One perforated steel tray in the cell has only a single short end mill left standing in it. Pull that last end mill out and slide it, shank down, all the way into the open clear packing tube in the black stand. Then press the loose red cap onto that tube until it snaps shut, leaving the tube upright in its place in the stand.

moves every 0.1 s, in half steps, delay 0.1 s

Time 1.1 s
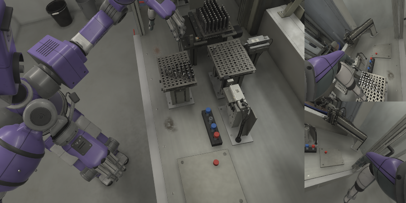C557 R443639293500600500580500440096t515488623i521606624m504606625r487607622e376609252 L491619395500600500420500560096t515512623i521394624m504394625r487393622e439624447

hold
Lm500502500
Li498500500m500519499r500511501
Li496500500m500544485r500542494
Li495500500m502554462r502563467
Lm502539457r503549448
Li498500500m502516471r502521457
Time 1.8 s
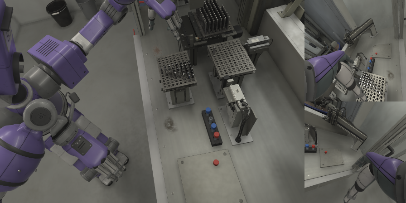C557 R443639293500600500580500440096t515488623i521606624m504606625r487607622e376609252 L491619395500600500420500560073t515512623i516396624m506453590r489458589e439624447

L500500500r501502478
Lm500501494r500500492
Li500501500m500500495r500500497
L515508506500496500500t500494502i500506502
L535518516500490500500t500489501i500511501
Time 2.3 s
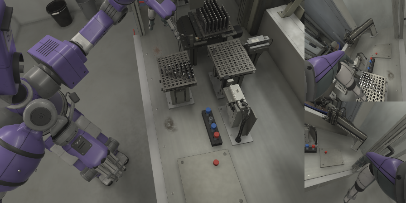C557 R443639293500600500580500440096t515488623i521606624m504606625r487607622e376609252 L492619396500600500419500559069t515511623i515397624m506456575r490460566e439624447

L558530525500486500500t500489501i500515501
L572538533500482500500t500489500i500511500
L580542537500478500500t500489500i500510500
L584544539502476499500t500489500i500511500
L587546539502476499500t500489500i500511500
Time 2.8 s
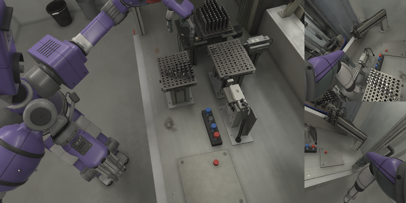C557 R443639293500600500580500440096t515488623i521606624m504606625r487607622e376609252 L511629404499600500410499544040t515492625i515417626m506456574r490460566e440625446

L587546539500476497500t500490500i500511500
L588546538500476497500t500490500i500512500
L588546538500476497500t500491500i500506500
L578540535500476497500
L566532529500476497500t501493499i501511498m500500499r500500499
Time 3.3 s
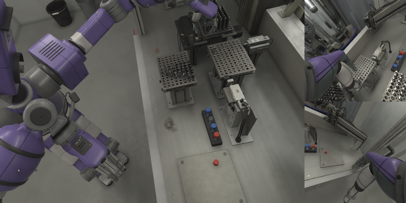C557 R444639293500600500580500440096t515488623i521606624m504606625r487607622e376609252 L533641414499600500403499524019t515478625i516430626m506456574r490460566e443617441

L552526520499482498500t500499500i500502500m501500500
L542522518t500496499i500504499m500500501
L531516514t499499500i499496500m500500501
L515506506r500500501
hold
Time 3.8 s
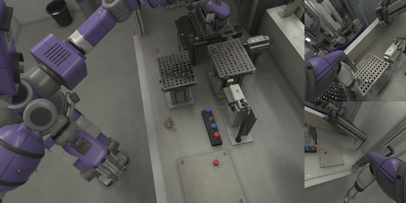C557 R444639293500600500580500440096t515488623i521606624m504606625r487607622e376609252 L542646419499600500401499517013t515474624i515434625m506456575r490460566e447613435

hold
hold
R500508500 L502508499
R502522499e505526496 L502524499e501520502
R502538499501500502500e509546495 L500540500501500502500e501536502
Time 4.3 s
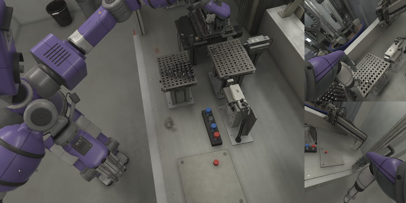C557 R444641293500600500580500440096t515488623i521606624m504606625r487607622e376611252 L543648418500600500401500517014t515474624i515433625m506456575r490460566e447614435

R502550499e511556494 L500550500e501546504
R500544500e506544495 L500542500e499540506
R498536501e505538496 L500536500e498536504
R498528501499500498500e506534498 L500528500e498534501
R498520501e506530501 L498520501e500530500
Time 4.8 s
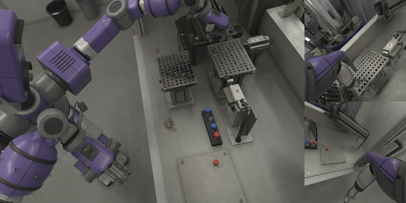C557 R444652293500600500580500440096t515488623i521606624m504606625r487607622e378623250 L543659419499600500401499517014t515474624i515433625m506456575r490460566e448625436

R500508500e503516500 Le499516498
hold
hold
L500502500500500500500
hold
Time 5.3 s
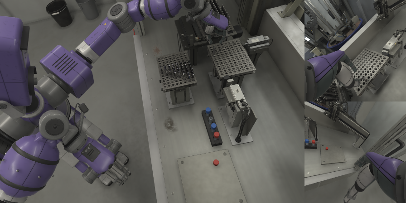C557 R444653293500600500580500440096t515488623i521606624m504606625r487607622e378624250 L542659419499600500401499517014t515474624i515433625m506456575r490460566e448627436

L499506498
L495514494500498497500
L493524491
L495528491
R500500500 L499524496
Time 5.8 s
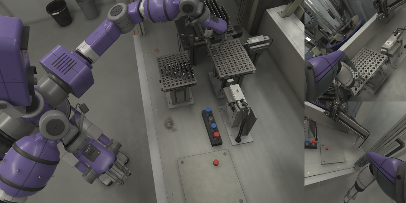C557 R444653293500600500580500440096t515488623i521606624m504606625r487607622e378625250 L541664417501600500401501516014t515474624i515433625m506456575r490460566e446630439

L499520498
L498514501
hold
L500502500
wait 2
Lt500495500i500503500
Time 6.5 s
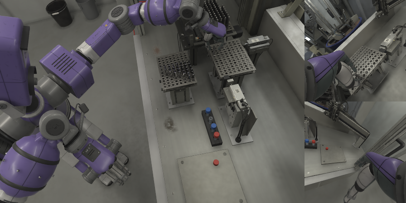C557 R443653293500600500580500440096t515488623i521606624m504606625r487607622e378624250 L541667417501600500401501516014t515474624i515433625m506456575r490460566e446632439

hold
Li500503500
Lt500496500i500503500
Li500503500
Lt500496500i500503500
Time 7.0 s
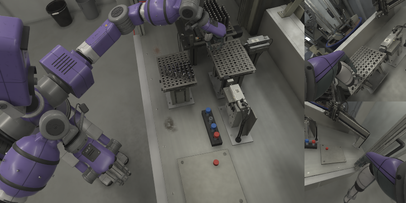C557 R443653293500600500580500440096t515488623i521606624m504606625r487607622e378624250 L541667417501600500401501516005t515467624i516437625m506456575r490460566e446632439

Lt500496500i500504500
Lt500496500
Lt500496500i500504500
Lt500496500i501504500
Lt500498500i501504500
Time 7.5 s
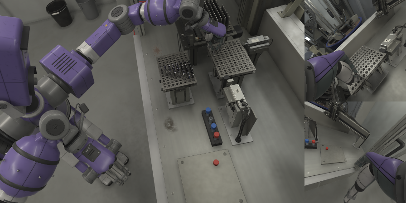C557 R443653293500600500580500440096t515488623i521606624m504606625r487607622e378624250 L541667417501600500401501516000t515462625i516442626m506456575r490460566e446632439

Lt500497499i500502499m500500499r500500499
Lt501493497i501506497m500500497r500500498
Lt501490496i501509496r500500497
Lm500500497r500500497
Lm500500497r500500497
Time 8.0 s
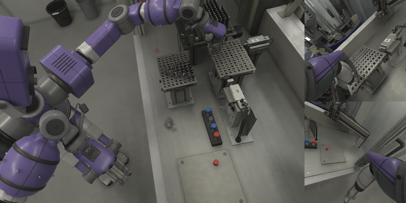C557 R444653293500600500580500440096t515488623i521606624m504606625r487607622e378624250 L541667417501600500401501516000t515461624i516443625m506456572r490460563e446632439

Lm500500497r500500497
Lm500500497r500500497
Lm500500497r500499497
L500490500
L500470500m500500497r500499497
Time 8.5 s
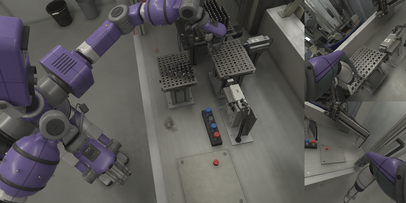C557 R444653293500600500580500440096t515488623i521606624m504606625r487607622e378624250 L541666417501600500401501516000t515461624i516443625m507456567r490459559e446632439

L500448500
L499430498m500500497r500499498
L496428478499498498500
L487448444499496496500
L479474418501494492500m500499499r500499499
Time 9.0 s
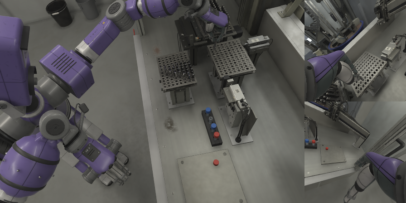C557 R443653293500600500580500440096t515488623i521606624m504606625r487607622e378624250 L540651412502600500401502514000t515461624i516443625m507456564r490458556e446624436

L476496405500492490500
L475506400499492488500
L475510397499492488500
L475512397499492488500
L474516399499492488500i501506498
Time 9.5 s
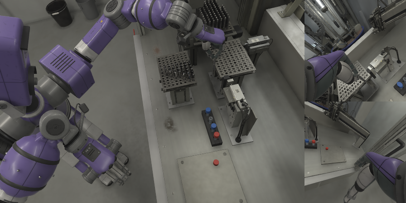C557 R443653293500600500580500440096t515488623i521606624m504606625r487607622e378624250 L534652385513599501401513507000t516458623i517446624m507455563r490457555e446620434

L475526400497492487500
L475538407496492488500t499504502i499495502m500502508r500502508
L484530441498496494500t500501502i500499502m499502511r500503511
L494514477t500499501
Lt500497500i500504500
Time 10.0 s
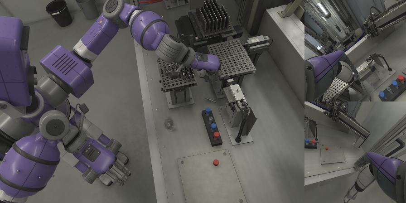C557 R444653293500600500580500440096t515488623i521606624m504606625r487607622e378624250 L530658367521598501402520502000t515459624i516444626m506457573r490460565e449615427

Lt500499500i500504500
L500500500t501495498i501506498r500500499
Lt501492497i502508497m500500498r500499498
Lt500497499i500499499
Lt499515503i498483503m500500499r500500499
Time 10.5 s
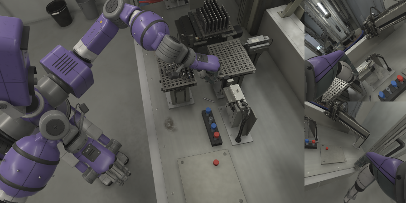C557 R444653293500600500580500440096t515488623i521606624m504606625r487607622e378624250 L530658367520598500402520502000t515458624i517446626m506457572r490459564e449615427

Lt499530504i498467503m500500501r500500501
Lt501542501i498459499m500500502
Lt501538497i500468496
Lt501526495i501480495r500500501
hold
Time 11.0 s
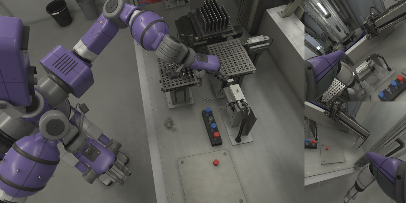C557 R443653293500600500580500440096t515488623i521606624m504606625r487607622e378624250 L530658367520598500402520502064t516507625i515398625m506457574r490459566e449615427

Li500496499
hold
hold
L501498502502500499500
L502492506503498495500
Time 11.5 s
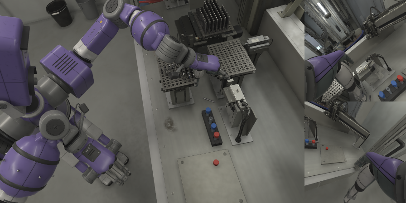C557 R444653293500600500580500440096t515488623i521606624m504606625r487607622e378624250 L530658367521598500402521502071t516512623i515394624m506457574r490459566e449615427

L501484512503498490500e489488506
L501476517503498485500e483484511
L501470524505496481500e480482513
L502466529505494478500e477482516
L502460534506494475500e470480521
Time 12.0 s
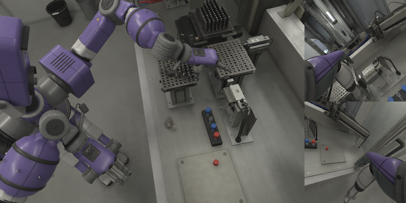C557 R444653293500600500580500440096t515488623i521606624m504606625r487607622e378624250 L531651372535594505406535500071t516512623i515394624m506457574r490459566e444611430

L497456541506496472500e463478524
L491452547505496471500e457478529
L488454550502496470500e455482530
L485454552502496470500e450486534
L479460554502496470500e449490535
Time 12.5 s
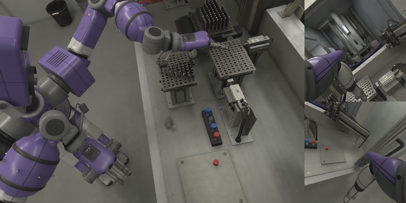C557 R444653293500600500580500440096t515488623i521606624m504606625r487607622e378625250 L530639385558581510419558498071t516512623i515394624m506457574r490459566e433606438

L474464554498498471500e444494539
L468470550496500472500e444500539
L464478548493500475500e442508540
L464486541493502478500e446514538
L462492535491504482500
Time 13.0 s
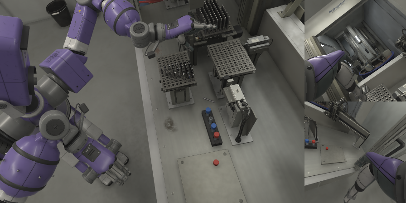C557 R444653293500600500580500440096t515488623i521606624m504606625r487607622e378625250 L522631398576564506436576495071t516512623i515394624m506457574r490459566e418608448

L461498528490506485500
L462502522489506486500
L464506516489506489500
L467508510490506490500
L474508505489506493500
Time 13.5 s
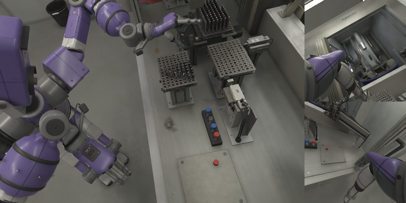C557 R443653293500600500580500440096t515488623i521606624m504606625r487607622e378624250 L512631403584554496446583491071t516512623i515394624m506457574r490459566e406615456

L480506503491504495500
L484506502495504497500
L490504500496502498500
hold
hold
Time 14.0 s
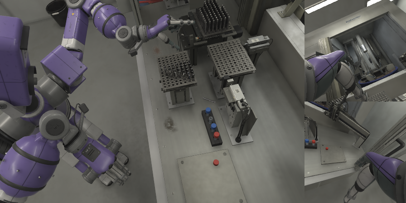C557 R444653293500600500580500440096t515488623i521606624m504606625r487607622e378624250 L508632403585551490448585488071t516512623i515394624m506457574r490459566e403618458

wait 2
L501500502500498500500
L502498503497496500500e503492495
L504496502492492499500e509478488
L507494502489488499500e514466482
L508492501489486499500e519460475
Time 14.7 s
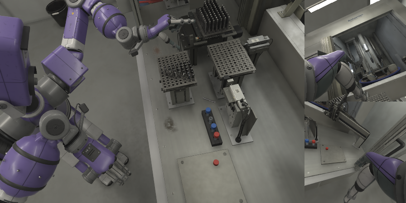C557 R443653293500600500580500440096t515488623i521606624m504606625r487607622e378625250 L509631403586550493449584481071t516512623i515394624m506457574r490459566e405613456

L510492497488486497500e525456470
L511492491483486495500e532452462
L510494484482486494500e537452456
L510494477483488491500e542452449
L508496471483488488500e548456447
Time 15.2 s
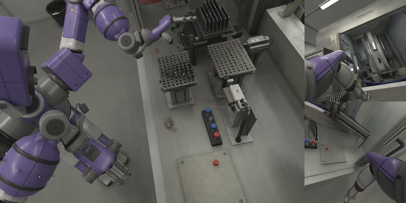C557 R443653293500600500580500440096t515488623i521606624m504606625r487607622e378625250 L512629401589545497457582463071t516512623i515394624m506457574r490459566e413601446

L508502465483490488500e552464444
L508506461483494488500e551472442
L503510459483496488500e550478443
L501512459484498490500e549484446
L500514462487500490500e546490451
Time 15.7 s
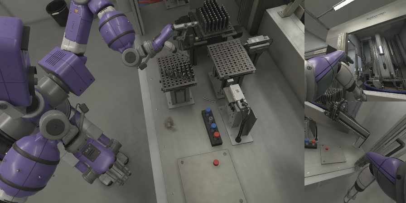C557 R443653293500600500580500440096t515488623i521606624m504606625r487607622e378624250 L514630391594535496468579448071t516512623i515394624m506457574r490459566e426594431

L500514464488500491500e539494456
L498514471489500493500e533500464
L498512478493500495500e523500474
L499508488495502497500e513500484
L499502496
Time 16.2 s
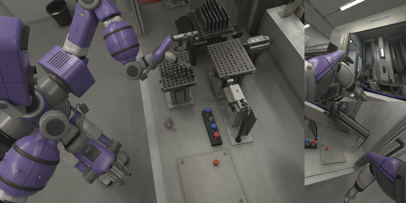C557 R444653293500600500580500440096t515488623i521606624m504606625r487607622e378624250 L513633384596528493473577442071t516512623i515394624m506457574r490459566e434593423

hold
hold
hold
Le506522521
Le514554553
Le519578566
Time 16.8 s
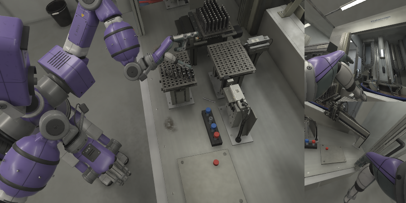C557 R443653293500600500580500440096t515488623i521606624m504606625r487607622e378625250 L513633383596528493473576442071t516512623i515394624m506457574r490459566e435598428

Le519586564
Le518588555
Le517592545
Le515598539
Le515602529
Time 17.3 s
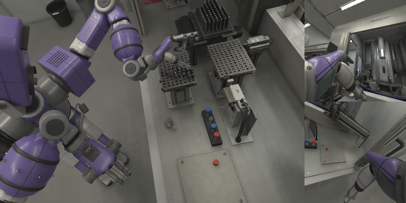C557 R443653293500600500580500440096t515488623i521606624m504606625r487607622e378624250 L513633384595529493473576441071t516512623i515394624m506457574r490459566e440622442

Le513604523
Le511604514
Le511596504
Le509584498
Le507598492
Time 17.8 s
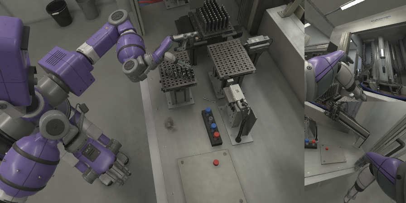C557 R444653293500600500580500440096t515488623i521606624m504606625r487607622e378625250 L513633384595529493473576441071t516512623i515394624m506457574r490459566e442643445

Le508636484
Le505626471
Le503600465
Le501602456
Le498600448
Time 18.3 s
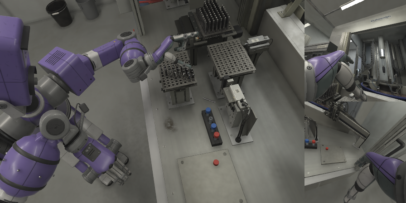C557 R443653293500600500580500440096t515488623i521606624m504606625r487607622e378625250 L513633384595529493472576441071t516512623i515394624m506457574r490459566e444673438

Le496594440
Le494586434
Le495560448
hold
hold
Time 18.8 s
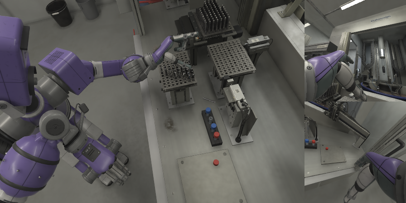C557 R444653293500600500580500440096t515488623i521606624m504606625r487607622e378625250 L513633383595529492472576442071t516512623i515394624m506457574r490459566e443691425

hold
L497510492496496508500t499489502i500505502
L495518484492492516500t500485501i500511502
L494524477490490523500t500485497i500511501
L495530474488490527500t500489492i500512496
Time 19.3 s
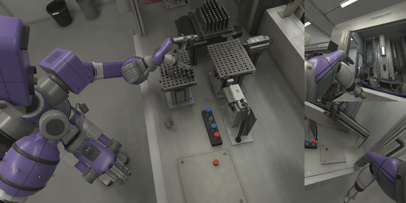C557 R444653293500600500580500440096t515488623i521606624m504606625r487607622e378624250 L513636381593535495469572438054t515499624i515403626m506457574r490459566e447691419

L495530471486490531500t500489485i500510491
L497528470486488531500t501490486i501512484e531500417
L499522470489486531500t501489490i501511486e528500407
L503516475491486530500t501487496i501510492e523498400
L504510482492484529500i501510498e512504379
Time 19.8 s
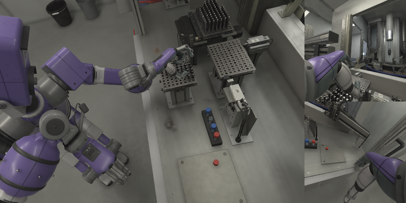C557 R444653293500600500580500440096t515488623i521606624m504606625r487607622e378624250 L511644374581559499460554426026t516481607i516423608m506457574r490459566e455691397

L504508486493484531500t501491500i501511500e498504362
L504506486495484532500i501505500e491492362
L504506486496482531500i501505500e490478383
L506508488496482531500t499507499i500503499e492468399
L507508487495482529500t500504499i501506498m500500498r500500498e491462411
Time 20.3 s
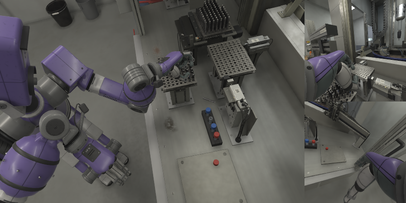C557 R443653293500600500580500440096t515488623i521606624m504606625r487607622e378624250 L512646370561579505458538417009t517470607i518435608m506457574r490459566e454687364

L507506487495484529500t500499500i500501500m500499500r500501500e492456422
L509504485495482529500t501497500e491450431
L509506485493482531500t500496500r500500501e493446439
L509508485495484529500t500499499i500502499e495444448
L510510487496484531500t500499500i500501500m500500501e495442455
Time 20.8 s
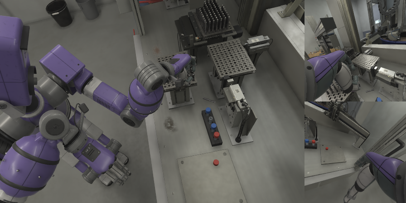C557 R444653293500600500580500440096t515488623i521606624m504606625r487607622e378625250 L513649367535593508463521409009t517471606i518436608m506456574r490460566e452674346

L511508489495484529500t500499499i500502499e496438462
L511510489495482529500t500499500i500499500e498434468
L513512490495482529500e499434476
L513514490493484531500t500500501e499430483
L512516493493484531500e502428493
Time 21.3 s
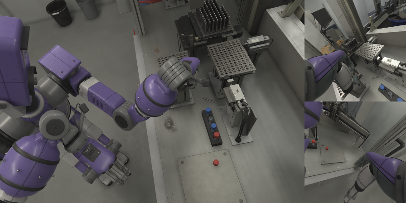C557 R443653293500600500580500440096t515488623i521606624m504606625r487607622e378625250 L515652364506600506474508404008t517469606i518436607m506456574r490460566e452656339

L513518494495484529500e504424502
L516522495495488527500e509428511
L519540492496504511500e502486503
L526564495495520494500e495554494
L532584502496528485500e492598496
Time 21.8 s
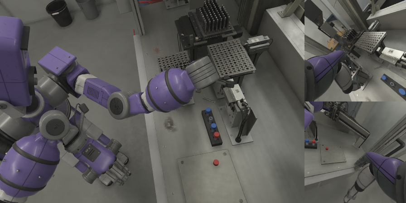C557 R443653293500600500580500440096t515488623i521606624m504606625r487607622e378624250 L518660362487599501479499402008t517469606i518436607m506456574r490460566e452649339

L537592509495532484500e493610511
L535590513495530484500e496606524
L531580514496526485500e494590528
L526566510497520490500e490568523
L519548508498514491500e490542510
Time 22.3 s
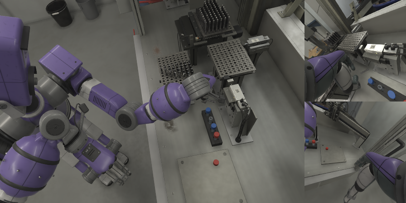C557 R443653293500600500580500440096t515488623i521606624m504606625r487607622e378625250 L528682365500600500455500411008t517469606i518436607m506456574r490460566e451673344

L511526504498508494500
L503508500
hold
hold
hold
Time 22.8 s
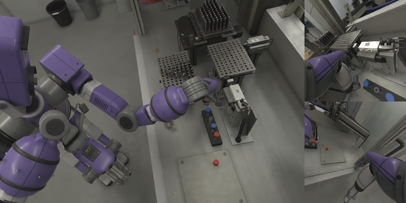C557 R444653293500600500580500440096t515488623i521606624m504606625r487607622e378625250 L530687365503600498450500413008t517469606i518436607m506456574r490460566e450676345

L500500500e492488483
Le487474467
Le483464460
Le483462462
L500500500e484458464
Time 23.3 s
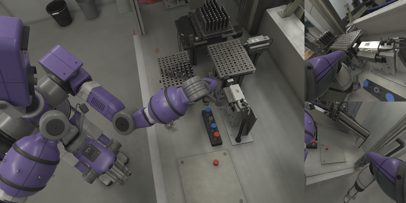C557 R444653293500600500580500440096t515488623i521606624m504606625r487607622e378624250 L530687365503600498450500413008t517469606i518436607m506456574r490460566e447669337

Le485456468
Le486456473
Le491468482
hold
hold
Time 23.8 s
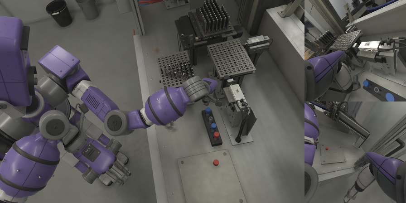C557 R443653293500600500580500440096t515488623i521606624m504606625r487607622e378625250 L530687365503600498450500413008t517469606i518436607m506456574r490460566e444660332

hold
L502512506502498499500t500499500
L506522511503498498500t500497499i500503499m500500499r500500499e503532513
L509528511505496496500t500499500i500502500m501500500r501500500e506544521
L509528511505496496500t500499500i500501500r501500500e506542521
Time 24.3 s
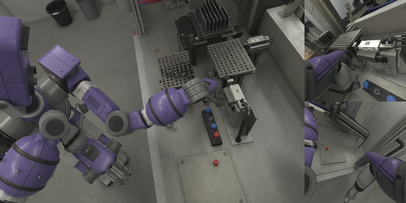C557 R444653293500600500580500440096t515488623i521606624m504606625r487607622e378624250 L531691367505600500452503412005t517468606i518438607m506456574r490460566e445665334

L507526512505496496500t500497499i500503499m500500498r500500498e506540521
L507524512505496496500t500501500i500501500m499500500r499500500e506536521
L508526514505496496500t500498499i500503499m499500499r499500499e506536523
L508526514505496496500t500501501i500499501m500500502r500500501e504536525
L507524515505498496500m500500501r500500501e503536526
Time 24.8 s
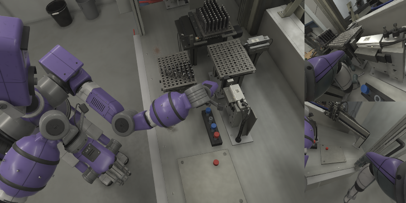C557 R444653293500600500580500440096t515488623i521606624m504606625r487607622e378625250 L533698371508600505455508411003t517466606i518440607m506457573r490460565e446675340

L505524516508500497500e500536526
L504522522509500495500t500501500e498538527
L504522522509500495500e499538528
L504520522506500495500e499538531
L503520520506500495500e498534530
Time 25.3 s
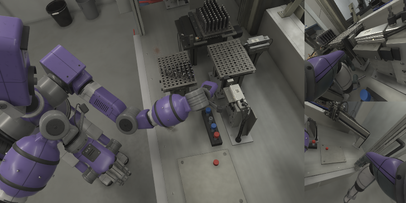C557 R444653293500600500580500440096t515488623i521606624m504606625r487607622e378625250 L535704376512599512456516412005t517468606i518438608m506457574r490460566e446685347

L503520520509500495500e495528522
L504522518509502495500
L505526516
L504526515500500500500
L504528512495500504500
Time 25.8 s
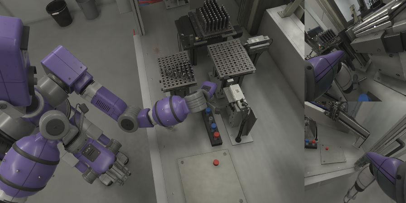C557 R444653293500600500580500440096t515488623i521606624m504606625r487607622e378624250 L536710381514597517456522413005t517468606i518438608m506457574r490460566e445691352

L503528508492500503500
L505528506491500505500
L507528505491500505500
L507528505487500506500
L507530505483500508500
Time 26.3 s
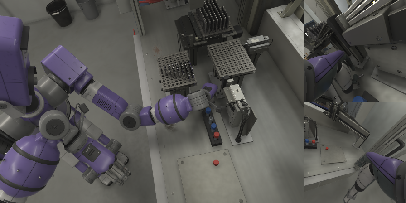C557 R444653293500600500580500440096t515488623i521606624m504606625r487607622e378624250 L537717382510599509455512411005t517468606i518438608m506457574r490460566e447690354

L508526507482500509500
L508522507483500508500
L504512505
hold
hold
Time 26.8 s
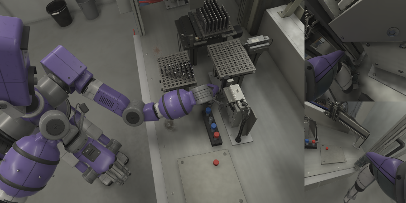C557 R443653293500600500580500440096t515488623i521606624m504606625r487607622e378624250 L538722383505600498455501411005t517468606i518438608m506457574r490460566e450688357

L500500500
hold
Le501486482
Le500472464
Le498464458
Le502460463
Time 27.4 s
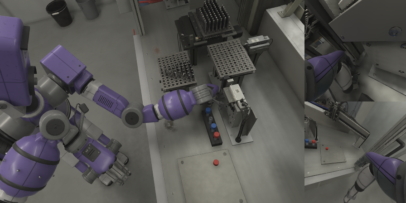C557 R443653293500600500580500440096t515488623i521606624m504606625r487607622e378625250 L538722383505600498455500411005t517468606i518438608m506457574r490460566e450683351

Le502458468
Le505456471
Le506456475
Le507454479
Le508456484
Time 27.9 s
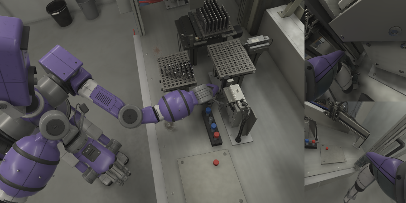C557 R443653293500600500580500440096t515488623i521606624m504606625r487607622e378624250 L538722383505600498455500411005t517468606i518438608m506457574r490460566e451672344

hold
hold
hold
L500502500
L502506499
L502510499
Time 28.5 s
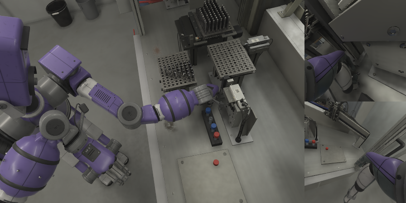C557 R443653293500600500580500440096t515488623i521606624m504606625r487607622e378625250 L538722383505600498455501411005t517468606i518438608m506457574r490460566e451669343

L500510500
L500510500e501514507
L500508500e499518508
L501508502e501516507
L500506500e501514504
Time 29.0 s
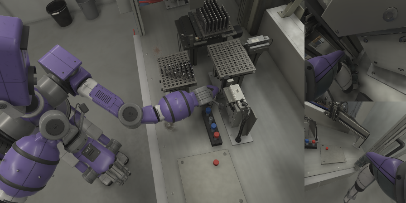C557 R444653293500600500580500440096t515488623i521606624m504606625r487607622e378624250 L538725383505600498455501411005t517468606i518438608m506457574r490460566e451672344

L500506500e499512506
R500500500 L500500500e502496499
hold
hold
hold
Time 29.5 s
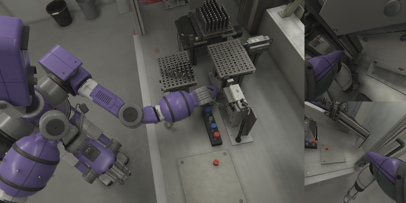C557 R443653293500600500580500440096t515488623i521606624m504606625r487607622e378625250 L538725383505600498455501411005t517468606i518439608m506457574r490460566e451672344

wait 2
Lt500496500i500504500
Lt500495500i500505500
L500502500i500505500
Li500505500
Lt500501500i500505500
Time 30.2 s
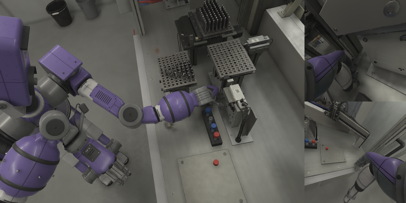C557 R443653293500600500580500440096t515488623i521606624m504606625r487607622e378625250 L538725383505600498455501411000t517463606i518443608m506457574r490460566e451672344

L499504498t500503499i500501499
Lt501499498i501502498m500500499r500500499
Lt501497498m500500497r500500497
Li500503499
Lm500500497r500500497
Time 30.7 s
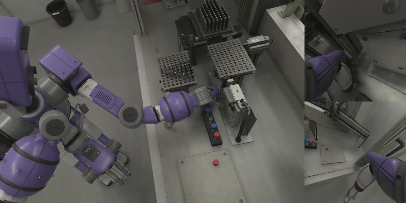C557 R443653293500600500580500440096t515488623i521606624m504606625r487607622e378625250 L538725383505600498455501411000t518464605i519445607m506457571r490460563e451672344

Lt500497499i500503499m500500497r500500497
Li501504499m500500497
Lm500500497r500499497
Lt500496499m500500497
Lm500500497r500499497
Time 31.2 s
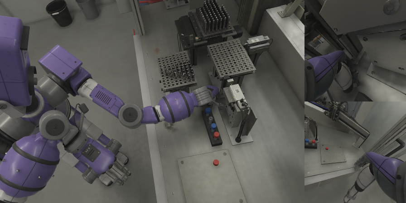C557 R443653293500600500580500440096t515488623i521606624m504606625r487607622e378625250 L538725383505600498455501411000t518464605i519446607m506456567r490459559e451672344

Lm500500497
hold
Lm500499498r500499498
hold
hold
L500498500
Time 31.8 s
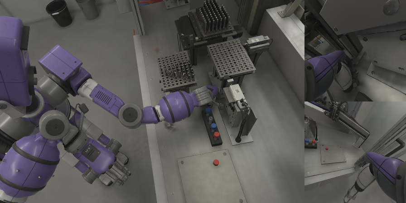C557 R443653293500600500580500440096t515488623i521606624m504606625r487607622e378625250 L538725383505600498455501411000t518464606i519446607m506455563r490457556e451672344

L500492500e501502502
L500486500e501504502
L498482501i500505497r500499500e498506501
L498482497506500498500e493508495
L496480495509498495500e488512491
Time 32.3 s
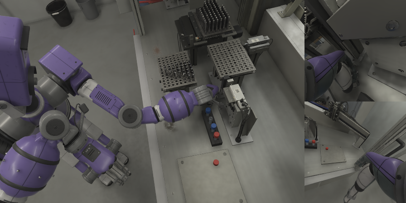C557 R443653293500600500580500440096t515488623i521606624m504606625r487607622e378624250 L538722383505600500455502411000t517464606i519446608m506455563r490457555e450673344

L496486495508498497500
L499494498
hold
hold
L497490500505500496500
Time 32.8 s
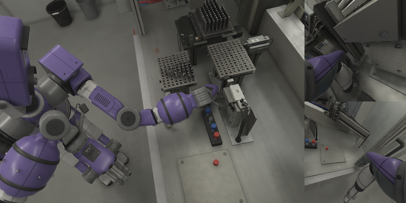C557 R443653293500600500580500440096t515488623i521606624m504606625r487607622e378625250 L537720382507600503456506410000t518464606i519446608m506455563r490456555e449675343

L495480497512502493500e483516488
L492474493514502492500e480526490
L493474495512500493500e482526496
L495472494511500494500e488522501
L495470494509500495500e492518503
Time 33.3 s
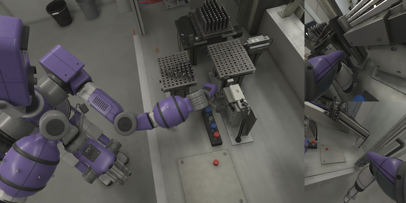C557 R443653293500600500580500440096t515488623i521606624m504606625r487607622e378624250 L536713382513598514456518412000t518464606i519446608m506455563r490456555e444680341

L494470492506500498500e495514504
L495470491504500499500e498512504
L497472487500500500500e502506506
L496474482495500504500e506500508
L497476480491500505500e509494508
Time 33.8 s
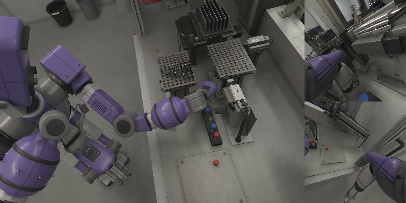C557 R443653293500600500580500440096t515488623i521606624m504606625r487607622e378625250 L535706378514598515456520412000t518464606i519446608m506455563r490456555e444682342

L496478478491500505500e511494507
L496478478491500505500e511492507
L496478478489500506500e512492509
L496474478489500506500e512492509
L493472478492502506500e511492507
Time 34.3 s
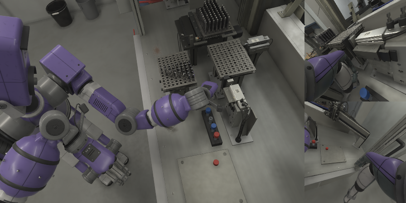C557 R443653293500600500580500440096t515488623i521606624m504606625r487607622e378625250 L534700372509599507455510411000t518464606i519446608m506455563r490456555e447681344

L490470475492504506500e509490505
L487468470493506508500e508490504
L480470462495506509500e507494505
L474472454495508509500e504500505
L464484452496514508500e492516503
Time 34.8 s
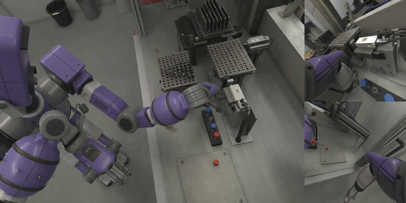C557 R443653293500600500580500440096t515488623i521606624m504606625r487607622e378625250 L529692363503600501450502413000t518464606i519446608m506455563r490456555e448679345

L456494451498520507500e482532504
L450502450498522504500e478544507
L450510453498524501500e474550513
L449520454500526500500e472554519
L451526460500524500500e471550518
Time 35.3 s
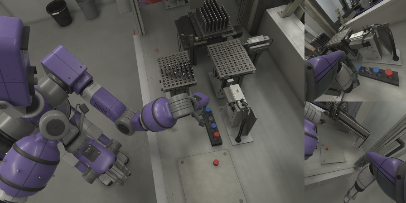C557 R443653293500600500580500440096t515488623i521606624m504606625r487607622e378624250 L516693350501600500434501425000t518464606i519446608m506455563r490456555e442691348

L456540466500518503500e470548521
L463552473500510503500e471544518
L476556483498504501500e474538518
L484554490e475532517
L489546496e480524513
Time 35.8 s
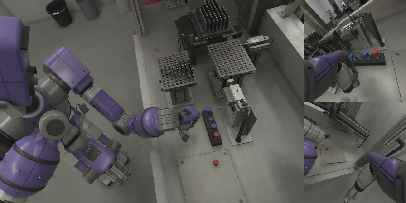C557 R443653293500600500580500440096t515488623i521606624m504606625r487607622e378625250 L508706343500600500427500432000t518464606i519446608m506455563r490456555e435702353

L493536498t500497499i501506496
L497520500
L500506500
hold
hold
hold
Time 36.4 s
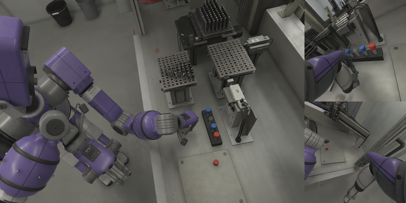C557 R443653293500600500580500440096t515488623i521606624m504606625r487607622e378625250 L507711343500600500427500431000t517464606i519446608m506455563r490457556e433704354

Li501505497r500501501
Lt500497500m500500501
Lt500498500r500501501
Li501504497m500500502r500500501
Lr500500501
Lr500500501
Lm500500501
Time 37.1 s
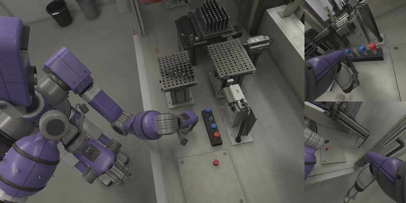C557 R443653293500600500580500440096t515488623i521606624m504606625r487607622e378625250 L507711343500600500427500431000t518464607i519446608m506456565r490457557e433704354

hold
Lm500500501r500501501
Li500503498m500500501
Lr500500501
Lm500500501r500500501
Lr500500501
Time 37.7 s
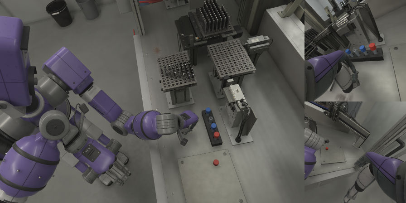C557 R443653293500600500580500440096t515488623i521606624m504606625r487607622e378625250 L507711343500600500427500431000t518464607i519446608m506456566r490458559e433704354

Lm500500501
Lt500498499m500500501r500500501
hold
Lm500500501
hold
Li500502498m500500501
Lm500500501r500501501
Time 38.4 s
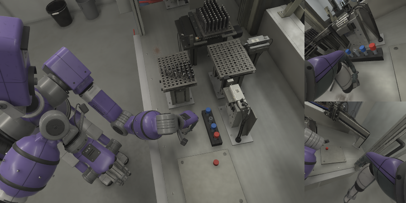C557 R443653293500600500580500440096t515488623i521606624m504606625r487607622e378625250 L507711343500600500427500431000t517464607i519446608m506456567r490458560e433704354

Li500502499m500500502
Lt500499499
Lr500500501
hold
hold
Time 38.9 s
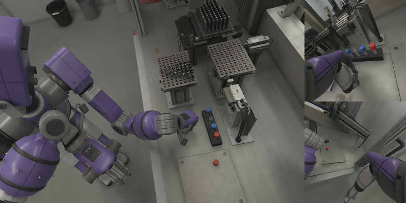C557 R443653293500600500580500440096t515488623i521606624m504606625r487607622e378625250 L507711343500600500427500431000t517464606i519447607m506456569r490459561e433704354

Lt500499500
Lt500498501i500501501m500500505r500501504
Lt500496501i500502501
Lt500495500
Lt500498500i500501500
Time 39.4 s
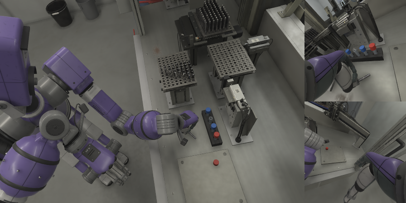C557 R443653293500600500580500440096t515488623i521606624m504606625r487607622e378625250 L507711343500600500427500431000t517461607i519448608m507456574r490460565e433704354

Lt500499499i500503499m500500499
L507508492500502500500t500500499i500501499
L514520482500506500500t500504500i499495499m499500500
L517532479500508500500t500508501i499490500m500500501e502502506
L515542480500508500500t500508501i499490500m500500501e505508519
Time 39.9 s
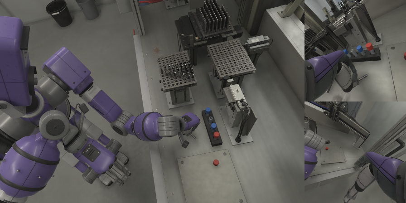C557 R443653293500600500580500440096t515488623i521606624m504606625r487607622e378625250 L509714340500600500425500434000t517464607i519443608m506456574r490460566e433704354

L511542489500506500500t500505500e500510520
L505538496t500502499e494510512
L502526499e492508506
hold
hold
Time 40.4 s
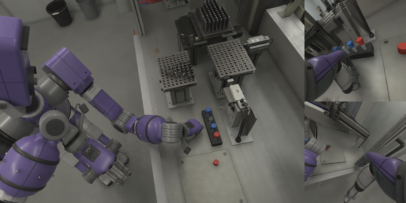C557 R443653293500600500580500440096t515488623i521606624m504606625r487607622e378625250 L511722339500600500423500436007t517469606i518437608m506456574r490460566e432706357

hold
L499500498
L499506498
L500510500
L500510500
L500508500
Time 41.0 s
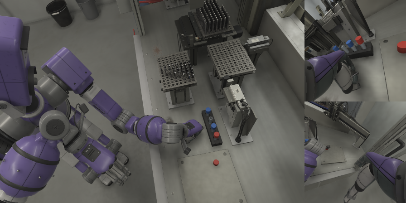C557 R443653293500600500580500440096t515488623i521606624m504606625r487607622e378625250 L511724339500600500423500436007t517469606i518437608m506456574r490460566e432707357

L500506500
L500504500
L500504500
L500506500
L500506500
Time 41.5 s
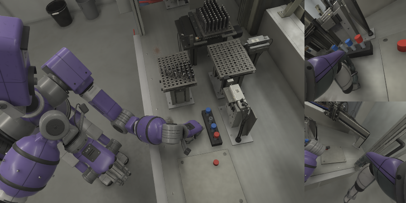C557 R443653293500600500580500440096t515488623i521606624m504606625r487607622e378625250 L511725339500600500423500436007t517469606i518438607m506456574r490460566e431707357

L500500500
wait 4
Li499499501
Lt500499500i499500500
Lt500495500i500505500
hold
Li500505500
Lt500498500i500505500
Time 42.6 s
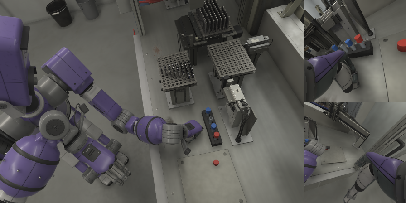C557 R443653293500600500580500440096t515488623i521606624m504606625r487607622e378625250 L511725339500600500423500436001t517465606i518441608m506456574r490460566e431707357

Li500505500
Lt500498500i500505500
Lt500501499i500501499
Lt501498498i501502498m500500498r500499498
Lm500500497r500500497
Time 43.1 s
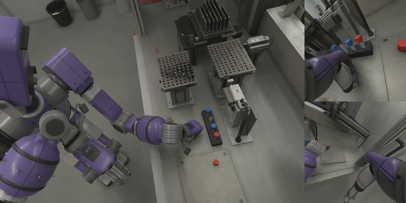C557 R443653293500600500580500440096t515488623i521606624m504606625r487607622e378625250 L511725339500600500423500436000t517465606i519445608m506456574r490460566e431707357

L500502500t501496499i501503499m500500497r500500497
Lt500497499m500500497r500500497
L500502500m500500497r500500497
Li500504499m500500497r500500497
L500504500m500500497r500499497
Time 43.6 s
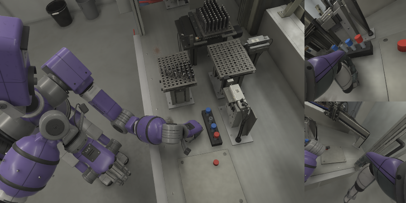C557 R443653293500600500580500440096t515488623i521606624m504606625r487607622e378625250 L511725339500600500423500436000t518464606i520446607m506456569r490460560e431707357

Lm500500497
hold
Lm500499498r500499499
L499502498
hold
hold
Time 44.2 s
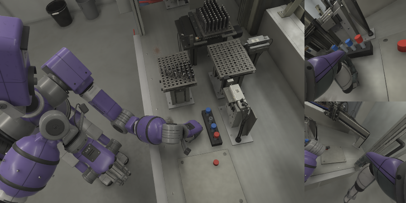C557 R443653293500600500580500440096t515488623i521606624m504606625r487607622e378625250 L511725338500600500423500436000t517464606i519446608m507455565r490458557e431707357

L498502501
L498500501
L500498500i500502498m500500501r500500501
L500498500t500498499
L500496500i501502499m500501502
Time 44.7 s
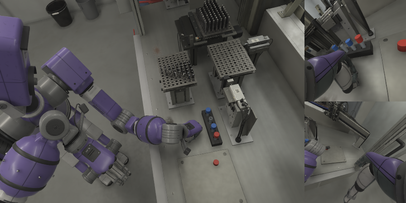C557 R443653293500600500580500440096t515488623i521606624m504606625r487607622e378625250 L511725339500600500423500436000t517464606i519446608m507455565r490458558e431707357

L500494500r500501501
L500494500503500500500i500502499m500500502r500501502
L500494500504500502500
L498494501t501499500m500500501
L500494503502500503500
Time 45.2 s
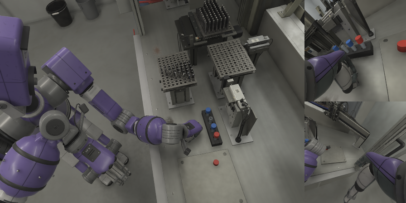C557 R443653293500600500580500440096t515488623i521606624m504606625r487607622e378625250 L511723339499600502423500436000t517464606i519446608m507456567r490459560e432706357

L501494502507500505500
L500492500508500507500t500497499m500500501
L498492501507500505500r500500501
L498494501507500505500
L500496500t500498499
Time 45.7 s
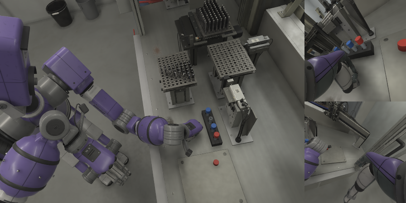C557 R443653293500600500580500440096t515488623i521606624m504606625r487607622e378625250 L510722339495600507423500436000t518464607i519446608m507456568r490459561e434704356

hold
hold
L500498500502500503500
L500498500508500507500
L500496500508500507500
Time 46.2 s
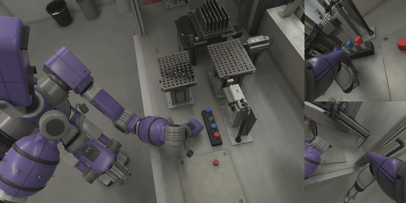C557 R443653293500600500580500440096t515488623i521606624m504606625r487607622e378625250 L510721339491599510423500436000t518464607i519446608m507456568r490459561e436702355

L500496500508500507500
L498496501508500507500
L500496500508500507500i500502499
L501496502508500507500i500501500
L500498500507500505500t500496501i500502501m500500506r500501505
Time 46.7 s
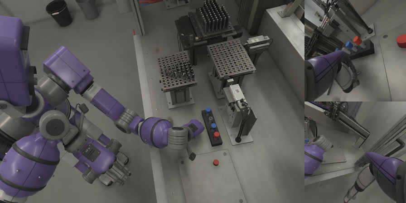C557 R443653293500600500580500440096t515488623i521606624m504606625r487607622e378625250 L510720340485597517423500436000t518462606i519448607m507456568r490459561e438699354

Li500501501
L500500500t500496500
L499498498499500498500t500499499i500502499
L493494495495500497500t500498498i501503498m500500498r500500498
L490488490491498492500m500500497r500500497
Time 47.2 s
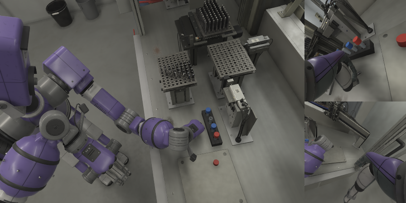C557 R444653293500600500580500440096t515488623i521606624m504606625r487607622e378625250 L509719339485597517423500436000t518460607i519448608m507456574r490460565e438699353

L487486487489498489500m500500497r500500497
L486484486487500490500m500500497r500499498
L486486486488500491500r500499498
L491488489492498493500
L495494494
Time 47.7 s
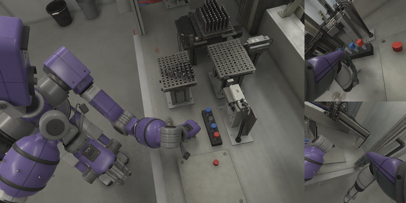C557 R443653293500600500580500440096t515488623i521606624m504606625r487607622e378625250 L506716335494600507424500435000t518460606i520449608m507456569r490459561e434702352

L499498498499500498500
L500500500
hold
Li500502500
Lt500505506i498494508
Lt500520516i496475518m500500502r500500501
Lt498539518i496456516m499500504r500501503
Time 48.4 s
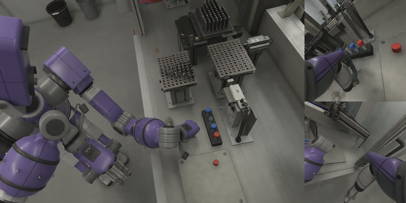C557 R443653293500600500580500440096t515488623i521606624m504606625r487607622e378625250 L506715335495600507424500435000t518463610i518445614m507456569r490459561e434702352

Lt497542510i498459506m499500504r500501504
Lt499528501m500500503r500501504
Lt499514498i500489497r500500502
Lt500507498
hold
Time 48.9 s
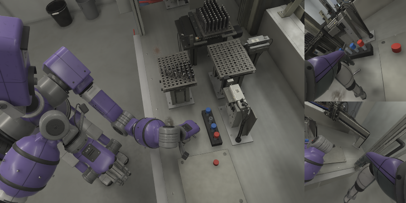C557 R443653293500600500580500440096t515488623i521606624m504606625r487607622e378625250 L506715335495600507424500435067t515510624i515398625m506456574r490460566e434702352

hold
L501500502t500491501i500507501
L504502502t500485502i500511502
L507502505t500485501i500512501
L508500507498500501500t500488500i500512500
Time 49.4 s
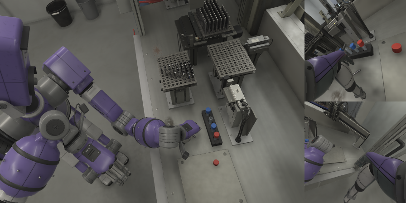C557 R443653293500600500580500440096t515488623i521606624m504606625r487607622e378625250 L507716335495600507424500435055t515501625i515404626m506456574r490460566e434702353

L508500507t500489500i500511500
L509502508t500488500i500511500
L510504510t500488500i500512500
L510504510t500490500i500512500
L509502508t500491500i500512500
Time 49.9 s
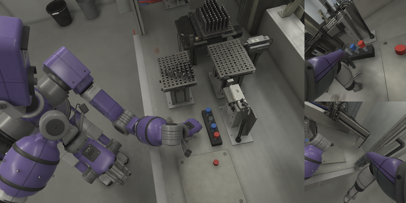C557 R443653293500600500580500440096t515488623i521606624m504606625r487607622e378625250 L509716338494600506424499435027t515482625i515423626m506456574r490460566e436702354

L509502508t500491500i500512500
L508504507t500491500i500506500
L505506503t500496500i500504500
L502510503t500499499i500503499
L501510502t500495498i501508498m500500498r500500499
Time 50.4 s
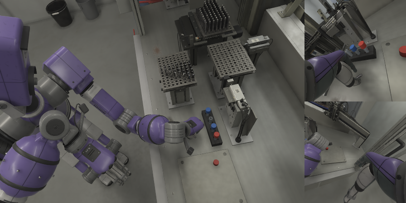C557 R443653293500600500580500440096t515488623i521606624m504606625r487607622e378625250 L511717339494600506424499435010t515471625i515435626m507456574r490460566e436702355

L500508500t500498499i500503499m499500500r501500500
Lt500495499i500504499m500500499r500500499
Lt501494499i501505499m500500497r500500497
hold
Lt499504501i499494501m500500502r500500502
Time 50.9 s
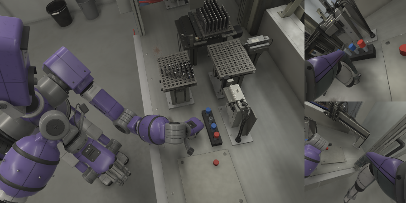C557 R443653293500600500580500440096t515488623i521606624m504606625r487607622e378625250 L511719339494600506424499435000t516465623i516444624m506456571r490460564e436702355

L502502499503500498500t499506502m500500502r500500503
L504506499506500495500m500500502
L503508500m500500501
L500508500
L500508500
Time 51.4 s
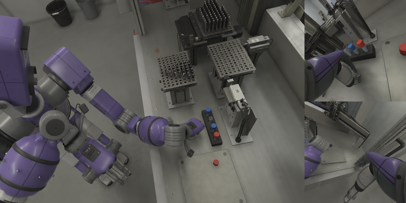C557 R443653293500600500580500440096t515488623i521606624m504606625r487607622e378625250 L512720339496600509424503435008t515470625i515437625m506456574r490460566e435703355

hold
L500500500
hold
hold
hold
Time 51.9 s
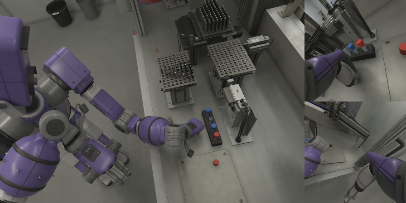C557 R443653293500600500580500440096t515488623i521606624m504606625r487607622e378625250 L512720339496600509424503435008t515470625i515437625m506456574r490460566e435703355

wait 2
Lt500497500
Lt500494500i500503501
hold
Lt500494500i500505500
Lt500495500i501507500
Lt500495500i501506500
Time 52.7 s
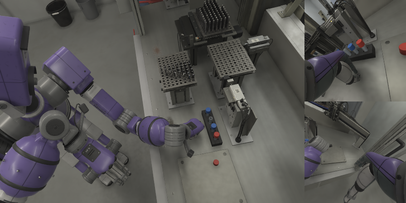C557 R443653293500600500580500440096t515488623i521606624m504606625r487607622e378625250 L512720339496600509424503435000t515462625i516442626m506456574r490460566e435703355

Lt500495500i501506500
L500502500t501497499i501505499
L500504500t501493497i501509497m500500498r500500498
Lt501492496m500500497r500500497
L500504500t501492497m500500497r500500497
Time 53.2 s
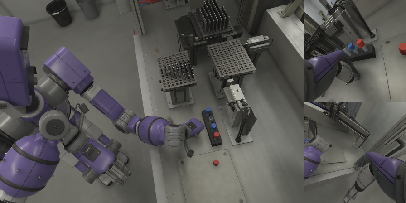C557 R443653293500600500580500440096t515488623i521606624m504606625r487607622e378625250 L512720339496600509424503435000t515460624i516445626m506456572r490460564e435703355

Lm500500497r500500497
L500506500m500500497r500500497
Lm500500497r500500497
L500504500500500500500
Lt501493498m500500497r500499498
L500506500
hold
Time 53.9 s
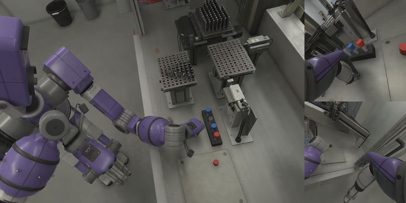C557 R443653293500600500580500440096t515488623i521606624m504606625r487607622e378625250 L512720339497600509424503435000t515460624i516445626m507456566r490459558e435703355

hold
hold
L500504500
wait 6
L500502500r500499499
Lt501494498i501507497
L500500500i501506497
L500498500501500502500t501495499i501506498r500500501
L500496500502500503500i501505499m500500501
L500496500504500502500
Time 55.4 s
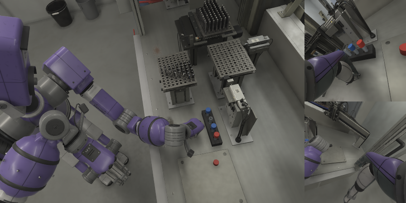C557 R443653293500600500580500440096t515488623i521606624m504606625r487607622e378625250 L512719339496599510424503435000t515459624i517447625m507456566r490458558e436702355

L500496500504500502500t500496499
L500494500505500503500i500505499r500501501
L502494499507500505500m500500501
L502492499508500507500t501495498i501505498
L500494500508500507500t501494499i501506498
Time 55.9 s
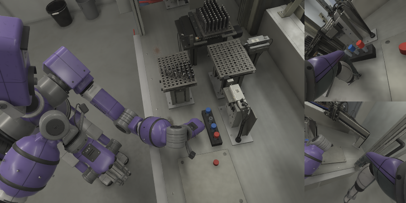C557 R443653293500600500580500440096t515488623i521606624m504606625r487607622e378625250 L512718339492599515424503435000t515459624i516448626m507456567r490459559e438700354

L500496500i501505498
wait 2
Lr500500501
hold
L493500498495500497500t501496498i501505499m500500501
L485500494490500490500t500496498
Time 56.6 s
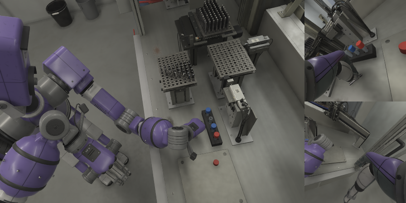C557 R443653293500600500580500440096t515488623i521606624m504606625r487607622e378625250 L512717340490598516424503435000t515458625i517447626m507456567r490459560e438700353

L481498492486500488500
L478498492484500487500
L481498492487500487500
L485500494490500490500
L492500496493500495500
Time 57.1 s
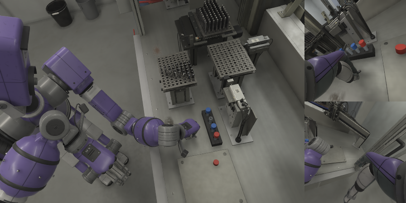C557 R443653293500600500580500440096t515488623i521606624m504606625r487607622e378625250 L507717337502600505424504435000t515459624i517448626m506456568r490459560e431706355

hold
Li500503498
hold
Li500502499
Lt500501500i499492502
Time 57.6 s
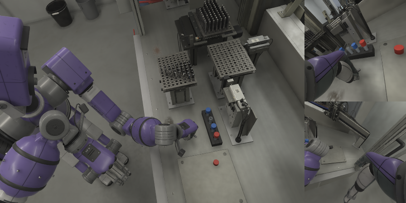C557 R443653293500600500580500440096t515488623i521606624m504606625r487607622e378625250 L506717337503600502424504435000t515460625i517450625m506456568r490459560e430706355

Lt500518503i499478504m500500502r500500501
Lt499535502i497456501m500500504r500501503
Lt501541500i500457498m500500505r500501505
Lt501533496i500473496m500501503
Lt501521496i501484496m500500502
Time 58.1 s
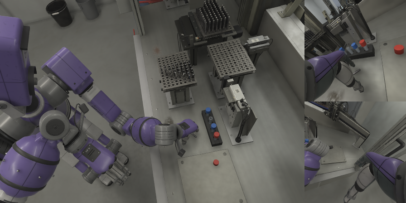C557 R443653293500600500580500440096t515488623i521606624m504606625r487607622e378625250 L506717337503600502424504435058t515502626i515401626m507457573r490460565e430706355

Lr500500501
hold
Li500499500
Lt500496501i500510502
L502500503t500490501i500513502
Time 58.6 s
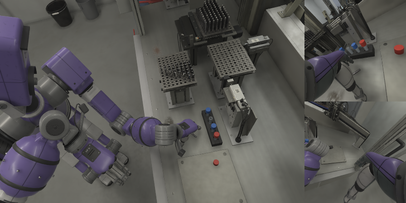C557 R443653293500600500580500440096t515488623i521606624m504606625r487607622e378625250 L506717337503600502424504435070t515512623i516397625m507456574r490460566e430706355

L504500505502500499500t500485501i500511501
L505502506t500487498i500507498
L505502506t500489492i500509490
L508502507t500487484i500512484
L509502508t500490486i500510485
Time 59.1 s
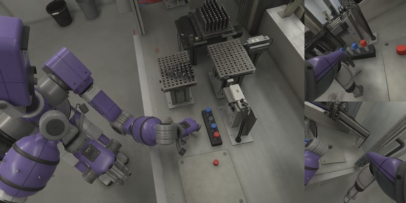C557 R443653293500600500580500440096t515488623i521606624m504606625r487607622e378625250 L508717338504600503424505435037t516489616i516418616m507456574r490460566e431706355

L509502508t501490490i501509491
L510502510t501489496i501510497
L509502508t501487499i501510500
L508504507i501507500
L507508505t501495500i501505500
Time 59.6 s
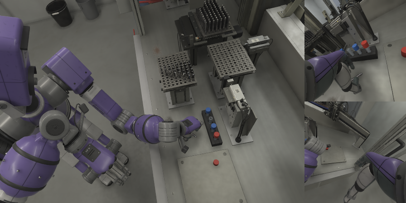C557 R443653293500600500580500440096t515488623i521606624m504606625r487607622e378625250 L510718340504600503424505435012t517472607i517433608m507456574r490460566e432706357

L504514505t501498500i501504500
L500518503t499506499i500502499
L500518500t500504500i500501500
L500514500t500498500i500501500
L500510500t500498499i500502499
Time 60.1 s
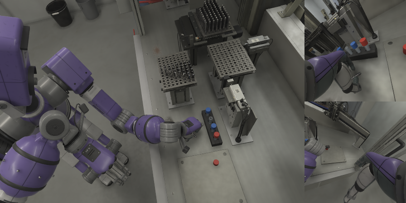C557 R443653293500600500580500440096t515488623i521606624m504606625r487607622e378625250 L511722341504600503424505435011t517473607i518436608m507456574r490460566e431707358

L500506500t500499500i500501500
hold
Lt500497499i500502499m500500499r500500499
Lt500498500i500500501m499500500r500500501
L500502500t500498499i500502499r500500499
L500506500t500499501i500499501m500500501r500500501
L502510499i500499500
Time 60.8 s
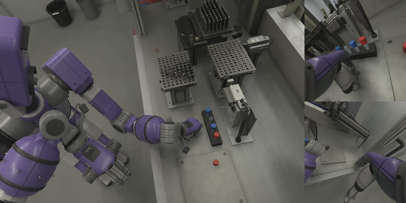C557 R443653293500600500580500440096t515488623i521606624m504606625r487607622e378625250 L511723341504600503424505435006t517469606i518438607m506457574r490460566e431708358

L502508499
L500506500
L500506500
L500506500
L500506500
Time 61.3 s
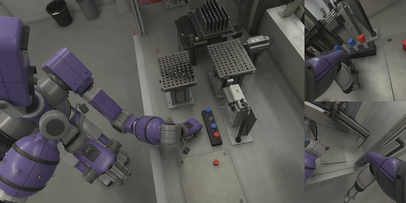C557 R443653293500600500580500440096t515488623i521606624m504606625r487607622e378625250 L511725341504600503424505435007t517469607i518437608m506456574r490460567e430708358

L500506500
L500500500
Lt501501500
hold
hold
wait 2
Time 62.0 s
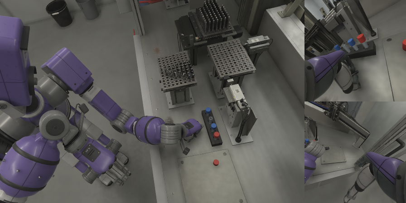C557 R443653293500600500580500440096t515488623i521606624m504606625r487607622e378625250 L511725341504600503424505435007t518469606i518437608m506456574r490460567e430708358

Lt500498500i500502500
Lt499495500i500505500
hold
Lt500497500i501505500
Li500505500
Lt500499500i500505500
Lt500498500i501505500
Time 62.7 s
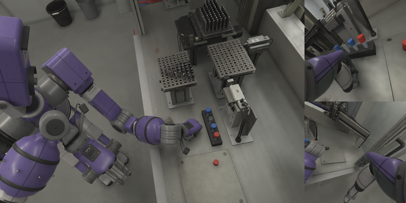C557 R443653293500600500580500440096t515488623i521606624m504606625r487607622e378625250 L511725341504600503424505435000t518464606i519444608m506456574r490460567e430708358

Lt500501499i500501499r500500499
L500502500t501498498i501503497m500500498r500500498
L500504500m500500497r500500497
Lt500496499i500503499m500500497r500500497
Lt500496499i500504499m500500497r500500497
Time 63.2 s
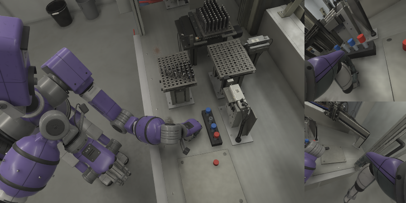C557 R443653293500600500580500440096t515488623i521606624m504606625r487607622e378625250 L511725341504600503424505435000t518464605i519446607m506456572r490460564e430708358

Lm500500497r500500497
L500504500i501504498m500500497r500500497
Lm500500497r500500497
hold
L500502500m500500497r500499497
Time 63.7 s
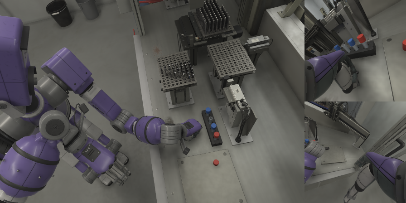C557 R443653293500600500580500440096t515488623i521606624m504606625r487607622e378625250 L511725341504600503424505435000t518464606i519446608m507456567r490460559e430708358

hold
Lm500500497
Lm500499498r500499499
L500504500
hold
hold
L500502500
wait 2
L500498500
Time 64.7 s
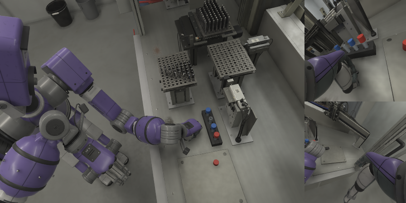C557 R443653293500600500580500440096t515488623i521606624m504606625r487607622e378625250 L511725341504600503424505435000t518464606i519446608m507455563r490458556e430708358

L500492500
L500486500
L499480498
L494472492499504498500
L486464483499510498500
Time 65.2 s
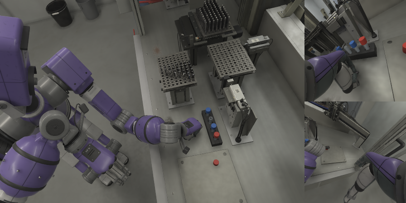C557 R443653293500600500580500440096t515488623i521606624m504606625r487607622e378625250 L510721340504600503424505436000t518464606i519446608m507455563r490458556e431707357

L477458467500514497500
L474458457501518494500e499498496
L480472465499524493500e504506518
L488488479499532493500e498516530
L490496485498536494500e489520529
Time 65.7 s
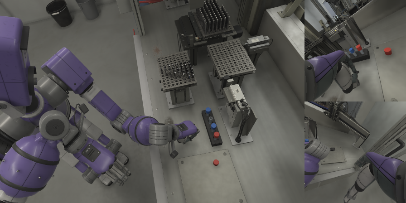C557 R443653293500600500580500440096t515488623i521606624m504606625r487607622e378625250 L506713332510600501413509452000t518464606i519446608m507455563r490458556e430709359

L488496481497536492500
L487496477498534491500
L487498474498534491500e495516532
L486498473498534491500e507512545
L486496473498536491500e512508551
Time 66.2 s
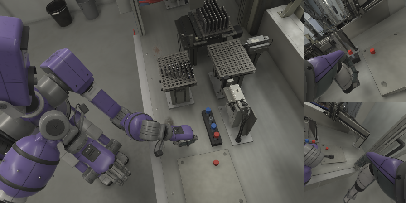C557 R443653293500600500580500440096t515488623i521606624m504606625r487607622e378625250 L503712325517598496403516482000t518464606i519446608m507455563r490458556e428713367

L486496473498536491500e514504550
L486498473498536491500e516502549
L486500473497536492500e509502541
L487498474497534492500
L488496471498534491500
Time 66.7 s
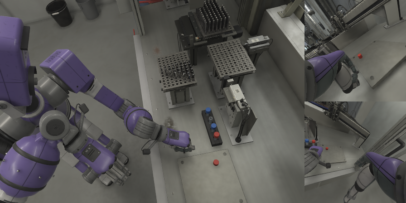C557 R443653293500600500580500440096t515488623i521606624m504606625r487607622e378625250 L499711318522597488404524513000t518464606i519446608m507455563r490458556e431714378

L486498473498536491500
L486498473498536491500
L487498474497534492500
L488498471497534492500t501496498m500500499r500499499
L489498473498534491500
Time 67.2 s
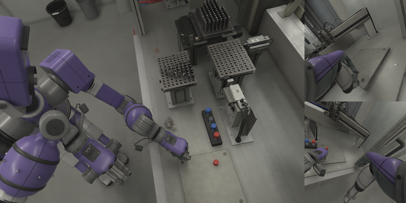C557 R443653293500600500580500440096t515488623i521606624m504606625r487607622e378625250 L496710310525595479415531542000t518464606i519446608m507455563r490458556e431714384

L487498474498536491500
L487498474498536491500
L490498477498536491500
L492500481498536491500
L494502487497534492500
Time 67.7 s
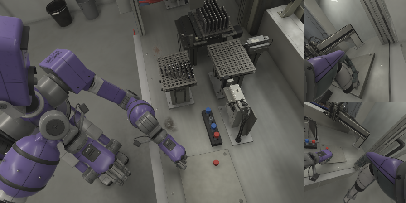C557 R443653293500600500580500440096t515488623i521606624m504606625r487607622e378625250 L493710303524592471436538567000t518464606i519446608m507455562r490457555e434712391

L496506488498534494500
L492520483499522496500
L490534477
L491540482499502498500
L497532492
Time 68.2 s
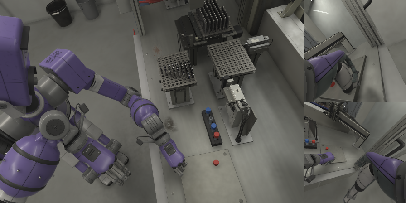C557 R443653293500600500580500440096t515488623i521606624m504606625r487607622e378625250 L491716298523591466449541576000t518464606i519446608m507455562r490457555e435711393

L499520498
hold
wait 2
L500500500
L499504498
L497506500
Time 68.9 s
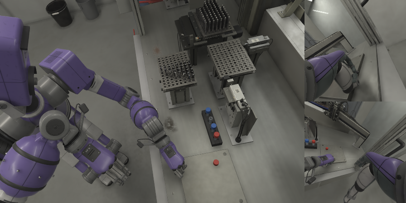C557 R443653293500600500580500440096t515488623i521606624m504606625r487607622e378625250 L491719298523591466450541576000t518464606i519446608m507455562r490457555e433712393

L497506500
hold
L499504498
L500504500
hold
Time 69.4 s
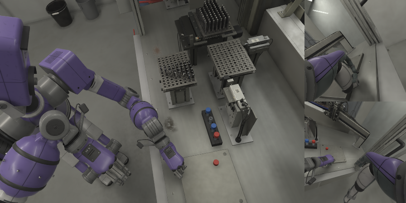C557 R443653293500600500580500440096t515488623i521606624m504606625r487607622e378625250 L490720298523591466450541576000t518464606i519446608m507455562r490457555e433713393

L500502500
L500502500
L500502500
L500502500
L500504500
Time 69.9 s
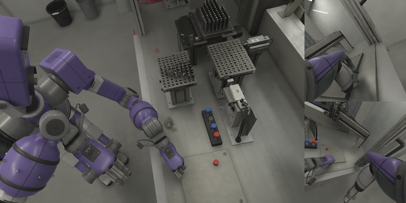C557 R443653293500600500580500440096t515488623i521606624m504606625r487607622e378625250 L490721298523591466450541576000t518464606i519446608m507455562r490457555e433713393

hold
hold
hold
Lt501498500i500502499
Lt500500501i500501500
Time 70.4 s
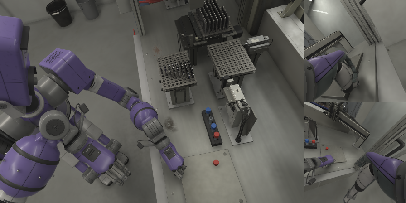C557 R443653293500600500580500440096t515488623i521606624m504606625r487607622e378625250 L490721298523591466450541576000t518464606i519446608m507455562r490457555e432713393

Lt500501500i500499500
Lt500502500i500498500
Lt500503500i500497500
Lt500504500i500497500
Lt500507502i499491500m500501504r500502504
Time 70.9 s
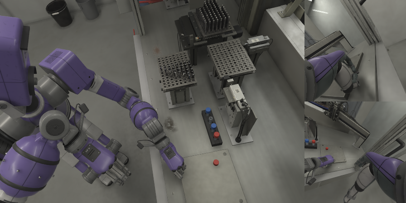C557 R443653293500600500580500440096t515488623i521606624m504606625r487607622e378625250 L490721298523591466450541576002t518466606i519443608m507455562r490457555e432713393

Lt500505501m500501506r500501505
Lt500502500m500500506r500501505
Lm500500506r500501506
Lt499500499m500500506r500501505
L500498500r500501504
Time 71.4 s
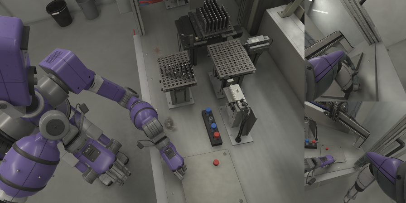C557 R443653293500600500580500440096t515488623i521606624m504606625r487607622e378625250 L490721298523591466450541576010t518471607i518435608m507456571r490459563e432713393

hold
L500498500
L500498500
hold
L500494500
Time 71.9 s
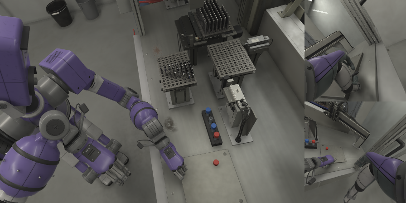C557 R443653293500600500580500440096t515488623i521606624m504606625r487607622e378625250 L490721298523591466450541576010t517471606i518435608m507456574r490460566e433713393

L500488500
L499482498502500503500
L496474495507500505500
L492468493511500507500
L492466493513500507500
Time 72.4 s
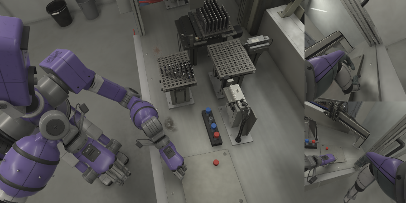C557 R443653293500600500580500440096t515488623i521606624m504606625r487607622e378625250 L489715297520593470448536578010t517471606i518435608m507456574r490460566e436711391

L494468492512500509500
L494470492511502507500
L496480495508502504500
L499492498
hold
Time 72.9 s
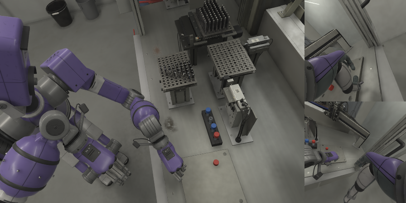C557 R443653293500600500580500440096t515488623i521606624m504606625r487607622e378625250 L488709296515596477447528580010t517471606i518435608m507456574r490460566e441707386

hold
L500500500t500500502i499499502
Lt501507509i498491510
Lt502519517i497476517
Lt501532515i498468512
Lt500530507i500475504
Lt498521500
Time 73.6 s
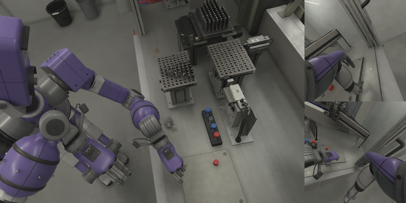C557 R443653293500600500580500440096t515488623i521606624m504606625r487607622e378625250 L488709296515596477447528580052t519497624i515405625m507456574r490460566e441707386

Lt497510499i501493499
Lt497504499i500496499
hold
Lt499497501i499506502
L495500497505498496500t500491501i500512502
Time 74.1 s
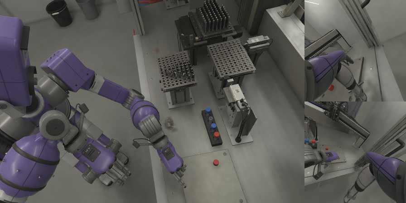C557 R443653293500600500580500440096t515488623i521606624m504606625r487607622e378625250 L488709296515596477447528580070t515512623i515396624m507456574r490460566e441707386

L490500490508496491500t500488501i500512501
L485500484513496487500t500488500i500511500
L481500479518496484500t500489500i500510500
L479500476521496478500t500488500i500511500
L477502475523494477500t500487500i500510500
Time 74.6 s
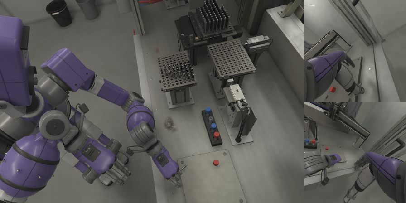C557 R443653293500600500580500440096t515488623i521606624m504606625r487607622e378625250 L484709292528595490448524582041t515493624i515416626m507456574r490460566e441706379

L477500475524494476500t500489500i500511500
L477502475523494477500t500490500i500512500
L479502476523494474500t500491500i500511500
L481504479524494476500t500491500
L484506482524494476500t500499500i500505499
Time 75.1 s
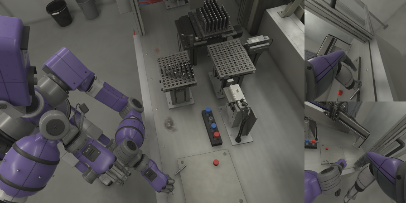C557 R443653293500600500580500440096t515488623i521606624m504606625r487607622e378625250 L480710287548587513447517583017t515476625i515432626m507456574r490460566e440705368

L487508487524494476500t500501500i500501500
L491510492524494476500t500500499i500501500
L493510495523494477500t500494499i500504499
L496512498523494477500t500499500i500500499
L498512501523496477500t500500501i500501500
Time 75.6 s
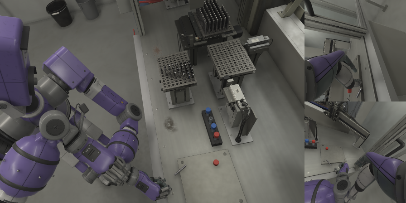C557 R443653293500600500580500440096t515488623i521606624m504606625r487607622e378625250 L478712286564569533446510583012t515473624i515436625m507456574r490460566e439703361

L502514506524496476500t500497499i500504499m500500499r500500499
L506516511524494476500t501493498i501507498m500500497r500500497e503492490
L508518514524494476500t500499500i500497500m500500501r500500501
L510518515523494477500
L510518515523494477500r500500502
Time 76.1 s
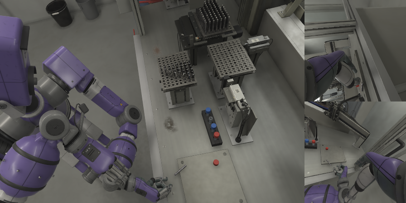C557 R443653293500600500580500440096t515488623i521606624m504606625r487607622e378624250 L480715289575545550443504582011t515472624i516436625m507456574r490460566e439702359

L510516515523494477500
L511516514520496480500
L510514513516496482500
L506512511514496486500
L503508508510496490500
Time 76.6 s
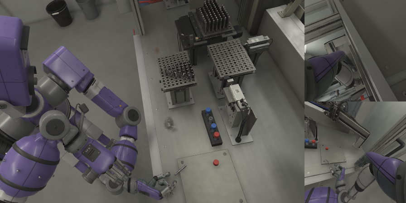C557 R443653293500600500580500440096t515488623i521606624m504606625r487607622e378624250 L483718293578521559440501580013t515473624i515434625m507456575r490460566e438702358

L504506505506498495500
L501502502503500498500
L500500500
hold
Lt500498500
L507502505i500499500
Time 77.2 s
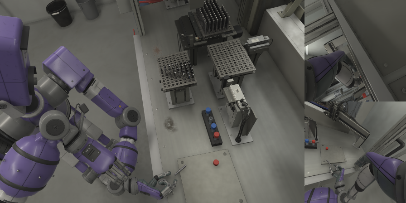C557 R443653293500600500580500440096t515488623i521606624m504606625r487607622e378624250 L483718294578517560439500579012t515473624i515434625m507456575r490460566e438702358

L513502510t500494499i500503500m500500498r500500499
L514502512t500498500i500502501m499500500r500499500
L513502510t500498500i500501500r500499500
L512502509t500502500m500500501r500500501
L511502507t500501500i500501500
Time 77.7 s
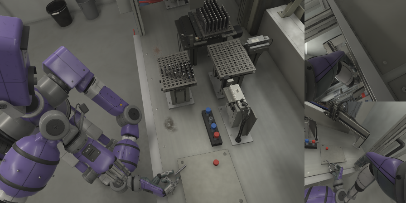C557 R443653293500600500580500440096t515488623i521606624m504606625r487607622e378625250 L486719296578517560439500579008t515469624i516435625m506456574r490459566e439702360

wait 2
Li499500500
hold
Li500501500
Lt500496500i501505500
hold
Li500505500
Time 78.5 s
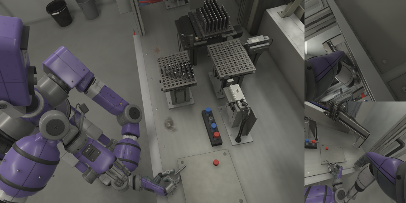C557 R443653293500600500580500440096t515488623i521606624m504606625r487607622e378624250 L487719297578518560439500579005t515468624i516439625m506456574r490460567e439702361

Lt500497500i500505500
Lt500497500i501505500
Lt500497500i501505500
Lt500501500i500501500
Lt500496499i500505498m500500499r500500499
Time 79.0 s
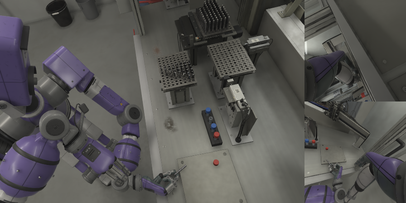C557 R443653293500600500580500440096t515488623i521606624m504606625r487607622e378624250 L487719297578518560439500579000t515465624i516445626m506456574r490460567e439702361

Lt501491497i501509496m500500497r500500497
Lt501490497
Lt501490497i502509497m500500497r500500497
Lm500500497r500500497
Lm500500497r500500497
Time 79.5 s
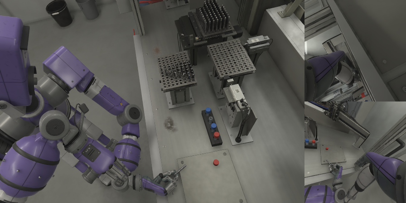C557 R443653293500600500580500440096t515488623i521606624m504606625r487607622e378624250 L487719297578518560439500579000t515464624i517446625m506456571r490460563e439702361

Lm500500497r500500497
L503498500
L503494500497500505500m500500497r500499497
L501488502493500513500
L501482502488500520500m500500497r500499498e512492506
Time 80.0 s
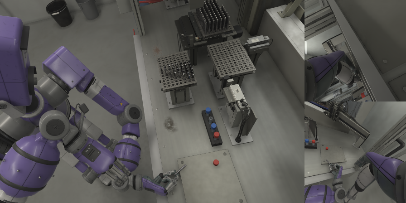C557 R443653293500600500580500440096t515488623i521606624m504606625r487607622e378625250 L487718297578521559439500579000t515464624i517446625m507456566r490459558e440702362

L503478500485498522500e515490506
L506476501481496525500m500499498r500499499
L507474502478496527500
L508472504477496529500
L509474505477494529500
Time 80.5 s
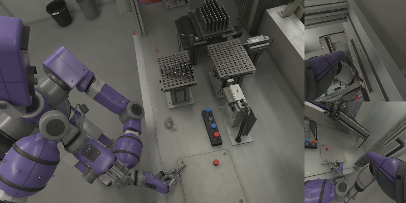C557 R443653293500600500580500440096t515488623i521606624m504606625r487607622e378625250 L488713297569547555438499578000t515464624i517446625m507455563r490458557e443700363

L511474504477492529500
L512476503478492527500
L514476504477490526500
L515474506475490527500t502490497r500499499
L516474508474490525500
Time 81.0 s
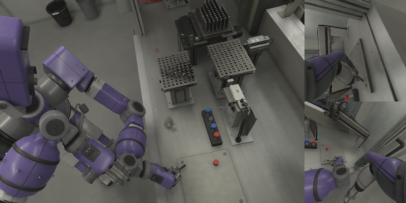C557 R443653293500600500580500440096t515488623i521606624m504606625r487607622e378625250 L491708298549573546432499573000t515464624i517446625m507455563r490457556e444698362

L517476509476488524500
L517478509476486524500
L517478509476486524500
L517478512475486523500e508490501
L516482513475486520500
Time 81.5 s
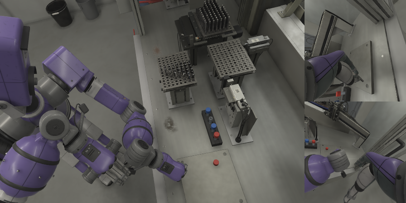C557 R443653293500600500580500440096t515488623i521606624m504606625r487607622e378625250 L494702300526591531424499566000t516464624i517446626m507455563r490457556e446696362

L514484512478486517500
L512486509481488515500
L508490507487492510500
hold
hold
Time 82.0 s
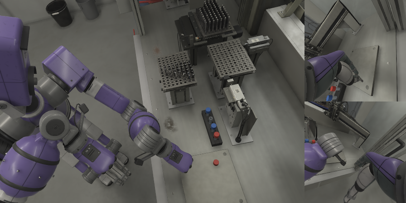C557 R443653293500600500580500440096t515488623i521606624m504606625r487607622e378625250 L496699302511598517418499558000t516464624i517446626m507455563r490457556e446696362

hold
L509490511498490497500
L517480522496480495500
L523472530494474492500
L526470536493470491500
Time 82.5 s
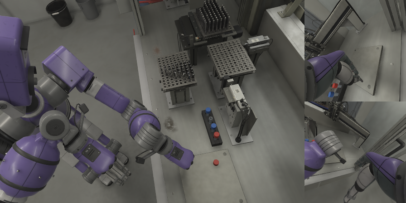C557 R443653293500600500580500440096t515488623i521606624m504606625r487607622e378625250 L499696305512598516413502550000t516464624i517446626m507455563r490457556e447695363

L527468537491468492500
L530466538491466492500
L529468541491466492500
L529470541493466491500t503491497
L529474541493468491500
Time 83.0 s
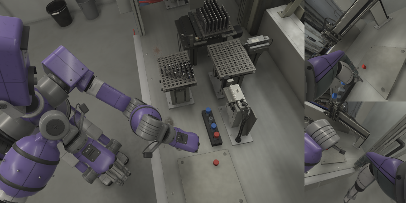C557 R443653293500600500580500440096t515488623i521606624m504606625r487607622e378625250 L506688315515598512403513521000t516464624i517446626m507455563r490457556e450693364

L528476542491468492500
L529478543491466492500
L529482543493466491500t500494498i500506498
L530486548493466491500t499497499i500504499m500500501r500501502
L528490549493466491500m500501503r500501503
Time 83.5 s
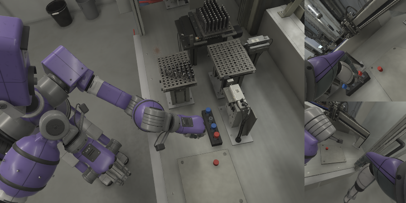C557 R443653293500600500580500440096t515488623i521606624m504606625r487607622e378625250 L514682327520597510403521490000t518464624i517445626m507455563r490457556e451691366

L530492551491466492500r500501503
L531496552491466492500m500501503r500501502e509494518
L532500554493466491500
L529502553493466491500
L526504549493466491500
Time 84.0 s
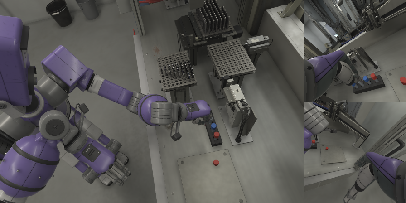C557 R443653293500600500580500440096t515488623i521606624m504606625r487607622e378624250 L522681340525596509413526459000t517464624i517445626m507456567r490458559e453691370

L521506540492468493500e498504497
L518520532493474495500e489514489
L517534528495480494500e483520495
L510540515498488494500t499496499r500500501
L503538508499492498500
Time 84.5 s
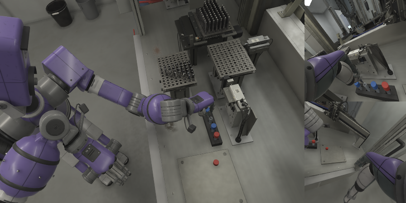C557 R443653293500600500580500440096t515488623i521606624m504606625r487607622e378624250 L528686350528595509427528437000t517464624i517445626m507456567r490458559e450694370

L501522502500496500500
L500508500
hold
hold
hold
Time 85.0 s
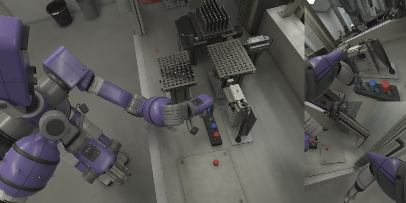C557 R443653293500600500580500440096t515488623i521606624m504606625r487607622e378624250 L528690350529595510429528436000t516464624i517445626m507456567r490458560e450695370

L503502500502500499500
L506506501503500498500
L506508501503500498500
L503506500
L500504500
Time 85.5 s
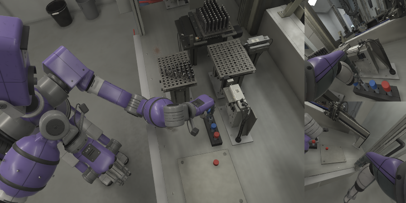C557 R443653293500600500580500440096t515488623i521606624m504606625r487607622e378624250 L529691350530595511429530436000t516464624i517445626m507456567r490458560e449696370

L500504500
L500504500
L500504500
hold
L501502502497500502500
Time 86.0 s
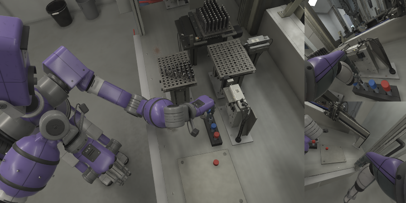C557 R443653293500600500580500440096t515488623i521606624m504606625r487607622e378624250 L529692351530595511429530436000t516464624i517445626m507456567r490458560e449696370

L501502504494500505500
L502502506491500505500
L505502506489500506500
L506502508487500510500
L506502508487500510500
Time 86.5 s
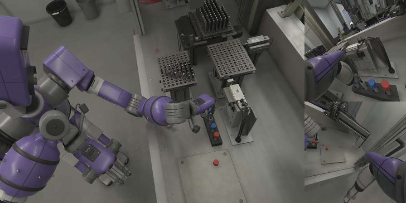C557 R443653293500600500580500440096t515488623i521606624m504606625r487607622e378624250 L529693351525597504428522434000t516464624i517445626m507456567r490458560e450695370

L506504508488500507500
L505506506489500506500
L504508505492500506500
L504510505494500505500
L501510502
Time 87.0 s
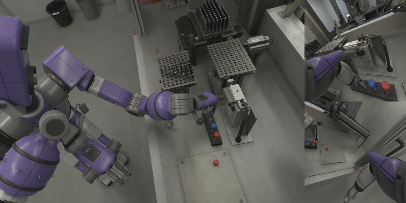C557 R443653293500600500580500440096t515488623i521606624m504606625r487607622e378624250 L530695353519598495427510433000t516464624i517445626m507456567r490458560e450694370

L498512501
L500512500
L500510500
L500510500
L500512500
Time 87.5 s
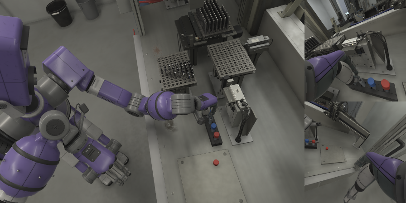C557 R443653293500600500580500440096t515488623i521606624m504606625r487607622e378624250 L530698353518598494427509433000t516464624i517445626m507456567r490458560e449696371

L500512500
L500512500
L500510500
L500510500
L500510500
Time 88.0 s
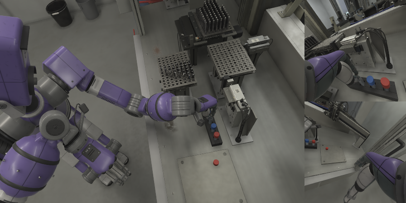C557 R443653293500600500580500440096t515488623i521606624m504606625r487607622e378624250 L530701353518598494427510433000t516464624i517445626m507456567r490458560e448697371

L500512500
L500512500
L500508500
hold
hold
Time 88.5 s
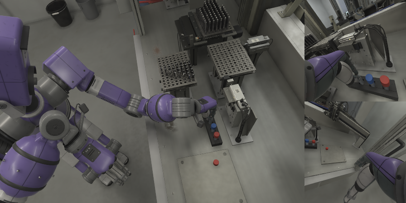C557 R443653293500600500580500440096t515488623i521606624m504606625r487607622e378624250 L531703353518598494427510433000t516464624i517445626m507456567r490458560e447698371

L500500500t500497500i500503499
Lt500499500i500501500
Lt500501500i500499500
Li500499500
Lt500502500i500498500
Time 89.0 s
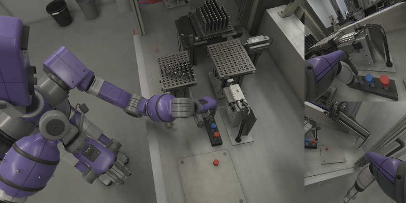C557 R443653293500600500580500440096t515488623i521606624m504606625r487607622e378624250 L531703353518598494427510433000t516466624i516444626m507456567r490458560e447698371

Lt500504500i499495500m500500501r500500501
Lt500510500i499489500m500501503r500501503
Lt500514500i499485499m500501504r500501504
Lt499512500i499487500r500501504
Lt499506500m500500502
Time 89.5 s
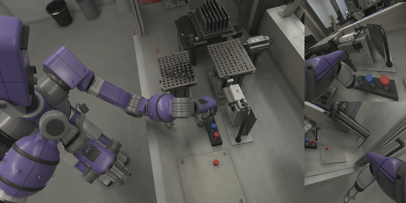C557 R443653293500600500580500440096t515488623i521606624m504606625r487607622e378624250 L531703353518598494427510433021t515479624i515429626m507457571r490460564e447698371

Li500497500m500500502
Lr500500501
Lm500499502
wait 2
L500496500
L500492500
L500484500
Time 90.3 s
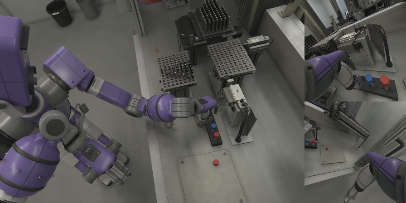C557 R443653293500600500580500440096t515488623i521606624m504606625r487607622e378624250 L531703353518598494427510433024t515481624i515426626m507456574r490460566e448698371

L500474500
L500458500
L499444493
L500442474501506504500
L499452450502512506500
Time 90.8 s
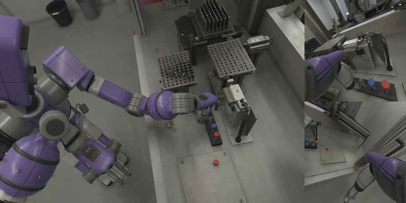C557 R443653293500600500580500440096t515488623i521606624m504606625r487607622e378624250 L530693352518598494426510433024t515481624i515426626m507456574r490460566e452692368

L499474422505518509500
L499492404506522511500
L498498394506524511500
L498500394506526511500
L498502397506526511500
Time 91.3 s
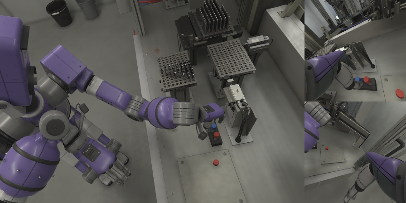C557 R443653293500600500580500440096t515488623i521606624m504606625r487607622e378624250 L530688329508600496415505448024t515481624i515426626m507456574r490460566e453680354

L500508406505524509500
L499526417503520508500
L499548434502516506500
L499568460
L500576480
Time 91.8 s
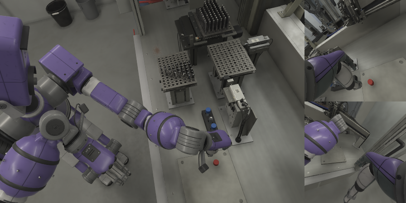C557 R443653293500600500580500440096t515488623i521606624m504606625r487607622e378624250 L530695308500600500407500464024t515481624i515426626m507456574r490460566e451673345

L501568494
L500552500500500500500
L500528503
hold
hold
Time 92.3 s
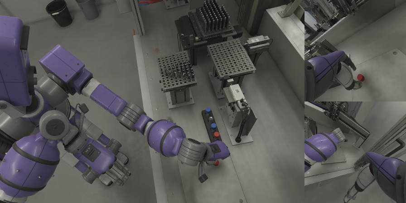C557 R443653293500600500580500440096t515488623i521606624m504606625r487607622e378624250 L529708307499600500406500465024t515481624i515426626m507456574r490460566e450677346

L500500500
L500504500t500499500i500501500
L502518499t500494499i500505499m500500499r500500499
L502532499499502498500t500498500i500502500m499500500r499500500
L500534500t500496499i500504499r500500499
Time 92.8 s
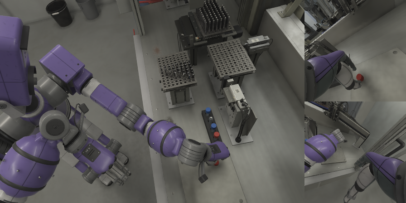C557 R443653293500600500580500440096t515488623i521606624m504606625r487607622e378624250 L530712307500600500406500465019t515478624i515429625m506456574r490460566e449678346

L500524500t500501500i500499500m500500501r500500501
L500512500
L500504500
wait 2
Lt500497500i500502500
Lt500496500i500504500
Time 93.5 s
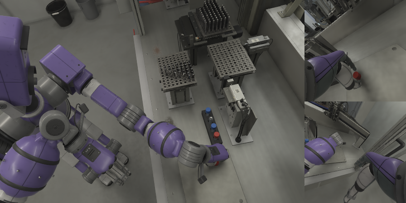C557 R443653293500600500580500440096t515488623i521606624m504606625r487607622e378624250 L530715307500600499406500465020t515478624i515428625m506457575r490460566e449680347

L498500501
Lt500497500i500504500
Lt500497500i500504500
hold
Lt500497500i500504500
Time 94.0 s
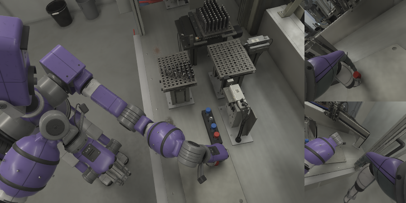C557 R443653293500600500580500440096t515488623i521606624m504606625r487607622e378624250 L529715307500600499406500465012t515472624i516434625m506457575r490460566e449680347

Lt500497500i500504500
Lt500497500i500504500
Lt500501500i500501500
Lt500496499i500504499m500500499r500500499
Lt501491497i501508497m500500497r500500497
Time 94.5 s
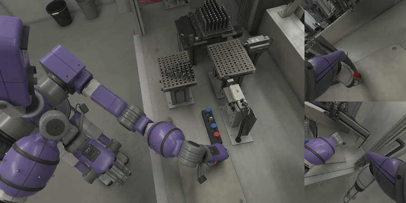C557 R443653293500600500580500440096t515488623i521606624m504606625r487607622e378624250 L529715307500600499406500465009t515471624i515437625m506456574r490460566e449680347

Li501508497
Lt500490498i501509498m500500497r500500497
Lt500491498i501509498m500500497r500500497
Lm500500497r500500497
Lm500500497r500500497
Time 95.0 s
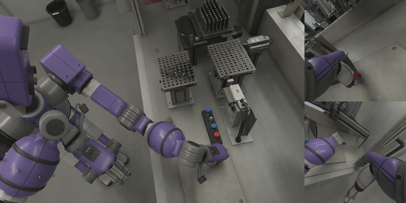C557 R443653293500600500580500440096t515488623i521606624m504606625r487607622e378624250 L529715307500600499406500465007t515470624i515438625m507456569r490460561e449680347

L500494500
L500474500m500500497r500499497
L500448500
L500424500m500500497r500499498
L501410504500498500500
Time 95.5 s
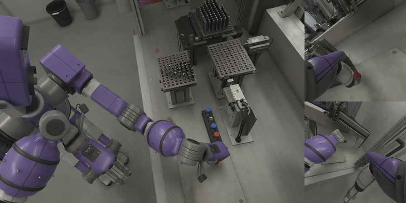C557 R443653293500600500580500440096t515488623i521606624m504606625r487607622e378624250 L529705307501600499406500465007t515470624i515438625m507456565r490459557e450677346

L502412522502496499500m500499498r500499499e519470505
L501422543505492496500e518488519
L498454572507484492500
L499486595509478488500
L500502610509476485500
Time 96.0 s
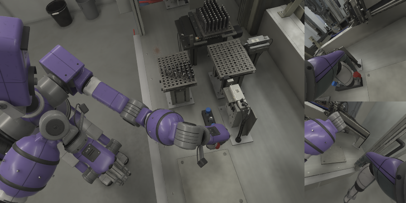C557 R443653293500600500580500440096t515488623i521606624m504606625r487607622e378625250 L529689321506600504411507456008t515470624i515438625m507455564r490458556e453678352

L499504612509476485500
L498504611510474487500
L500510604510476487500
L501526583507482489500
L501540553503488495500
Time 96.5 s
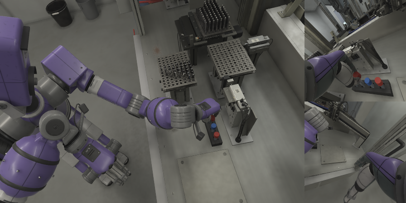C557 R443653293500600500580500440096t515488623i521606624m504606625r487607622e378625250 L530692349517598513423521440008t515470624i515438625m507455564r490458556e453690367

L500546526503494498500
L501542507
L500526500
hold
hold
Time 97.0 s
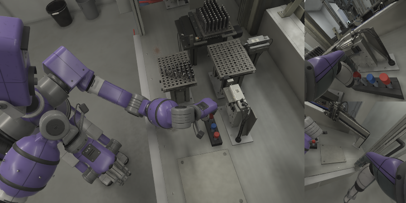C557 R443653293500600500580500440096t515488623i521606624m504606625r487607622e378625250 L530700352518597515425523438008t515470624i515438625m507455564r490458556e450695370

hold
L500502500
L500508500
L499512498
L500510497
L500508497
L500506500
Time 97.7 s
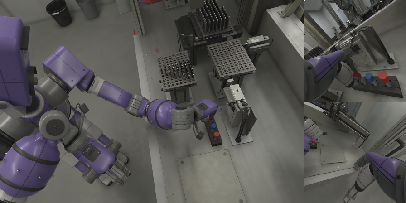C557 R443653293500600500580500440096t515488623i521606624m504606625r487607622e378625250 L530702352518597515425523438008t515470624i515438625m507455564r490458556e449696370

hold
L501502502
hold
L502502503
L502500503
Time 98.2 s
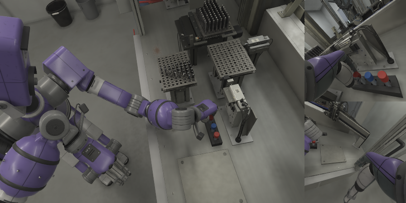C557 R443653293500600500580500440096t515488623i521606624m504606625r487607622e378625250 L530702352518597515425523438008t515470624i515438625m507455564r490458556e449696370

L504500502497500502500
L504500502495500507500
L502502503492500509500
L504502505490500510500
L504502505489500511500
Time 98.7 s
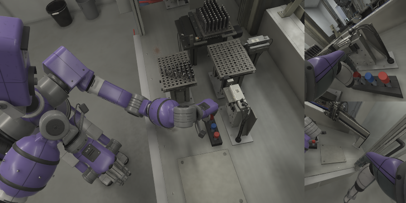C557 R443653293500600500580500440096t515488623i521606624m504606625r487607622e378625250 L530703352513599510424516437008t515470624i515438625m507455564r490458556e450695370

L502502503487500513500
L501502502489500511500
L501502502490500510500
L501504502492500506500
L500506500
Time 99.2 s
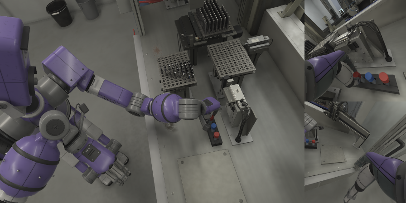C557 R443653293500600500580500440096t515488623i521606624m504606625r487607622e378625250 L531703353503600500423502436008t515470624i515438625m507455564r490458556e452692369

L500506500
hold
hold
hold
L500502500t501486496i503515495
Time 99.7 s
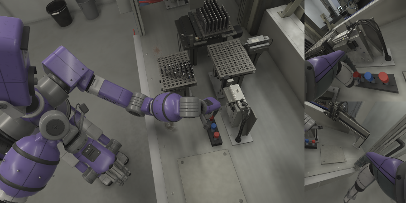C557 R443653293500600500580500440096t515488623i521606624m504606625r487607622e378625250 L531704353503600499423502436008t515470624i515438625m507455564r490458556e452692369

L500504500t501478493i504522491
L500504500t502478492i504523490r500499500
L500506500t502477492
L499506498m500500499
L499506498i504522491
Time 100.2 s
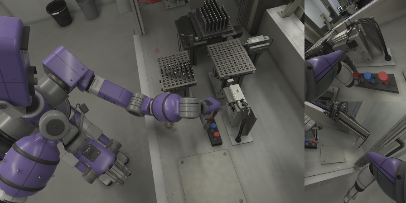C557 R443653293500600500580500440096t515488623i521606624m504606625r487607622e378625250 L531705353503600499423502436007t514469624i516439625m507455563r490457556e451693369

L500510500
L500512500
L499512498
L499514498500500503500
L500516500
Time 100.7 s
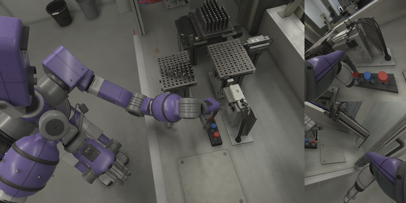C557 R443653293500600500580500440096t515488623i521606624m504606625r487607622e378625250 L531706353503600499423502436007t514469624i516439625m507455563r490457556e451693369

L500516500
L499516498501500502500
L499516498
hold
Lt505477492r500500499
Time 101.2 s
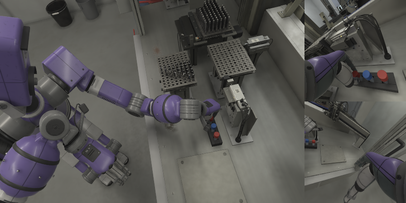C557 R443653293500600500580500440096t515488623i521606624m504606625r487607622e378625250 L531707353503600499423502436006t513469624i516439625m507455563r490457556e451694369

hold
hold
L500502500t502488497i502511497
L500500500t499500500i500501500r500500501
L500500500t500501500i500499500
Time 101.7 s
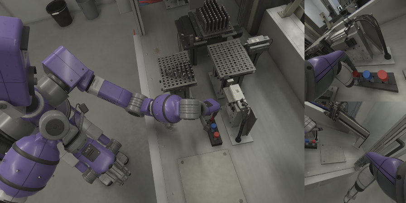C557 R443653293500600500580500440096t515488623i521606624m504606625r487607622e378625250 L531707353502600499423501436008t513470624i516438625m507455563r490457556e451693369

L500500500t500501500i500499500
L500498500t500501500i500498500
L500496500t500502500i500498500
L500492500t501508500i499492500m500501504r500502503e505494506
L500482500t501507500m500501506r500502506
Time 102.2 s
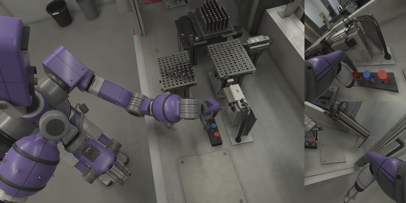C557 R443653293500600500580500440096t515488623i521606624m504606625r487607622e378625250 L530706353502600499423501436014t513474624i516434625m507456564r490457557e451693370

L500462500t501504500m500500506r500502507
L499440498t501501500m499500506r500501505
L495420494m499500505r500501503
L490410490m500500502r500500502
L480410485m500500502e510460461
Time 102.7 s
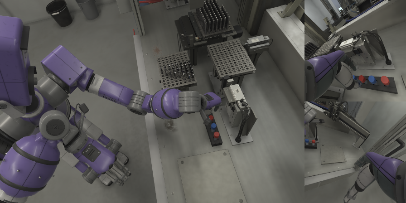C557 R443653293500600500580500440096t515488623i521606624m504606625r487607622e378625250 L529689351502600499423501436021t515478624i515428625m506456572r490460565e456685367

L474418480m500500502r500500501e493466429
L474436477e482470422
L478454482e484476441
L487474490e490486467
hold
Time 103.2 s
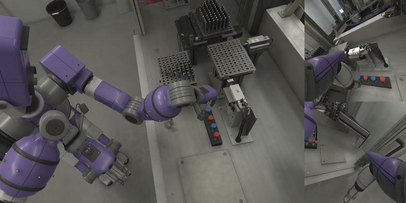C557 R443653293500600500580500440096t515488623i521606624m504606625r487607622e378625250 L524674347502600499423501436021t515478624i515428625m506457574r490460566e454678353

hold
hold
hold
hold
hold
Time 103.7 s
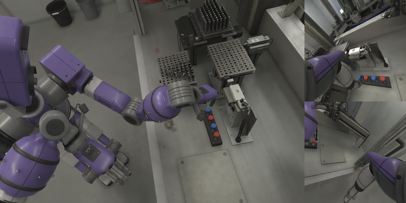C557 R443653293500600500580500440096t515488623i521606624m504606625r487607622e378625250 L524674347502600499423501436021t515478624i515428625m506457574r490460566e453678352

hold
hold
hold
hold
hold
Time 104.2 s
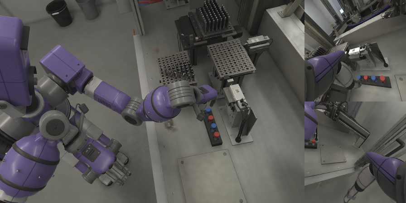C557 R443653293500600500580500440096t515488623i521606624m504606625r487607622e378625250 L524674347502600499423501436021t515478624i515428625m506457574r490460566e453678352

done
